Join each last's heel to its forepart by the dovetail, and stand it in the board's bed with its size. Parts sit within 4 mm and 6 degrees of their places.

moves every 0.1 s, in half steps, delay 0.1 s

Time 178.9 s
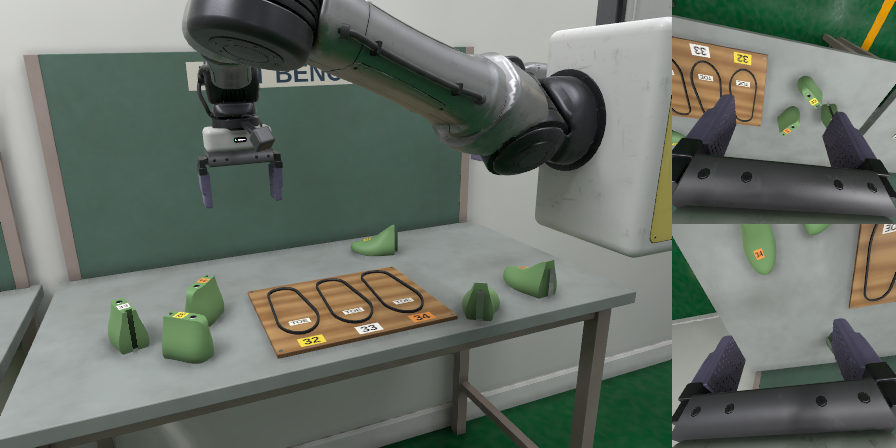C516 R588548533500600500406500465094e668512548 L461546436500600500407500464094e485484360

hold
B500502506
B500506520
B500511538
B500515552
B501518559
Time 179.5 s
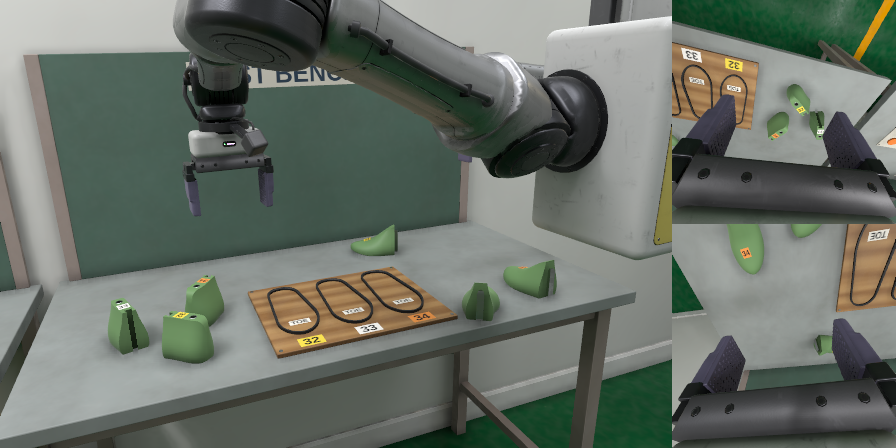C516 R577548530500600500409500458094e658512550 L458546423500600500410500457094e487484352

B502517557
B502514547
B502509531
hold
hold
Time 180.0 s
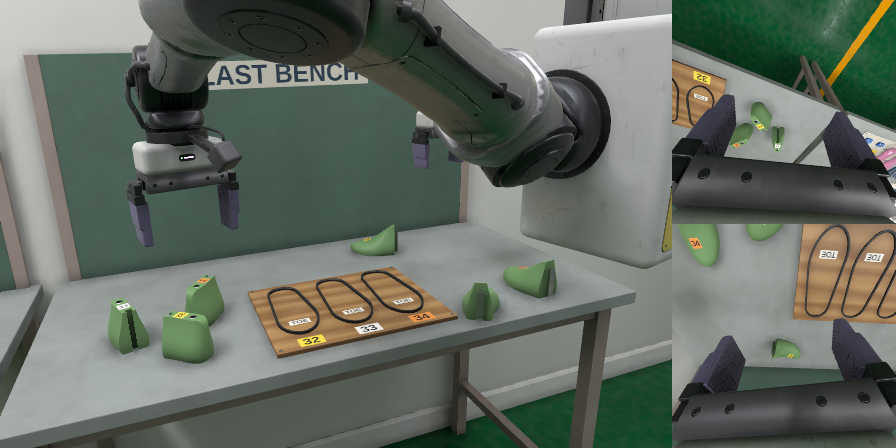C516 R552548519500600500418500443094e626512553 L452545395500600500418500443094e495484326

hold
hold
hold
hold
hold
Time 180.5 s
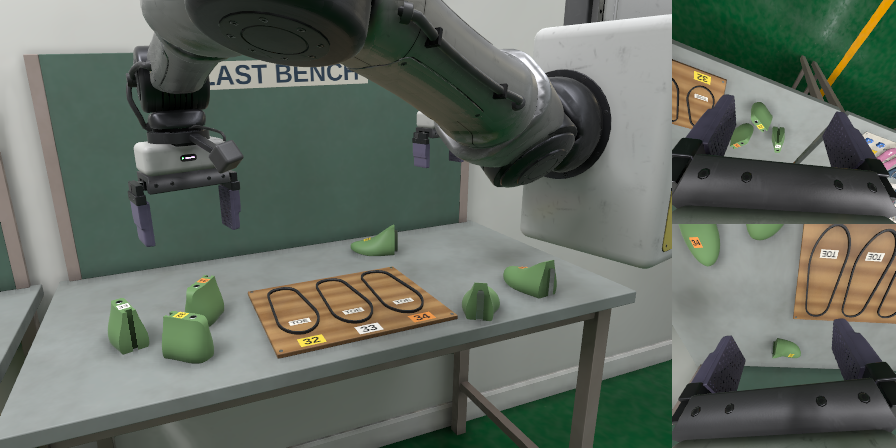C516 R553548520500600500418500443094e627512553 L453546396500600500418500443094e495484327

R502504499500504500494
R506508500500512500500
R515518502502528501500
R525528501502544501500
R534534502504558501500
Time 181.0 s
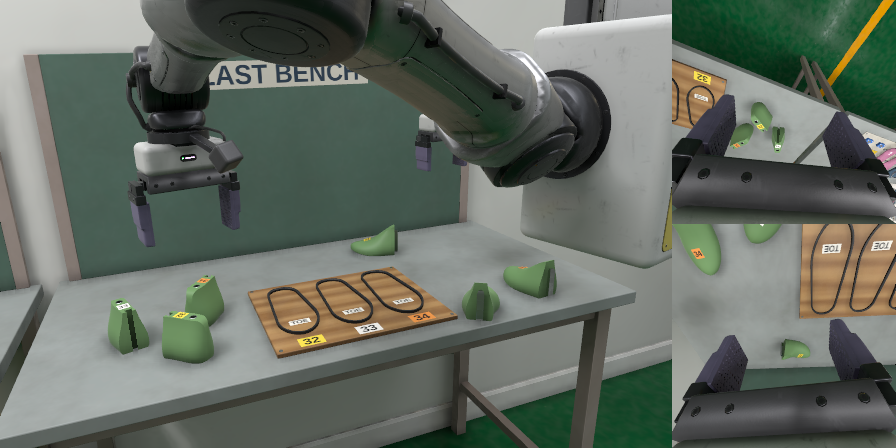C516 R555551520500600501410500456088e628513554 L453546396500600500418500443094e495484327

R538536501504570501500
R540536502506574500500
R542536502506574500500
R542536502506576500500
R542536502506576498500
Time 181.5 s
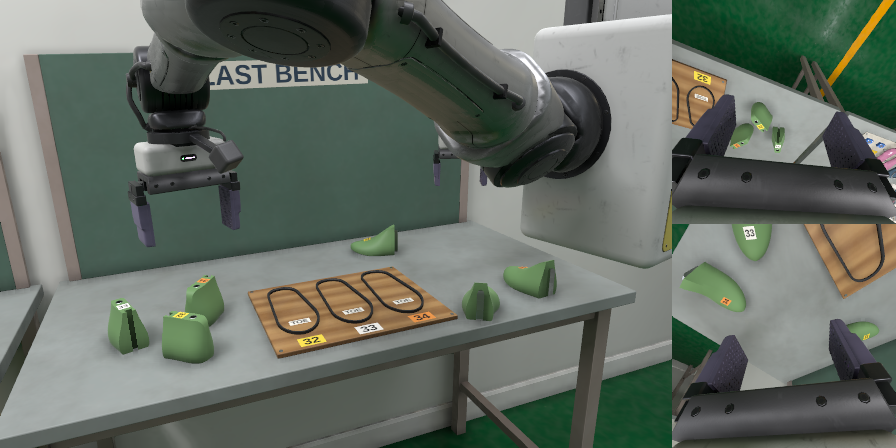C516 R566561520501600506402500520088e637517555 L453546396500600500418500443094e495484327

R542536502503576497500e530516501
R544538501503576497500e532516501
R544536499505576496500e527516500
R544536499505574494500e527518500
R544536499503574495500
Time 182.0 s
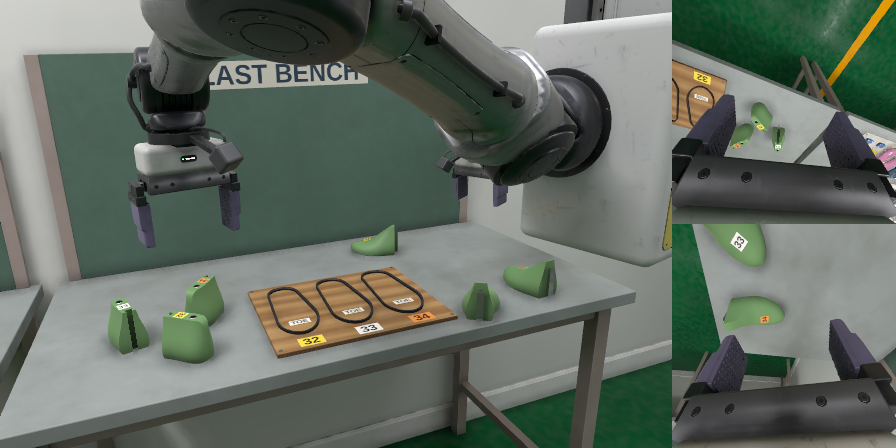C516 R578572521510599507444500583088e646523555 L453546396500600500418500443094e495484327

R542536500503576495500
R543536497503576495500
R543536497501576496500
R542536500498576494500
R542536500498576494500
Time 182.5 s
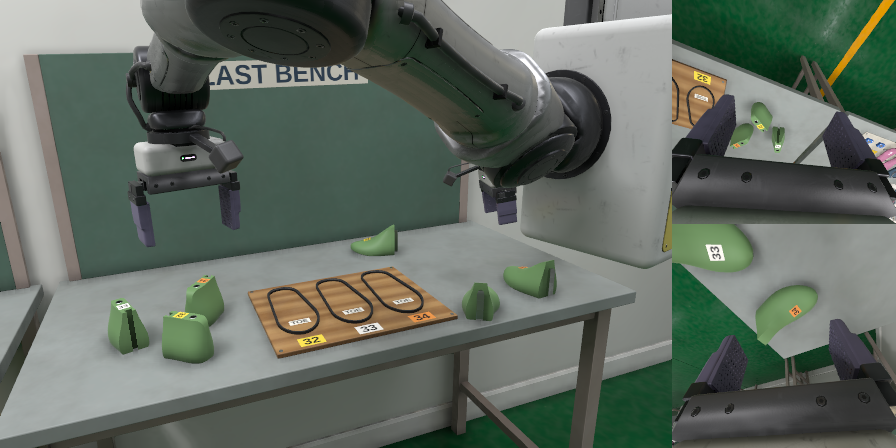C516 R589580520516599499504500600088e654529555 L453546396500600500418500443094e495484327

R541536498498574494500
R541538496498574494500e551516489
R541536496498574494500e555510488
R539534499497574497500
R535534498497566497500
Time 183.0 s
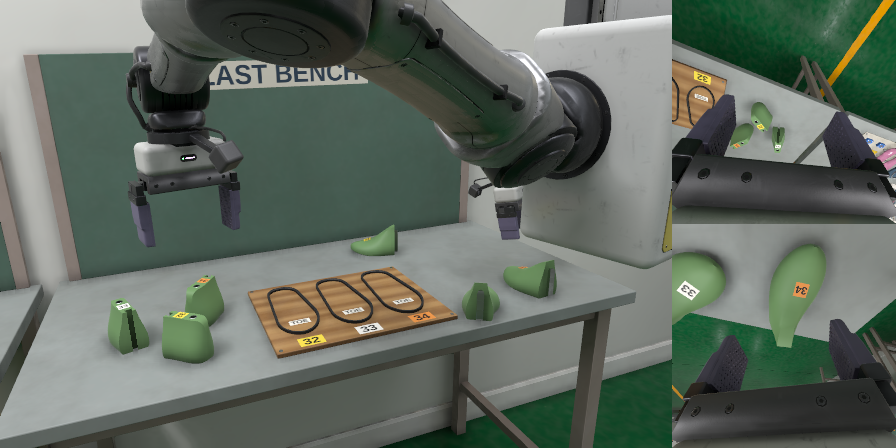C516 R600590520516598485568500574088e668534552 L453546396500600500418500443094e495484327

R529532498497552497500
R516522499498534499500
R508512500498518501500
R502504501500506500500
R500500500
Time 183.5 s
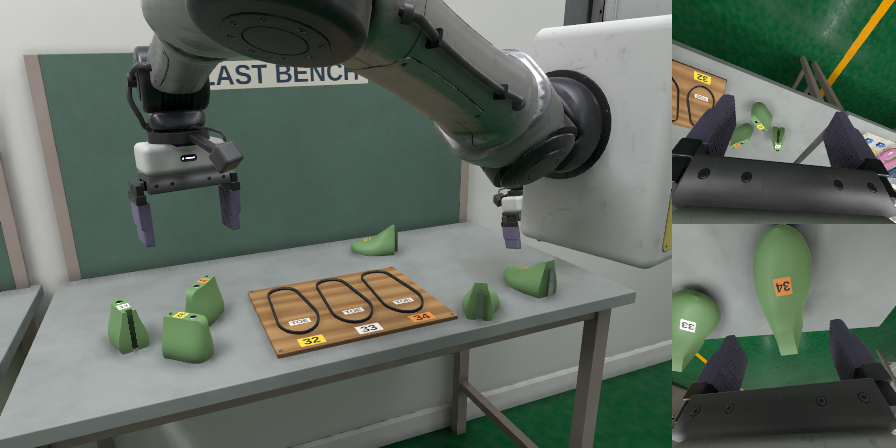C516 R605596519511597478589500545088e678537548 L453546396500600500418500443094e495484327

hold
hold
R507512488
R513526473
R517542466
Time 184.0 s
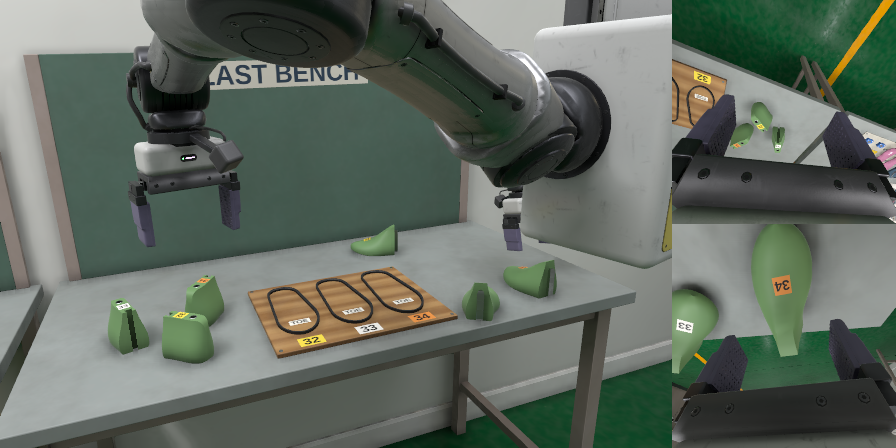C516 R606599517511597479589500546088e679538547 L453546396500600500418500443094e495484327

R516554470
R509560483
R502558493
R500550500
R500542500e493514498
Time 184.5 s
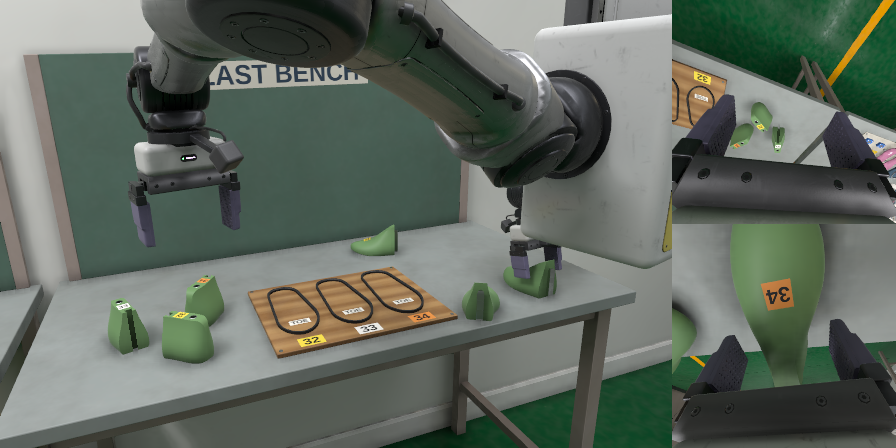C516 R609612512511597478589500546088e679545546 L453546396500600500418500443094e495484327

R500530500e494508500
R500520500500500500460
R501510502500500500460
R500502500500500500460
hold
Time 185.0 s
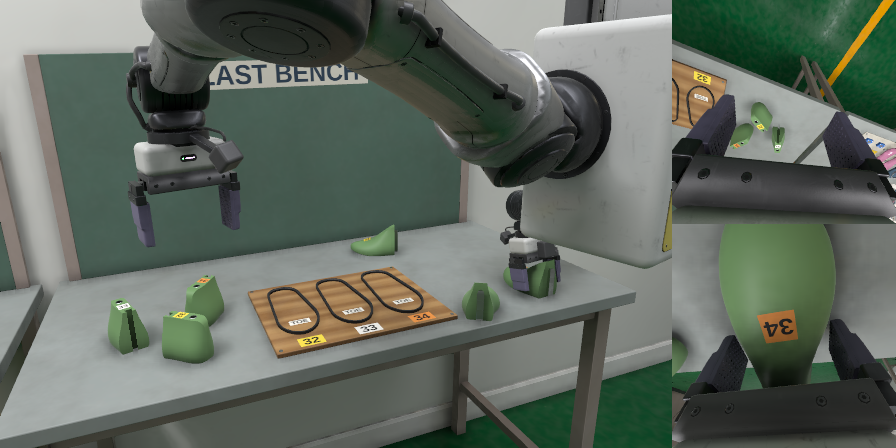C516 R609619513511597478589500546087e678547545 L453546396500600500418500443094e495484327

R500500500500500500460
R500500500500500500460
R500498500500500500490 L500500500500500500484
R496490501500496500490 L498506507500496500500
R490476501500490500490 L495514518500488500500
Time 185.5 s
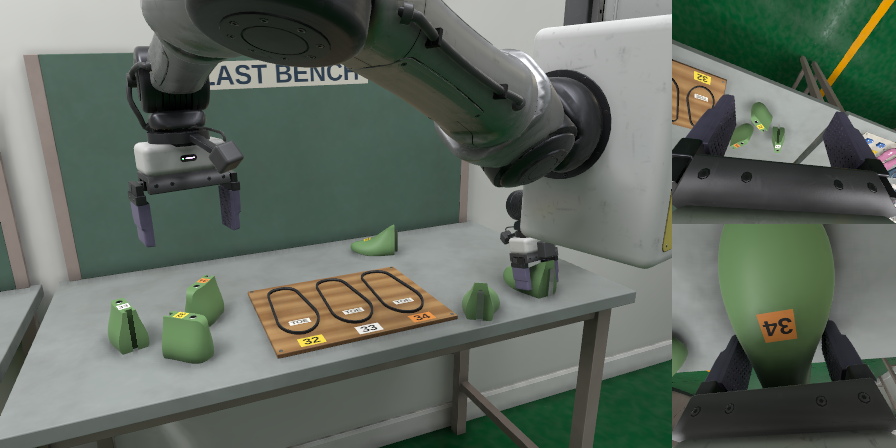C516 R609618512511597478588500547073e677547545 L453546396500600500419500442094e494484327

R475452501500474500500 L487528546500470500500
R461436501500458500500 L479544575500452500500
R448444501500444500500 L471554599500436500500
R442466501500436500500e413488522 L469556612500426500500
R439486500500434500500e407492518 L468556614501422502500
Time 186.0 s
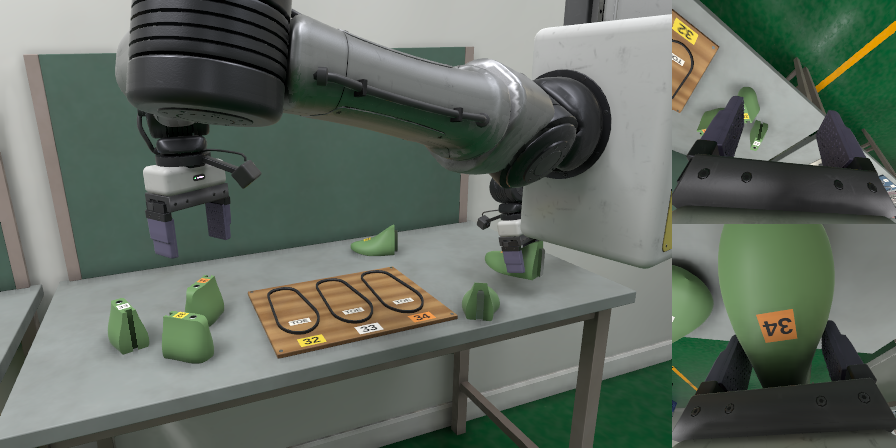C516 R599606512518597484567500574073e668544549 L448556414500600499447500415078e480494337

R440494501500434500500e409496511 L468556614501422502500
R440498501501434502500e414498507 L468558616502422501500e455670614
R437498500501432502500e415494503 L469558618502422501500e469636624
R435498501501430502500 L467556619501422502500e479606632
R435498501500430500500 L465556619500422500500e490584633
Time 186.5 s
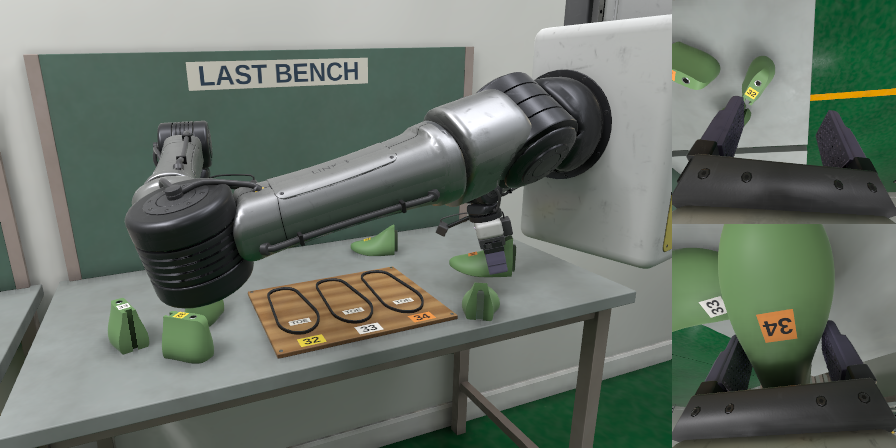C516 R581606512524597499503500600073e639542552 L438573447501600500525500403078e463543371

R435498501500432500500 L466556621500420500500
R435498499501432502500 L467558619499420502500
R433498499501430502500 L465558619499422502500
R435496499500430500500 L466556617501424502500
R433498499500430500500 L468552608501430504500
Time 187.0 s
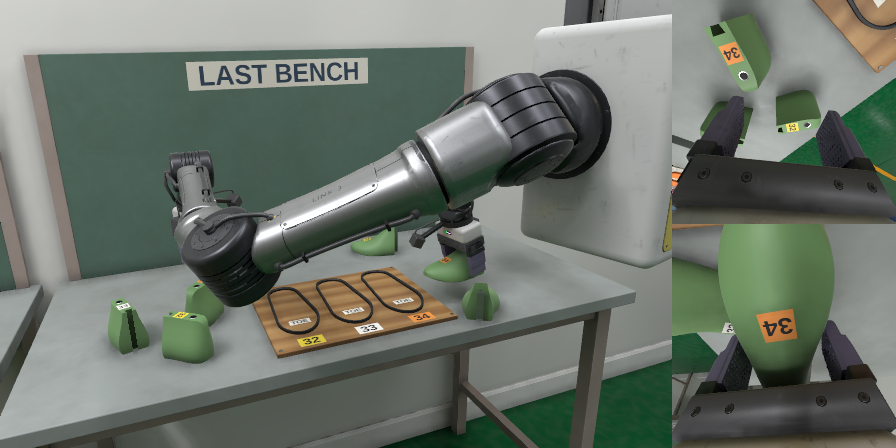C516 R564606512520597514442500581073e620539549 L430589479502600499583498444078e466556408

R433498499501432502500 L473548590501440504500
R433498499499432502500 L480534558501460504500
R434498497498430501500 L488518531501478502500
R432498497500430500500 L491506511
R432498496500432500500 L494500502501498502500
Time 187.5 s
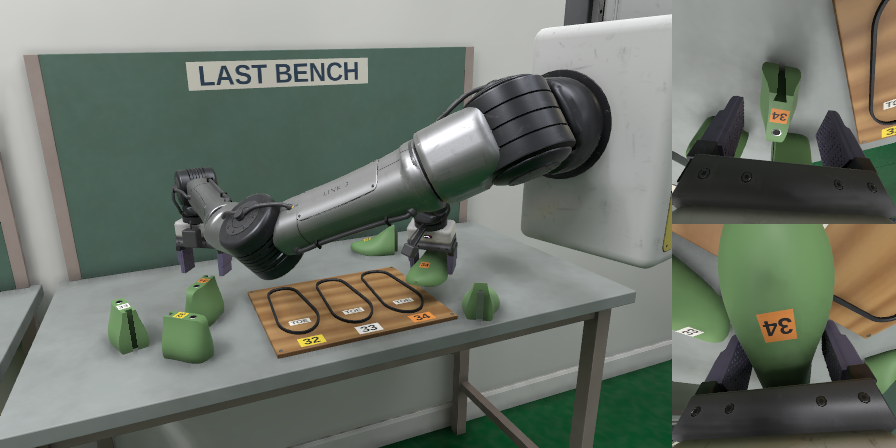C516 R545606512507597523405500530073e606535545 L426598493501600500597499474078e470556425

R432496497500432500500
R434498497500432500500
R441498497500438500500
R451500496501448502500
R468508499499464502500
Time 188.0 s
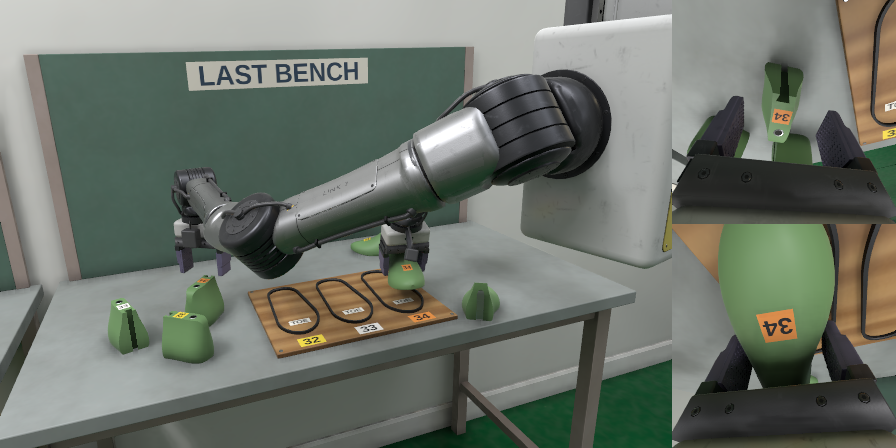C516 R530606511495597524403500477073e598532541 L426597493500600500597500475078e470556425

R483516499498482501500
R494514500500494500500
R498504501500498500500
R500498500
L501500502
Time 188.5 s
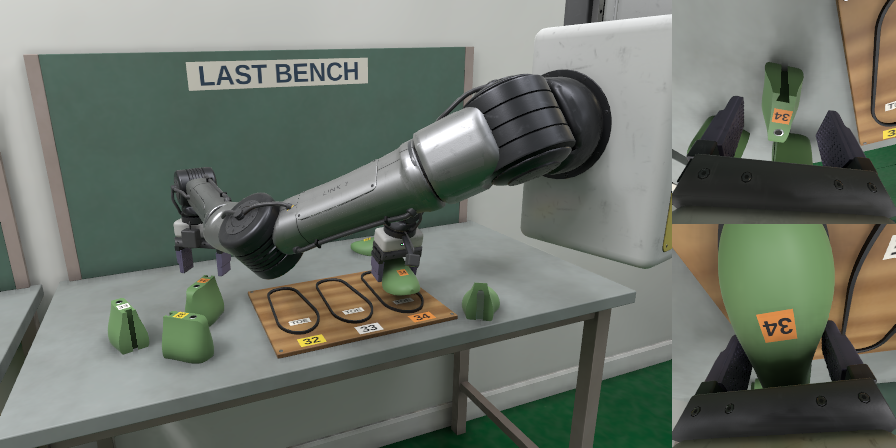C516 R527609511491597523407500464073e596533539 L426597493500600500597500474078e470556425

hold
hold
R501508502500498500500 L496514487
R501518502 L492532473
R502526499 L491552463
R501528498 L492562467
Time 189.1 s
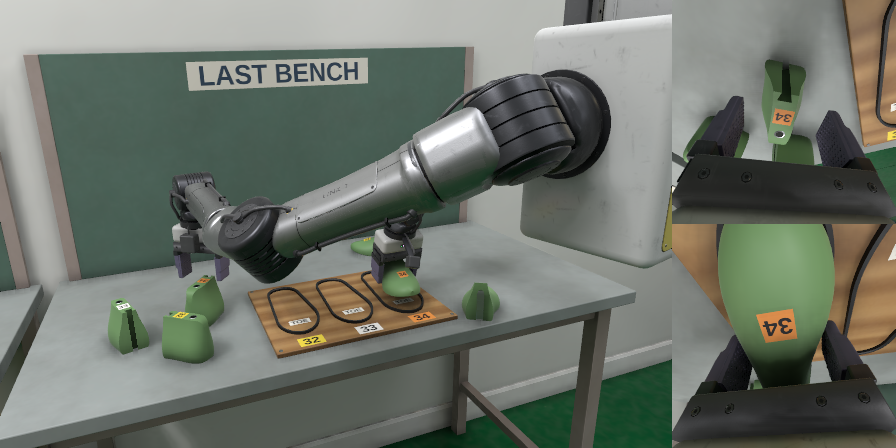C516 R527610511491597523407500463073e596534539 L425601491500600500597500475078e470558423

R501524502 L494562481
R499518502500500500514 L498552494e506510500
L501538502
L498524501500500500460
L500514500500500500460
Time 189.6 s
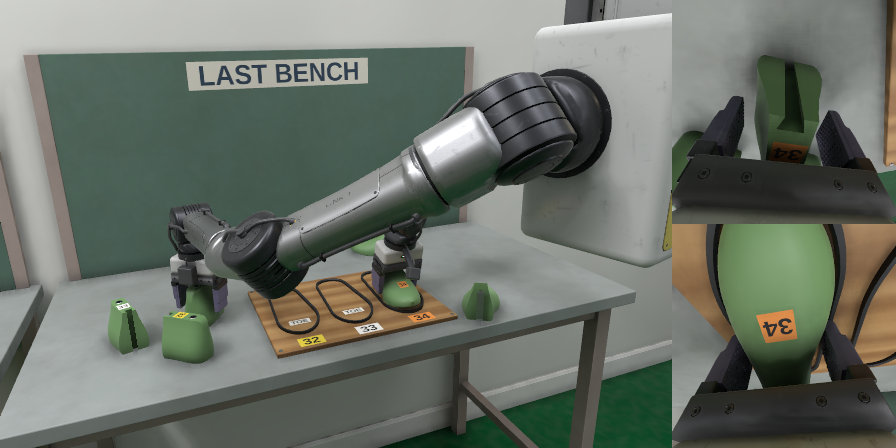C516 R527616511491597523407500463073e596538538 L424615486500600500597500474078e472562420

R500502500 L500504500500500500460
hold
L500498500500500500460
L500500500500500500460
L500500500500500500460
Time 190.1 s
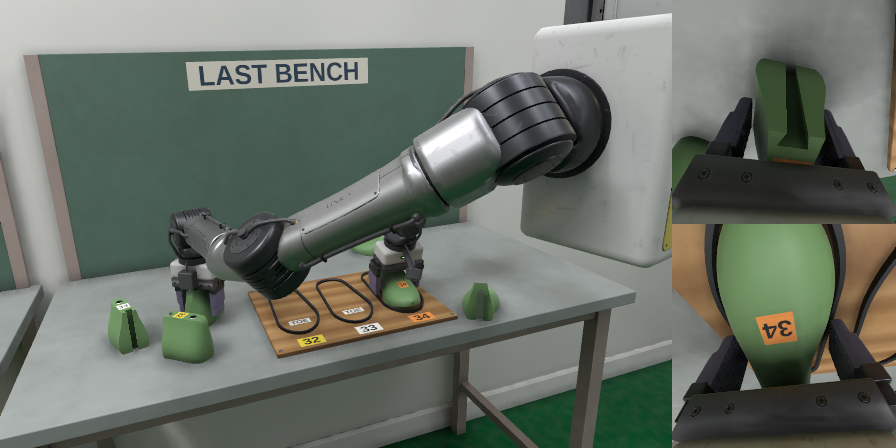C516 R527616511491597523407500463087e596538538 L424617486500600500597500474060e472562421

L500500500500500500490
R500498500 L500500500500500500490
R500490500 L500500500500500500490
R500478500
R502450499500506500500
R508426498500514500500
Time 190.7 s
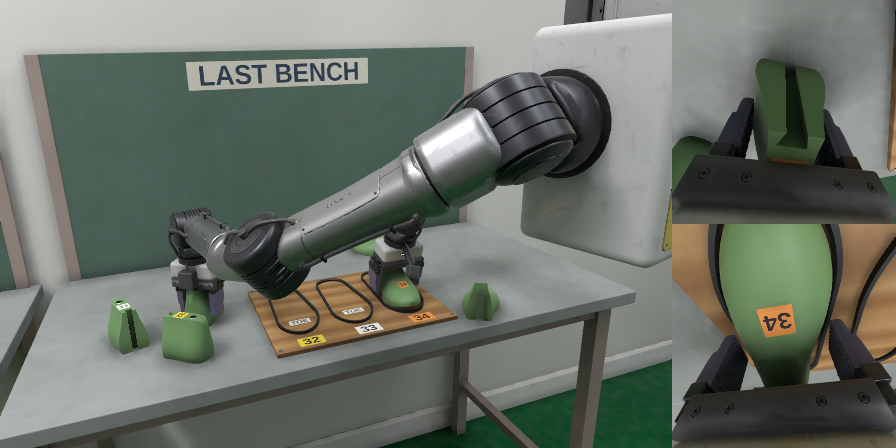C516 R527613511491597523407500464087e596535539 L424617486500600500597500474059e472563421

R516420497500532500500
R524430495500550500500 L500498500
R529456491500566500500e504482505 L502490499500502500500
R532480488498574499500e503494503 L507476502500506500500
R536494487498578499500e504512501 L522448510500518500500
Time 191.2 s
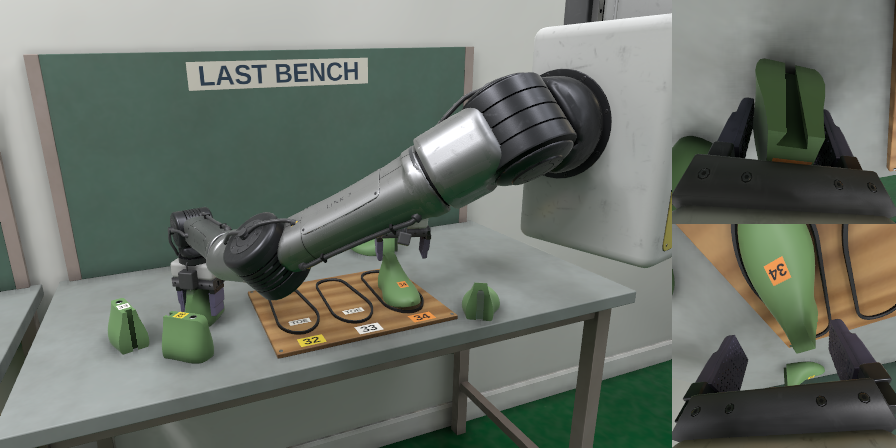C516 R532596510499597525400499498087e598528541 L424616486500600500596500474059e472563420

R534498490500578500500e509516503 L542420521500532500500
R534502490500580500500 L564404533500550500500
R536502487500578500500 L583404540500562500500
R535500485500578500500 L592420543500568500500
R533500486498578501500 L595444544499570498500e499486519
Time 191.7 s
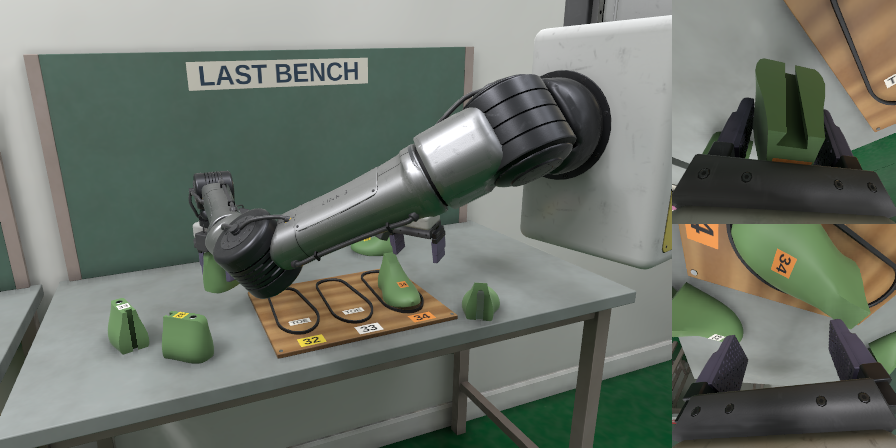C516 R541596507515597518425500566087e600532542 L437596492499600500582500442059e470560418

R534500488498578501500 L597470544499572498500
R531500486500578500500 L595486544500572500500
R531502486500578500500 L595498544500572500500
R533502484500578500500 L596498546499572498500
R531500486501580502500 L595498544499572498500
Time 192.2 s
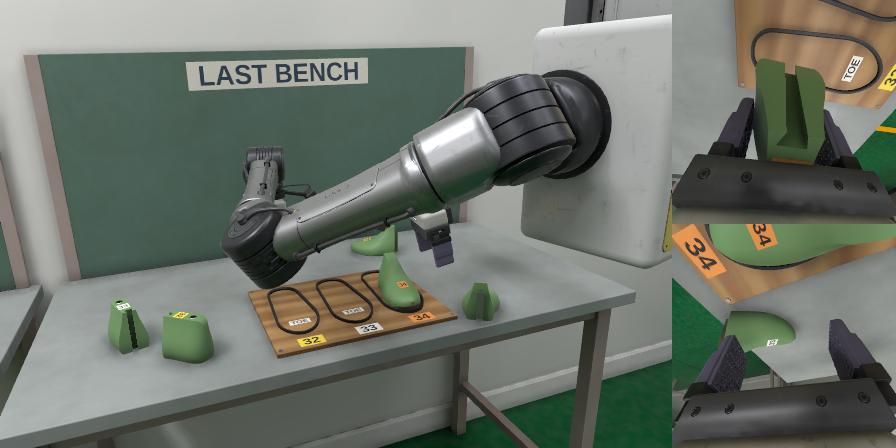C516 R551596502523597501495500600087e610539545 L465589505499600500522500403059e472560426

R531500486501580502500 L595498544500570500500
R529500487500578500500 L594498542500570500500e513484544
R529500487500578500500 L594498542500570500500e510474547
R528500487500578500500 L592496543500570500500e518480551
R529500487501578502500 L593498545499570498500e527490555
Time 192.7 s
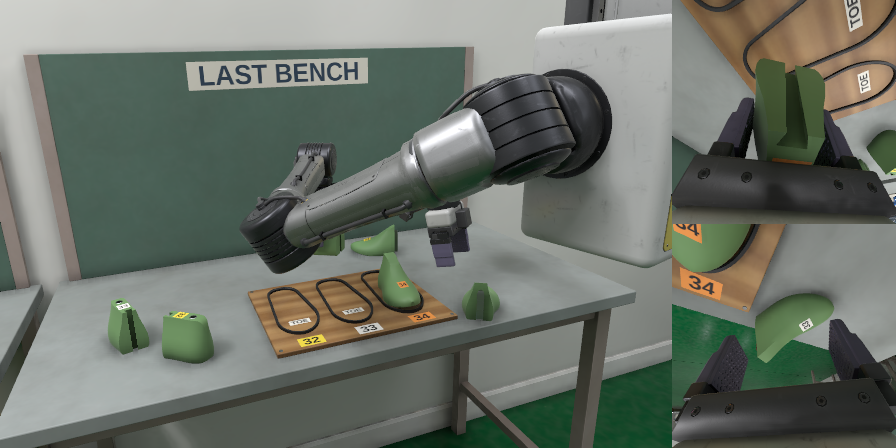C516 R558596499518598488557500582087e619543548 L488589515499600500464500407059e476557436

R530500489500578500500 L595498544499570498500e534492557
R529500487500580500500 L592498543500568500500e538492555
R528500487500580500500 L582498538500562500500e536492550
R528500489500576500500 L566498530500552500500e531492541
R524500491500568500500 L544504520500534500500e521494527
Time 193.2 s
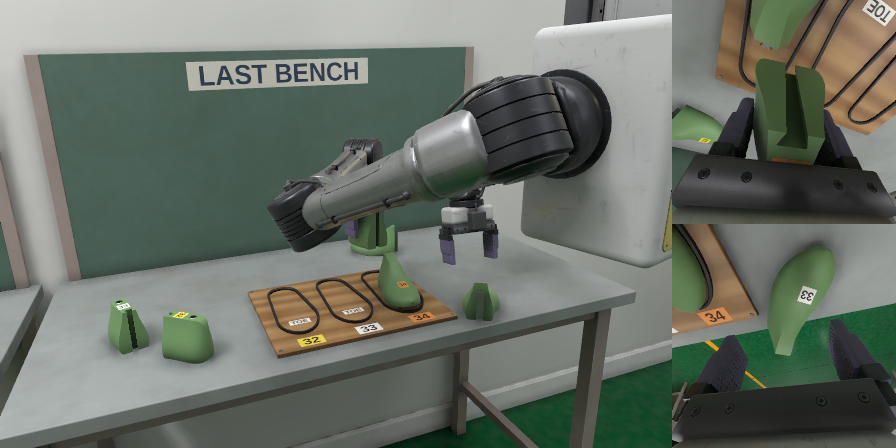C516 R566596495505598479597500522087e633548549 L513589527500600500415500447059e485555451

R519502492500558500500 L522508510502516499500e512502513
R511506495500538500500 L506506505e505504503
R505510496500520500500 L500500500
R502508499 L498498501500500500500
hold
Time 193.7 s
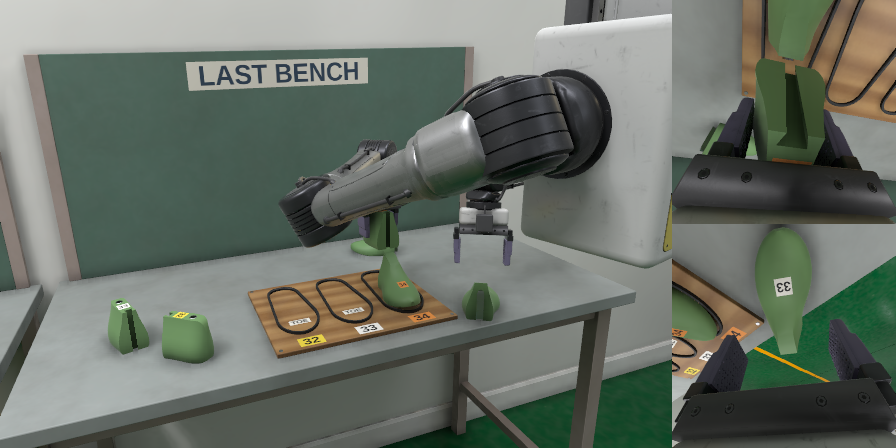C516 R571597494495598479597500477087e641552549 L519590529500600500408500461059e488555454

L500498500
hold
R499502498 L500500500
R496512487 L500510500
R494524475 L499524498498498501500
R492540467 L499532496
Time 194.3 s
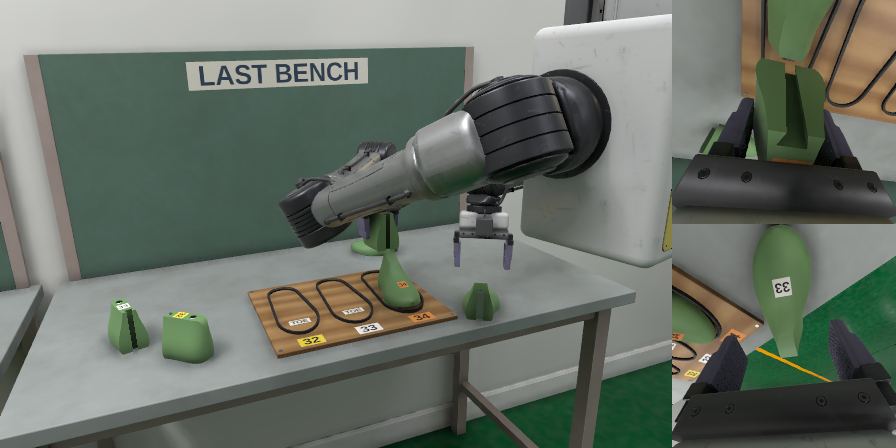C516 R570600491495598479597500478087e639554548 L519593529500600500408500461059e489556454

R493552469502500499500 L499534498
R496558480 L500534500
R498556494 L501538502
R501548502e506518492 L502544501
R501540502e503512495 L502548499
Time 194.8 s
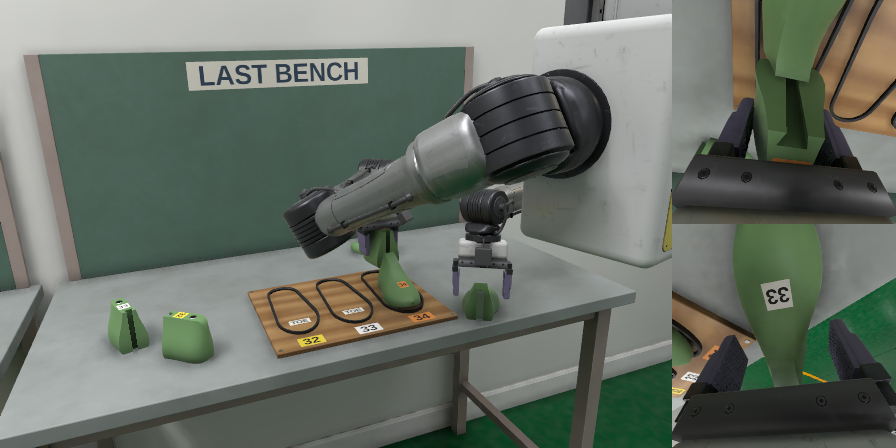C516 R569614487496598480597500478087e638563543 L519604529500600499408500461059e491561453

R500528500 L500546500
R500518500500500500460 L500540500
R500510500500500500460 L500530500
R500504500500500500460 L500522500500502500519
R498500501500500500460 L500510500
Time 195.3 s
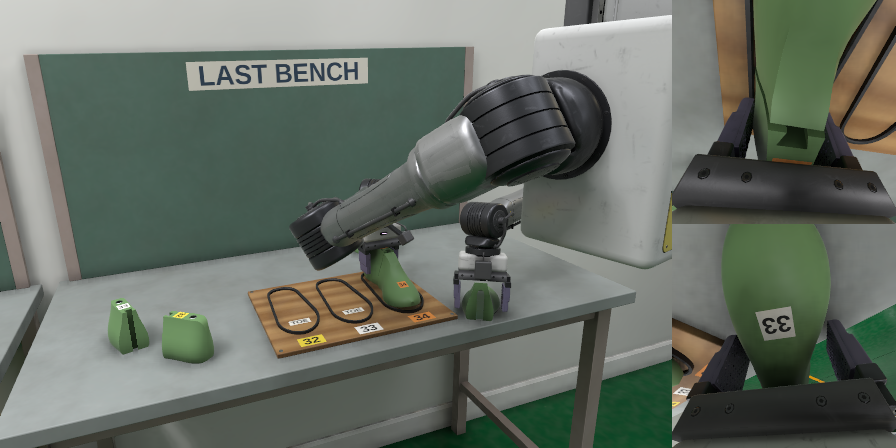C516 R570619487496598480597500478078e638564543 L519614529500600500408500461059e492564452

R498498501500500500460
R500498500500500500490
R500498500500500500490 L500502500
R500498500500500500490
L500500500
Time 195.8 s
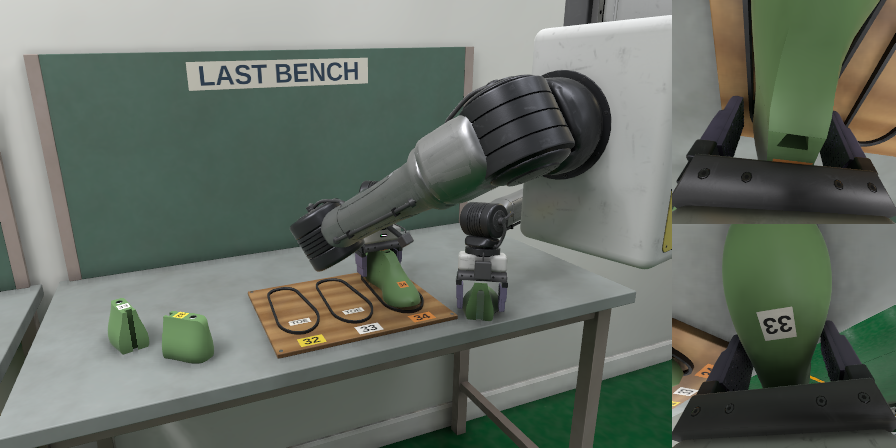C516 R569619486495598480597500478071e638564542 L519614529500600500408500462078e493565452

R499490502500496500500 L500492500
R499476504500490500500 L500478500
R497448511500474500500 L498446501
R493422517500458500500 L498422501e481464506
R490406522500444500500 L492418500
R490406524500434500500 L482432495500498500500
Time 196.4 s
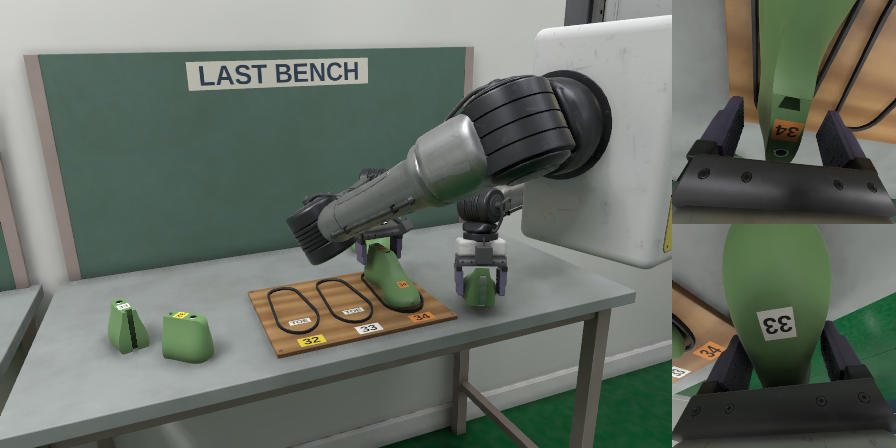C516 R569606489500598479600500501071e634554547 L519602529500600500408500462078e489559453

R492422523500430500500 L457462484
R490442524500430500500 L429486471499496498500
R489468524500432500500 L399498462
R489488526502430499500 L382500456500496500500
R491498526502430499500e475474501 L378500455500494500500
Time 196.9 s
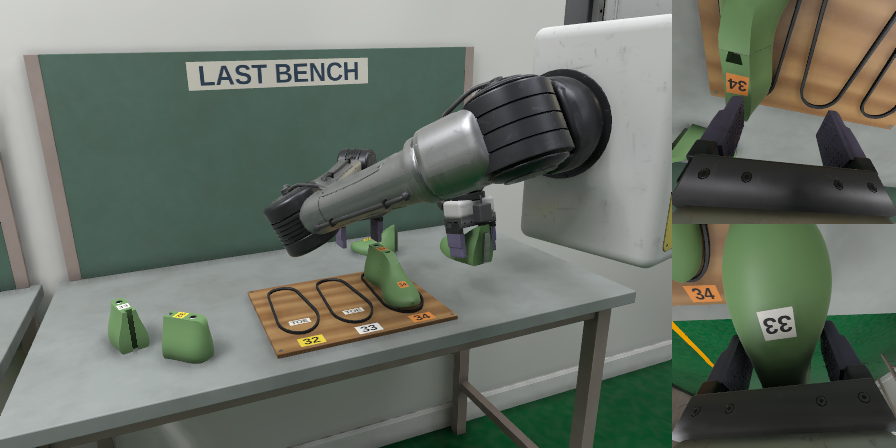C516 R566591495511598483583500556071e628543550 L505595524501600500409500459078e481556446

R489500526500430500500e480478502 L378500455500494500500
R490500528500432500500e482480501 L376500456501494502500e460478443
R489498526500432500500e484480501 L376500456501494502500e463474448
R490498528501430502500e484478501 L376500456e472478454
R490498528501430502500 L380500455500496500500
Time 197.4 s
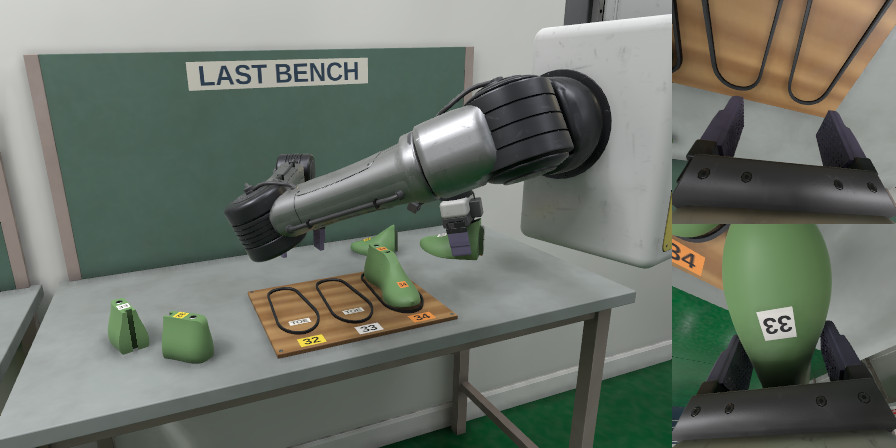C516 R564591503520598494526500597071e622536550 L468595510500600500411500454078e468550427

R488498529500430500500 L392502460500494500500
R487498527500430500500 L409504467
R487498527500430500500 L439512479
R488498529500430500500 L469518488500498500500
R489498526500430500500 L491516497
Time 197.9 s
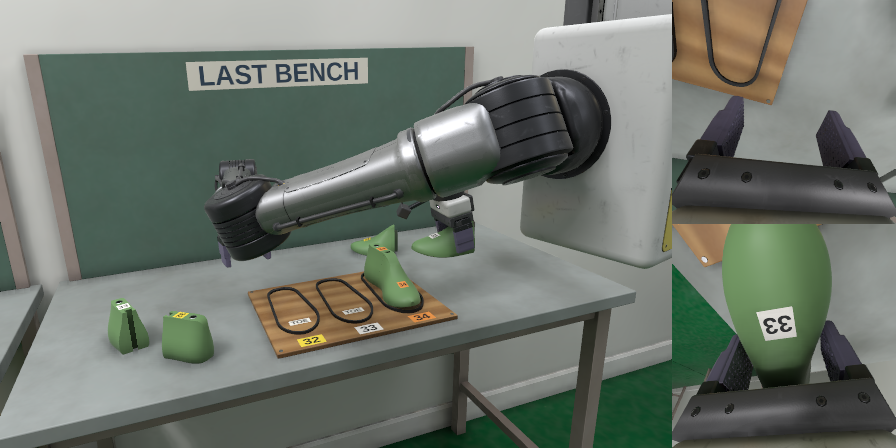C516 R561591509520598506468500595071e619532550 L445596502500600500412501452078e466548423

R487498525501430502500
R485498526501430502500
R487498527500430500500
R487496527500430500500
R487498525500430500500
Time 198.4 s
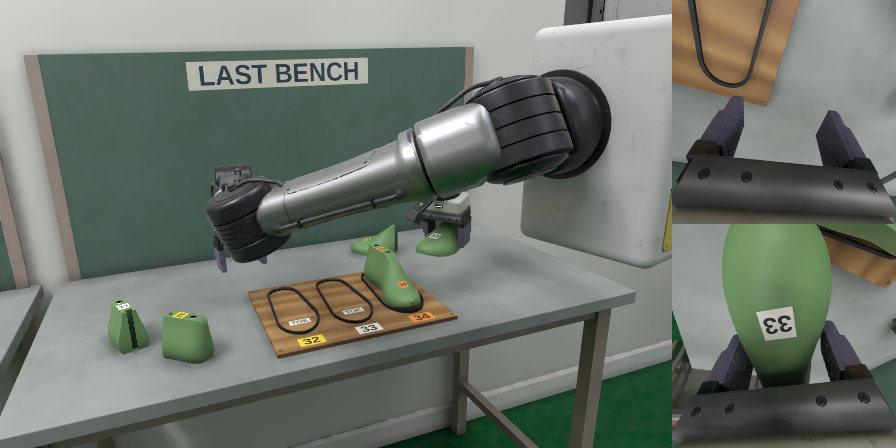C516 R557591517510598518413500550071e620527551 L444598501501600500413501451078e466549423

R487498525500430500500e510476505
R486498523500432500500
R487496521500440500500
R489498518500450500500
R493498512500466500500
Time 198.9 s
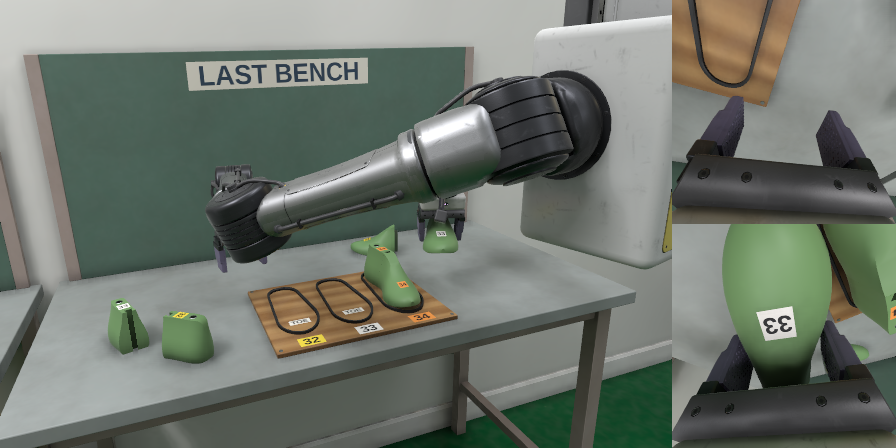C516 R554591523499598521400500496071e622523552 L444598501501600500413501451078e466549423

R495498506500482500500
hold
R500498500
hold
hold
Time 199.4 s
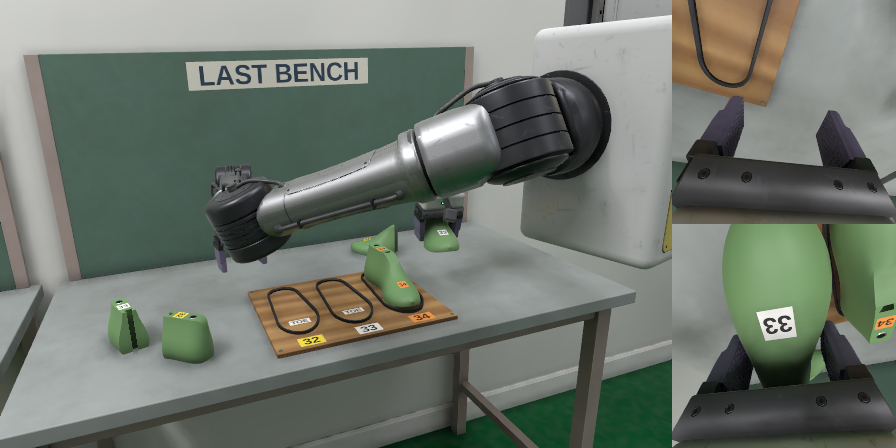C516 R553591524496598521402500479071e623522553 L444598501501600500413500451078e466549423

B500501500
B502508505
B505521513
B509536522
B512548528
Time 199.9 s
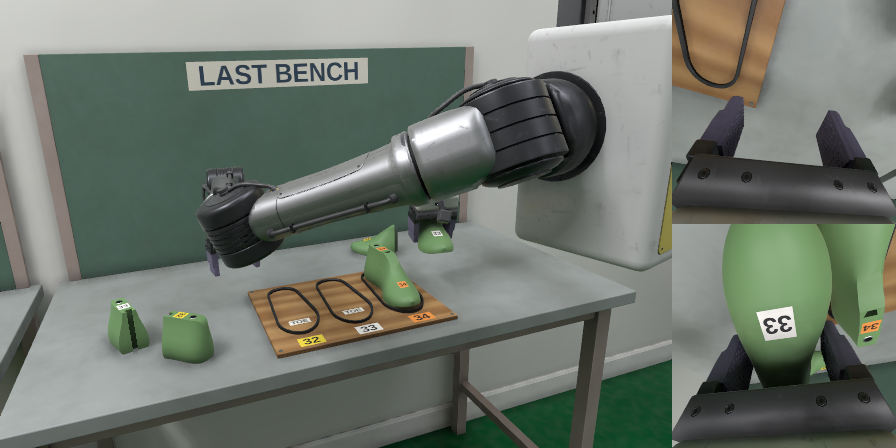C516 R542591520495598520403500476071e611522550 L435598493501600500414501448078e458549415

B515554532
B517554533
B516549531
B514540525
B511527517
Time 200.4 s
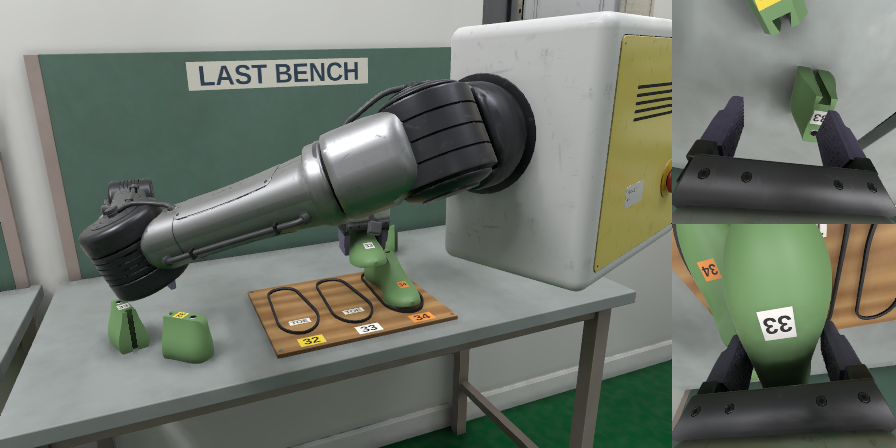C516 R506591504493598520406500466071e576522542 L401597465500600500420500439078e437549393

B505513508
R507498507 L507502507500500500500
hold
hold
hold
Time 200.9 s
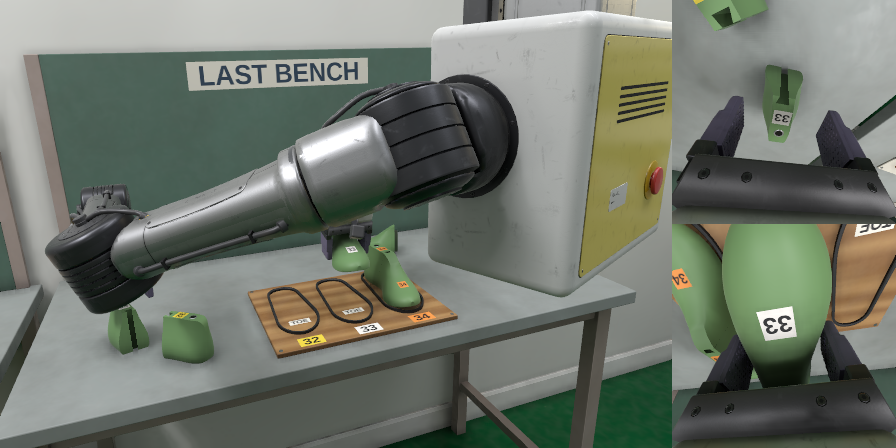C516 R500591501493598520407500464071e565522540 L396598460501600500422500438078e431549386

hold
hold
hold
L500500500
hold
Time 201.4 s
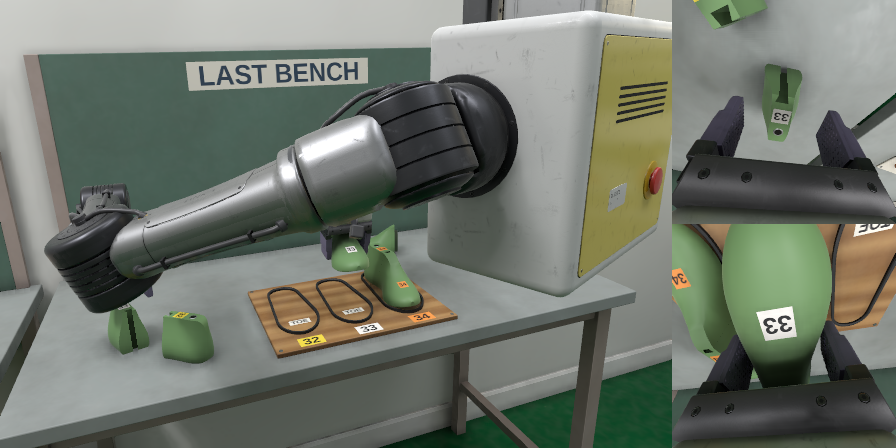C516 R499591501492598520407500464071e565522540 L396598460500600500422500438078e431549386

L498500500
R500510500 L493512511
R500524502 L485526522
R500542502500498500500 L480546529
R498556502 L479562527
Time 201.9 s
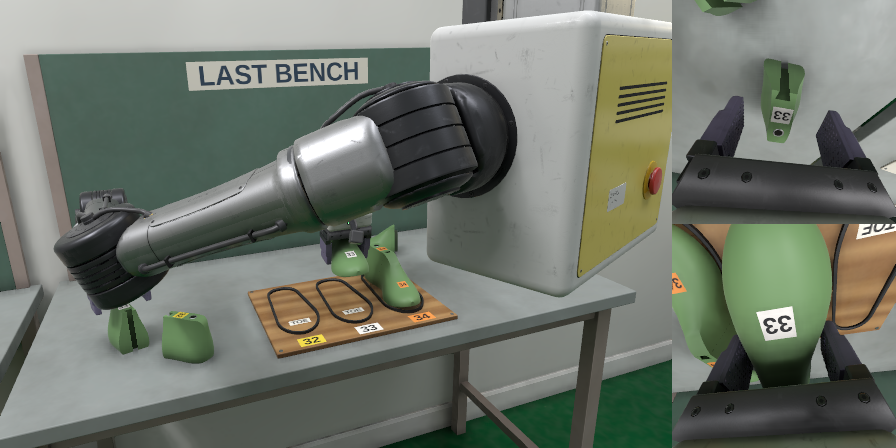C516 R499596501492598520407500464071e564525539 L393603464501600500422500438078e432550392

R500566500 L486564518
R500566500 L495556507
R500560500 L498542502
R500550500 L500530500500500502460
R500534500 L500516500500500502460
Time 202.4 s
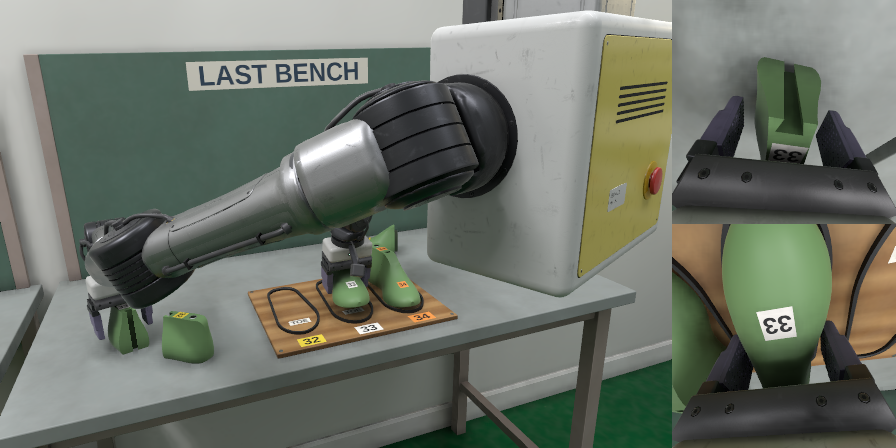C516 R499612501492598520407500463071e563534537 L391616466500600500422500438078e436554399

R500524500500498500516 L500506500500500500460
R500514500
L498498502500500500460
L500498500500500500460
L500498500500500500490
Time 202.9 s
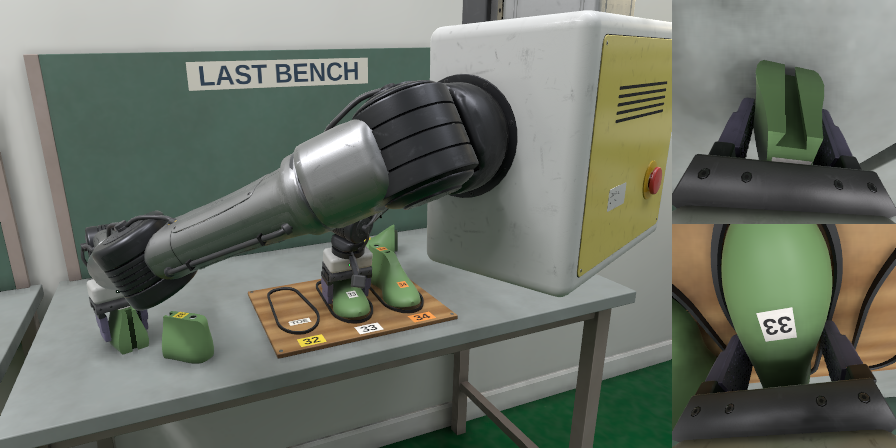C516 R499616501492598520407500463077e563538536 L391617466500600500422500438058e436555400

L500498500500500500490
L500498500500500500490
R500492500 L500492502
R500484500 L504480503
R498460502500502500500 L522454513500502500500
R499434506500504500500 L543426523500504500500
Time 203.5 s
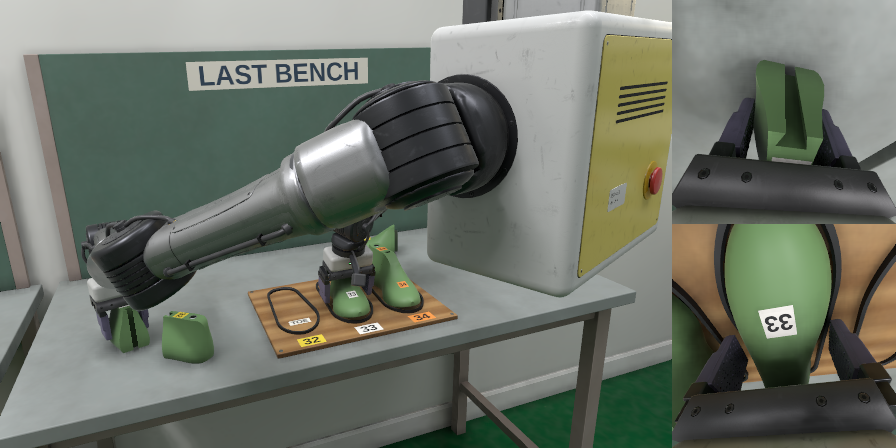C516 R499614501492598519407500463087e563535537 L392615466500600500422500438058e435554398

R505418524500516500500 L572408539500506500500e486474486
R510416545500530500500 L596404552500508500500e490474501
R518432572500546500500 L609420558500510498500e498482518
R522454592500560500500 L613442560500510498500
R526478604500570500500 L615466559500508498500
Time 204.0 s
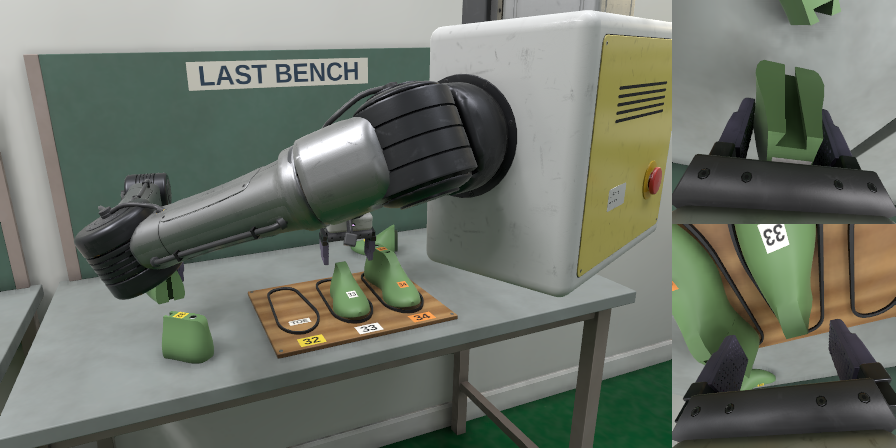C516 R502595512497598521401500489087e572525542 L415593478500600500418500443058e434549400

R528494607500574500500e544490514 L615486559500508500500
R529500609500574500500e540498511 L613498560500510500500
R526500607500574500500e531502508 L613500560500510498500
R526500607500574500500 L613498558500508498500
R526500607500574500500 L613498558500508500500
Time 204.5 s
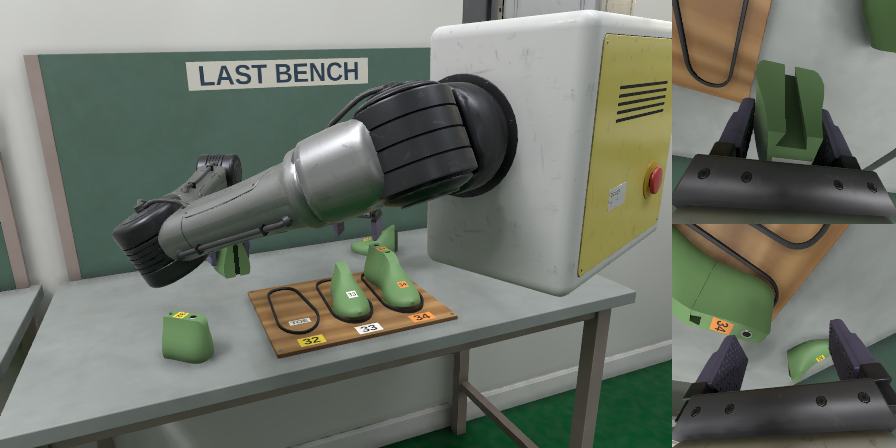C516 R509593541511598517417500555087e582525545 L445590494500600500413500450058e442553415

R526500605500574500500 L611498558500510500500
R526500605502572500500 L611498558500510500500e549500568
R524500606502572500500 L611498558500508500500e554496570
R522500604500572500500 L611498558500508500500
R521506594500564500500 L600498553500508500500
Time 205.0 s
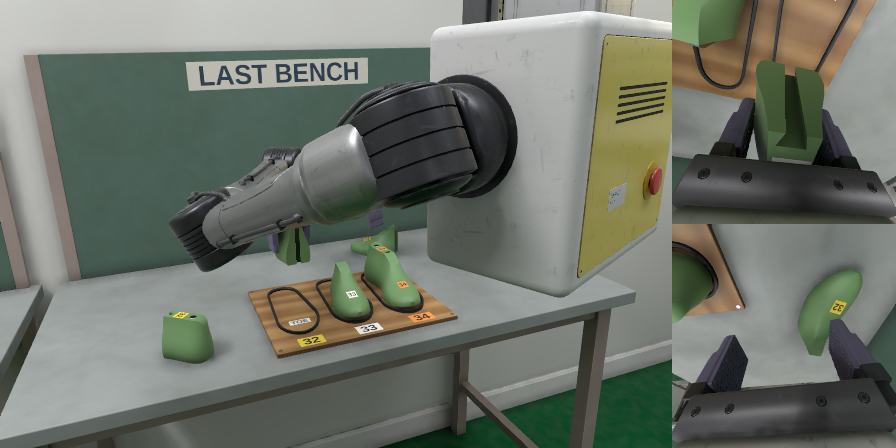C516 R516593570520598506471500596087e582527545 L475590510500600500410500457058e456554433

R518516578502554500500 L585498545500508500500
R511522551502536500500 L556502529
R503524526502518500500 L528506514
R499518508502506500500 L509508505
hold
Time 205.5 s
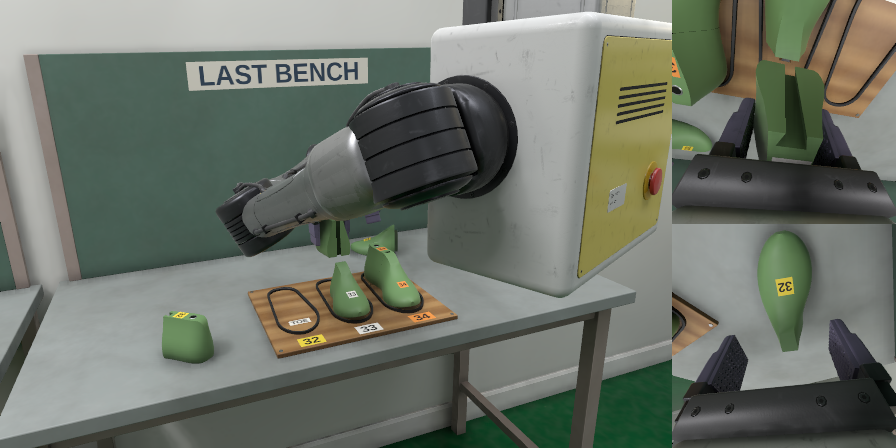C516 R520597585521598498507500600087e577531543 L491591518500600500408500461058e465553441

R498502500500500500500
hold
L500498500
R500500500
R512508498 L500508500
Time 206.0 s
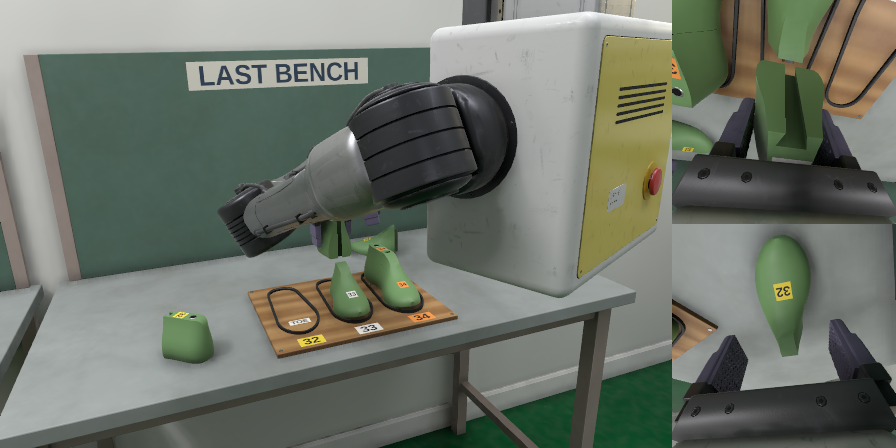C516 R520598585521598498508500600087e576531543 L492592518500600500408500461058e466554441

R526520499 L498520500
R536536497 L500530498
R536550497 L500534498
R522556499500498500500 L500536500
R508556501 L500536500
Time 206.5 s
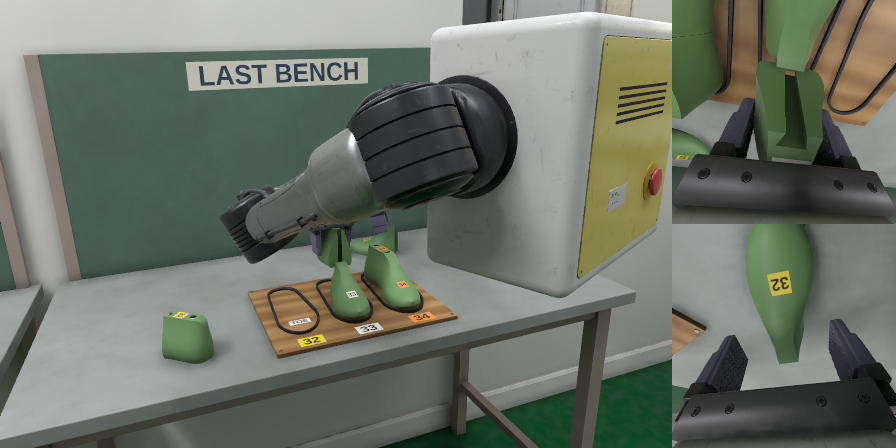C516 R527607584521598498508500600087e582536543 L492599518500600500408500461058e467557440

R498548500 L500540500
R500540500 L500546500
R500530500 L500546500502502500500
R500520500500500502460 L500542500
R500510500500500502460 L500532502e506506499
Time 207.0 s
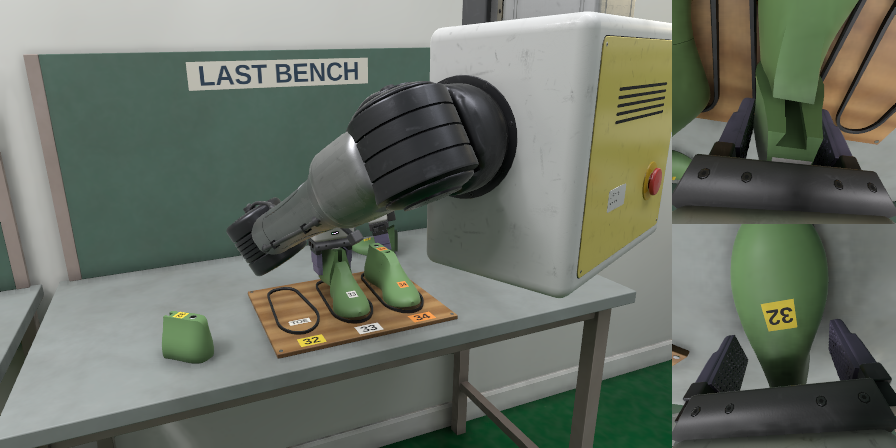C516 R527617584521598498507500600087e579541542 L492610518500600500408500462058e469562439

R500504502500500500460 L500524502500500500520
L500512502
R498500500500500500460
R500500498500500500460 L500504498
R500500498500500500490
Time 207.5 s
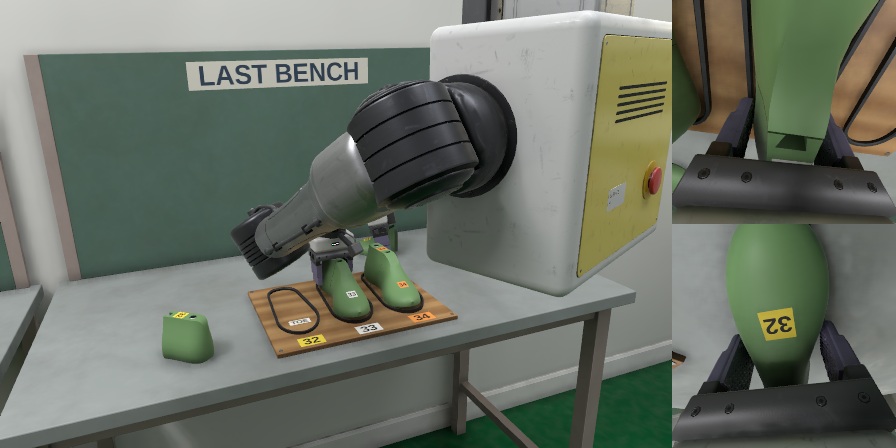C516 R527619585521598498507500600069e579542541 L492615518500600500408500462071e470563439

R500500500500500500490
R500500500500500500490 L500502498
L500494498
L500482498
R500492498 L500454500
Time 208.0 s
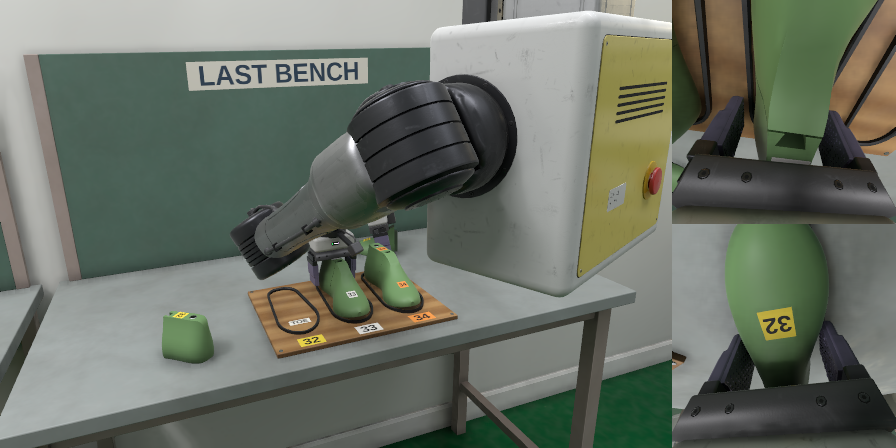C516 R527619585521598499507500600069e579542541 L492613518500600500408500462078e470562439

R497482494500498500500 L500426500
R485454480500486500500 L496420499500502500500
R472424459500472500500 L489432493498508500500
R457406431500456500500 L475458477498524500500
R445402408500444500500 L454482460500544500500
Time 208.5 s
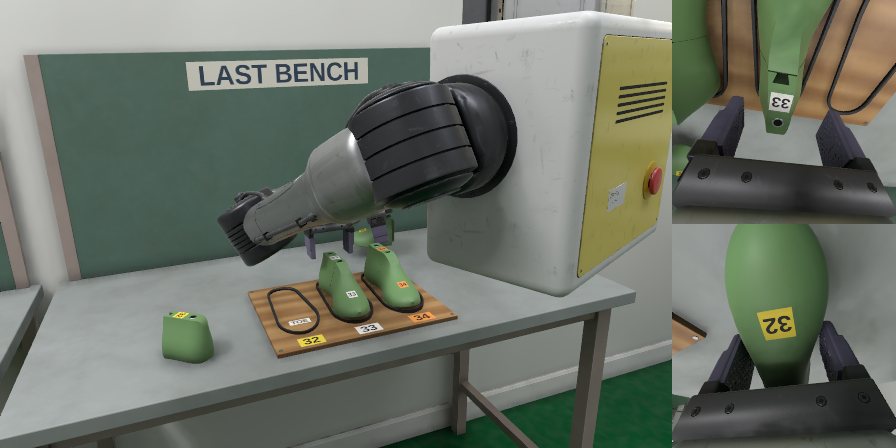C516 R522605576521598503487499599069e584533544 L489596516500600500405500470078e464556438

R437412393498436500500 L432496440500562500500e430488443
R435426392498434500500e480454501 L418500428500574500500
R435452392498434500500e463468495 L415500424498578500500
R435476390500434500500e450484488 L415500422498580500500
R435494390500432500500e446494485 L415500422500580500500
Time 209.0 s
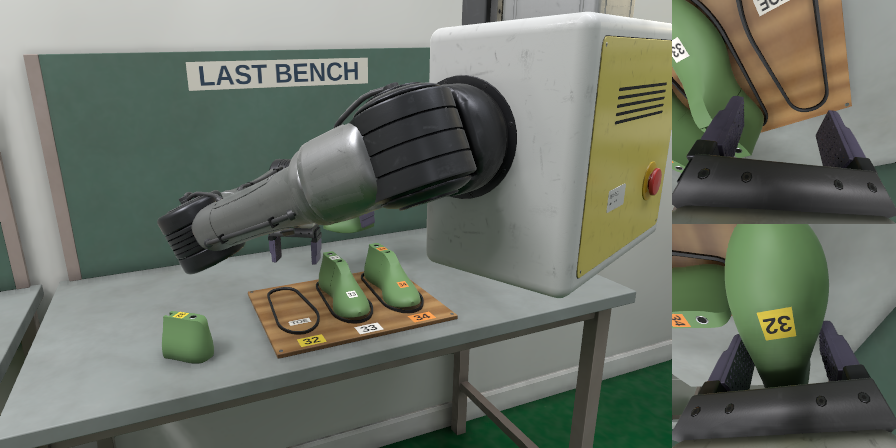C516 R507589550516598513438500578069e580524545 L471595500500600500404500528078e448553424

R433498390500432500500e437498480 L413502423500580500500
R435498392500434500500e434500476 L415502424498582500500
R435496392498434500500e430500471 L415498424498582500500
R435502392498434500500e429500467 L415500424500580500500
R435506390500434500500 L413500425500580500500
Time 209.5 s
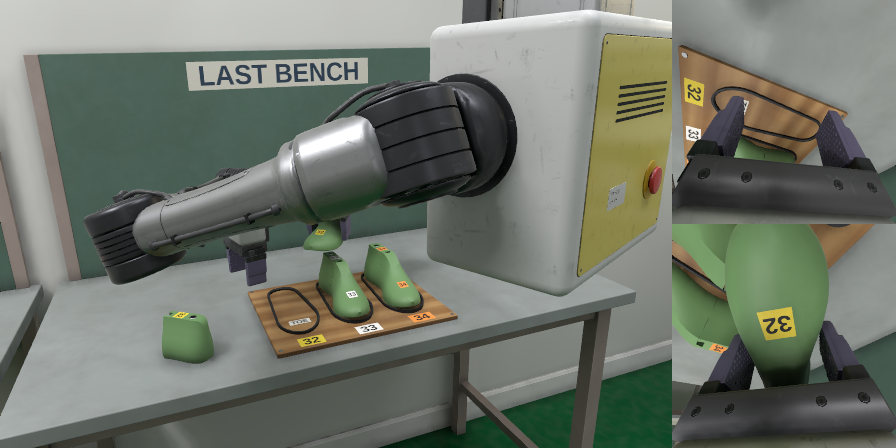C516 R490589521505598520404500527069e564523539 L448596479500600500449500586078e434547401

R435526392500434500500 L413500425500582500500
R438550395500436500500 L415500424500582500500
R448572410498448500500 L422502430500574500500
R461580431498460500500 L433504438498564500500
R477564461500474500500 L454510460500544500500
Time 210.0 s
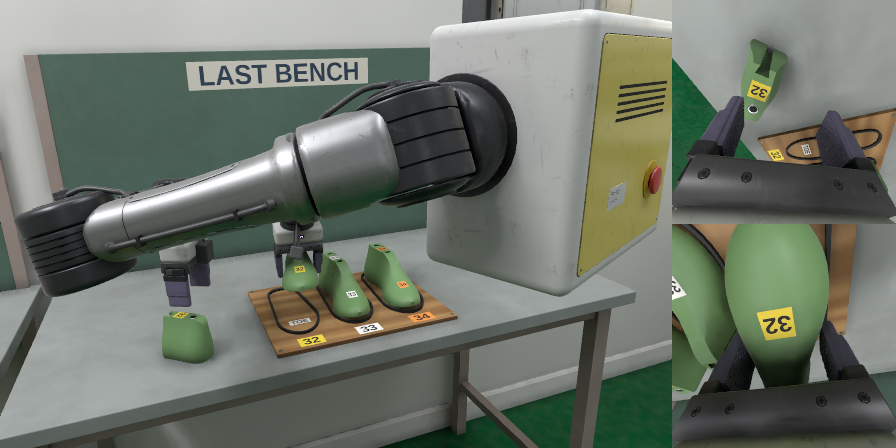C516 R473603492494598519405500469069e542532524 L424596457500600500523500597078e427541377

R490538485 L475518481500526500500
R498516498500498500500 L491516495
hold
hold
hold
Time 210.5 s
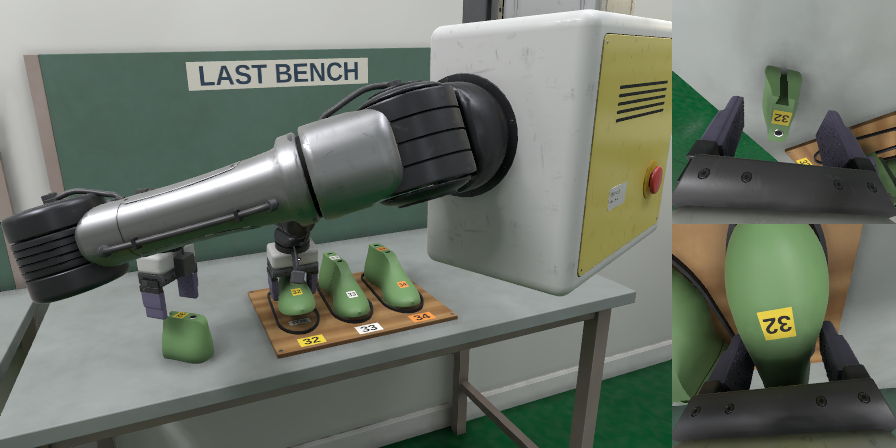C516 R472609490493598520407500464069e540535521 L421599455500600500534500594078e427541374

R500508502498500502500 L513514494
R501518504 L527532490
R502526502 L535552487
R502528500 L533562490
R500524500 L519560493
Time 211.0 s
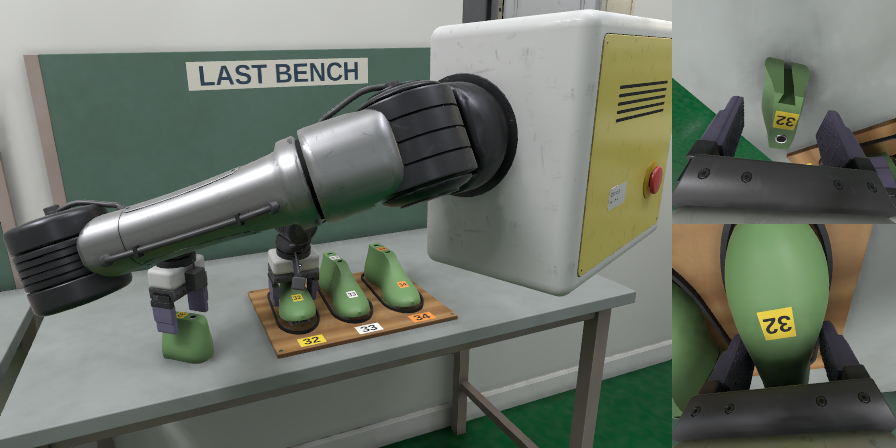C516 R472614490492598519407499464069e540538521 L427608452500600499534500594078e428546373

R498516502500500502519 L506552499
R498508500 L498538500
R500502500500500500500 L500524500500500502460
L500512500500500502460
L500504500500500500460
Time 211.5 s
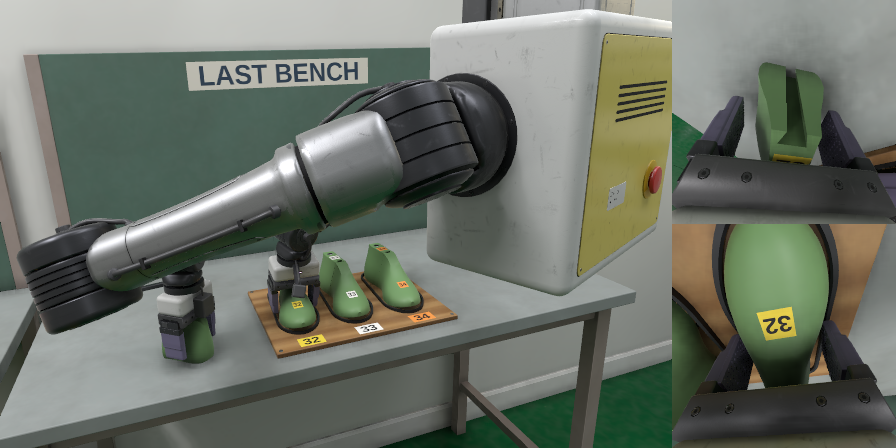C516 R471616491492598519407499464078e540540520 L428617452499600500534501594078e430550373

hold
L500498500500500500460
L500500500500500500460
L500500500500500500460
L500500500500500500490
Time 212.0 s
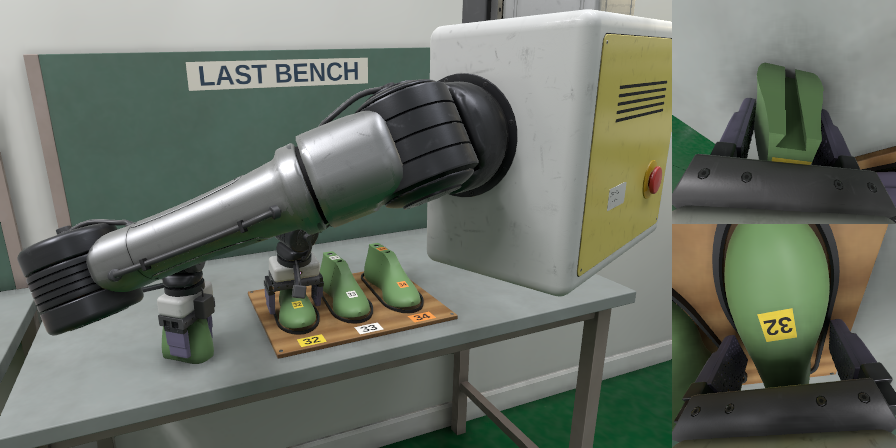C516 R472616490491598519407499464088e540540520 L428618452500600500534501594057e430550373

L500498500500500500490
R500492500 L500490502500500500490
R500480500 L503474506500494500500
R502452502 L508444517502480500500
R507428505 L518416530500466500500e490470517
R524412517 L528404545500448500500e491468536
R548410530 L536406558500436500500e494474549
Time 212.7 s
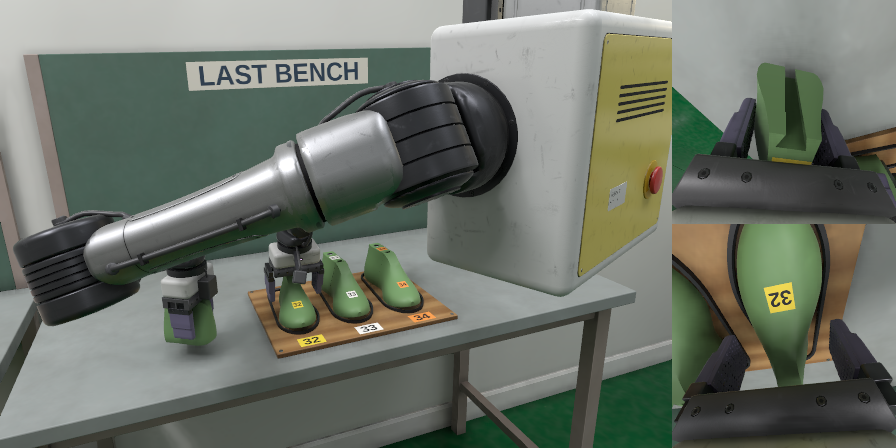C516 R473605491491598519407499464088e543531525 L431604456500600500516500599057e428545377

R576418544 L540430561500428500500
R596436552 L540458561500426500500
R606462557 L540482561500426498500
R609486558 L540492561500428500500
R609498560 L540498559500428500500
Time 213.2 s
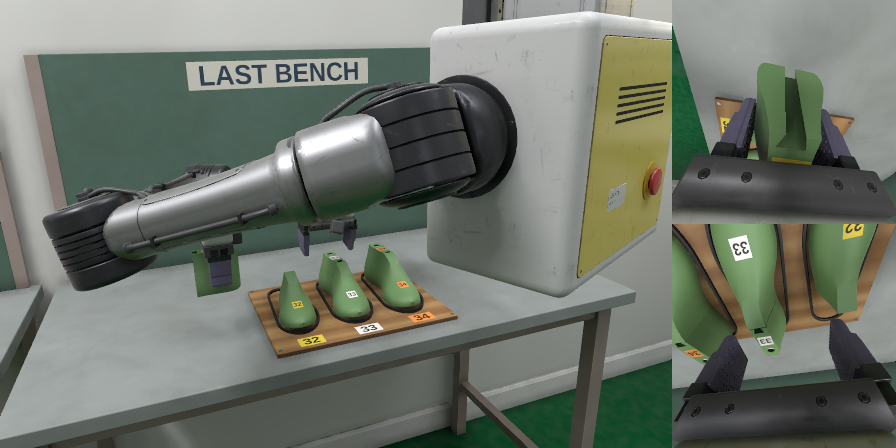C516 R496588503491598519407498464088e568521541 L442591473500600500451500587057e431545394

R609500560e616486535 L540500559502428500500
R609502558e619486527 L540500559500426500500
R609502558 L538500561500426500500
R609500558 L538498561500428500500
R609500558 L540498559500428500500
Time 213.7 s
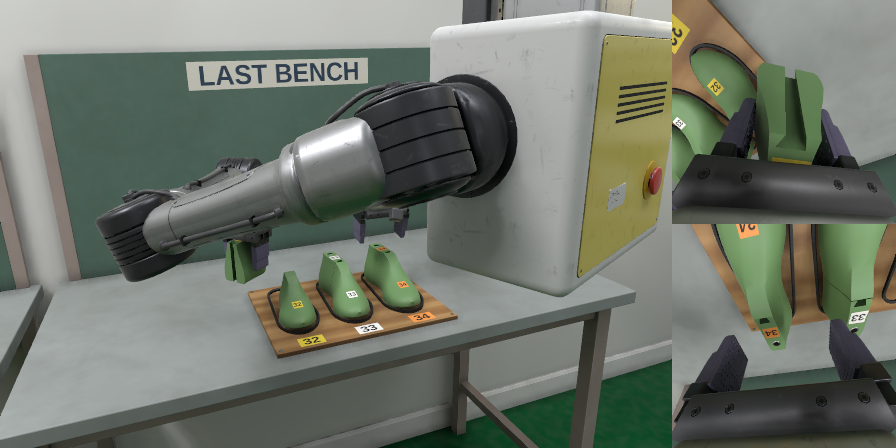C516 R522588518491598519407499464088e594518547 L451591487500600500410500544057e436549407

R607500558 L540498559500426500500e534504560
R602500557 L538498560500428500500
R591500550 L533498554500434502500
R576500540 L530500544502446502500
R548500526 L520504530502464500500
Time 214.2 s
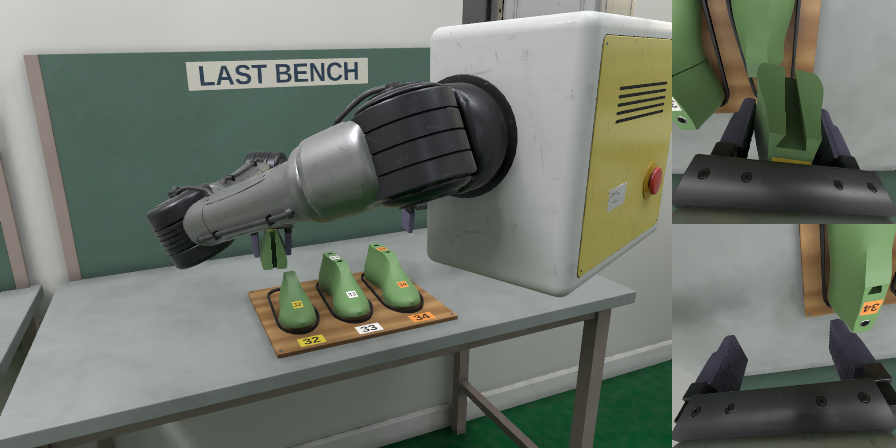C516 R552588534491598519407499464088e634518542 L463591504500600500403500474057e448551425

R524502513 L508508515500480500500
hold
R500500500 L498502500
L500500500
hold
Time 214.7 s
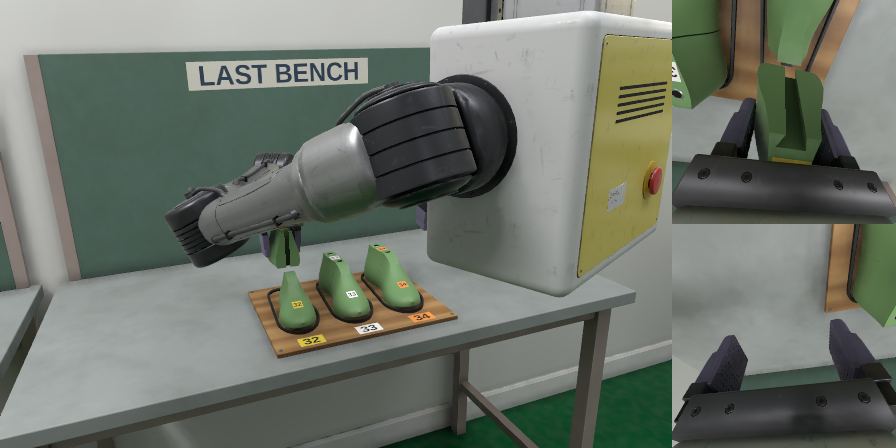C516 R557588536491598519407499464088e638518540 L464593507500600500408500462057e450552427

hold
hold
L498510500500498498500
L498522500
L498530500500498498500
L500532502
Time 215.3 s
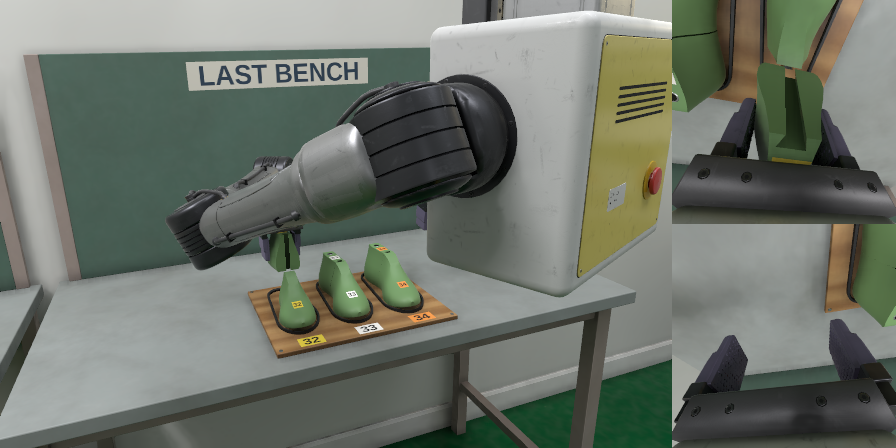C516 R557588536491598519407499464088e638518541 L464595507501600500408501461057e450553427

L500536502
L500538500
L500540500
L500544498
L502544500
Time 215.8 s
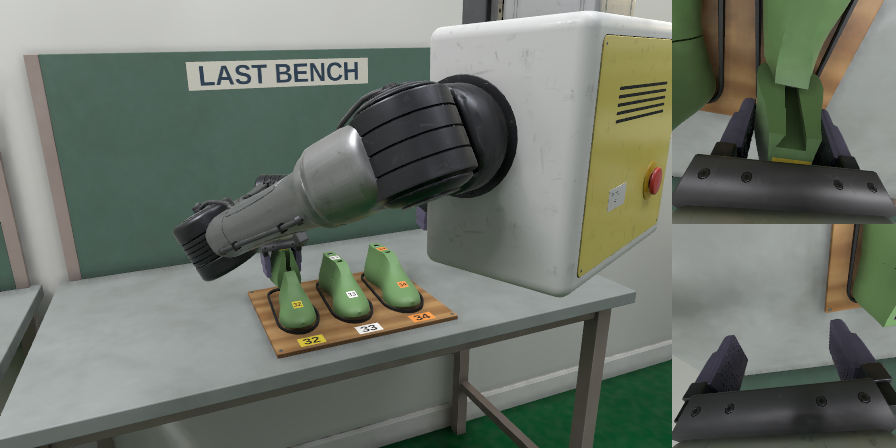C516 R557588536491598519407499464088e638518541 L464607507501600500408501461057e453559426

L502540500
L500530500
L500520500500500500522
L500510500
hold
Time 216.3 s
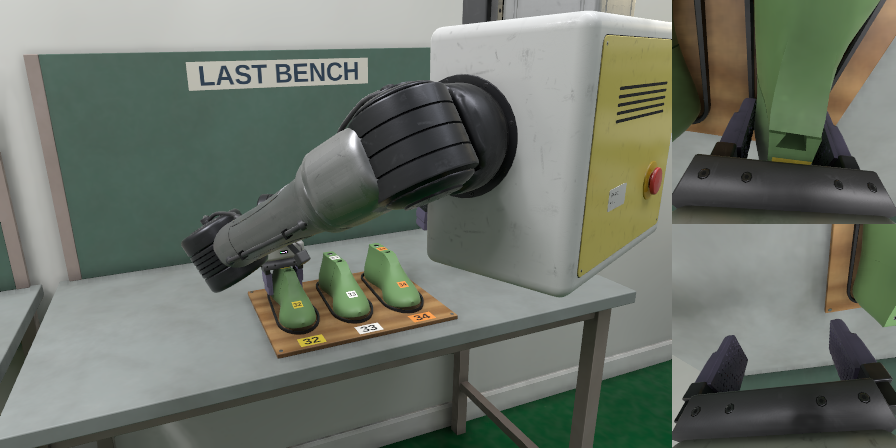C516 R557588536491598519407499464088e638518541 L464615507501600500408501461057e455562426

hold
hold
hold
hold
hold
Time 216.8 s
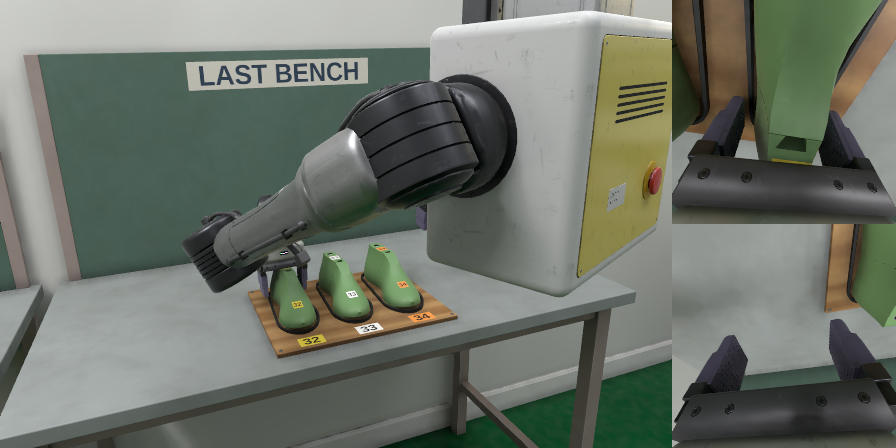C516 R557588536491598519407499464088e638518541 L464615507501600500408501461079e455562426

L500500498
L500494498
L500484500
L500458500e486478502
L498434500e480468501
L487418494e473462495
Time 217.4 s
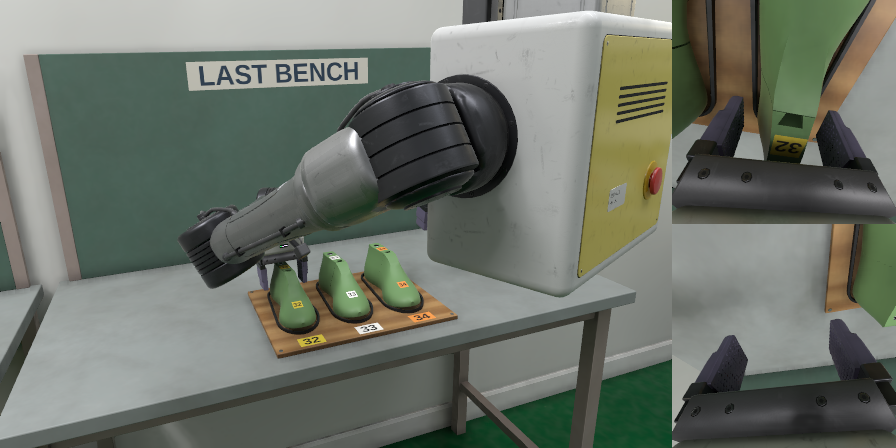C516 R557588536491598519407499464088e638518541 L464607507501600500408501461079e453558426

L474412485
L450408472
L428410461
L411412453
L404420448
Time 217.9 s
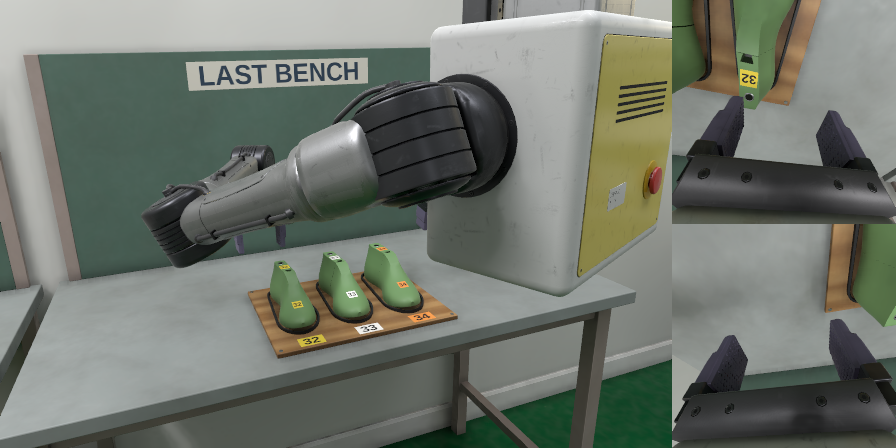C516 R557588537491598519407499464088e638518540 L452586500501600500408501461079e444549421

L415442453
L432464463
L459486477
L479494491
L492500497
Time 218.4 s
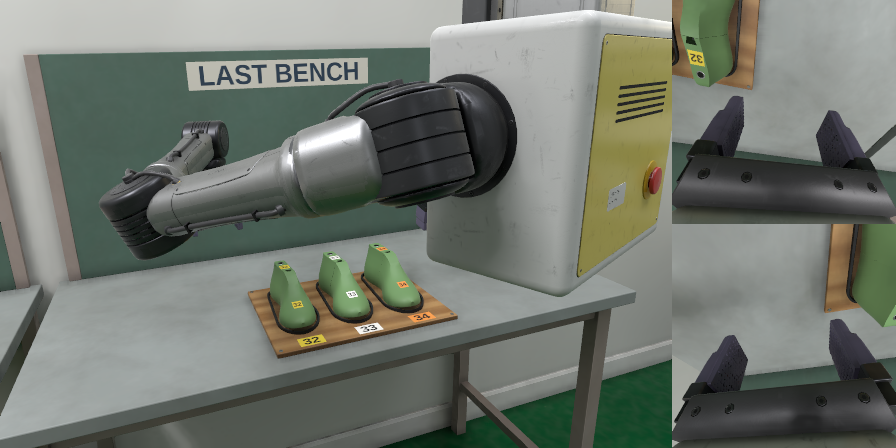C516 R557588536491598519407499464088e638518541 L434574491501600500408501461079e436542410

hold
hold
hold
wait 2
L502500502
hold
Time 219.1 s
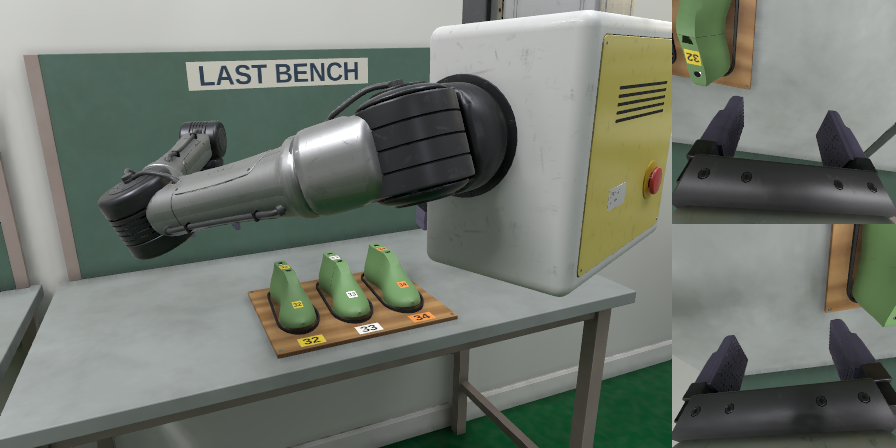C516 R557588536491598519407499464088e638518541 L434574491501600500408501461079e436542410

hold
hold
hold
hold
hold
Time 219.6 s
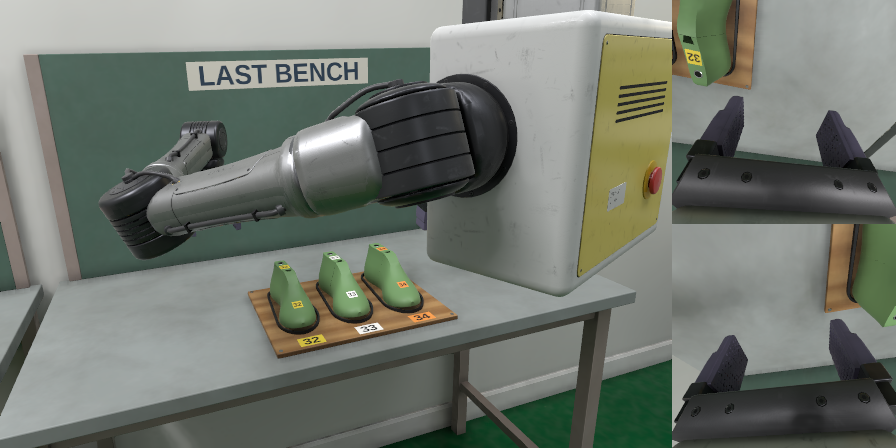C516 R557588536491598519407499464088e638518541 L434574491501600500408501461079e436542410

hold
hold
hold
hold
hold
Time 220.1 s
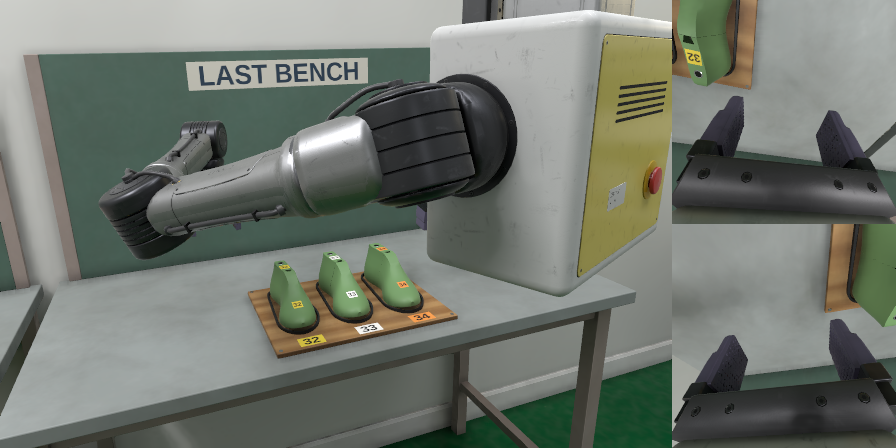C516 R557588536491598519407499464088e638518541 L434574491501600500408501461079e436542410

done
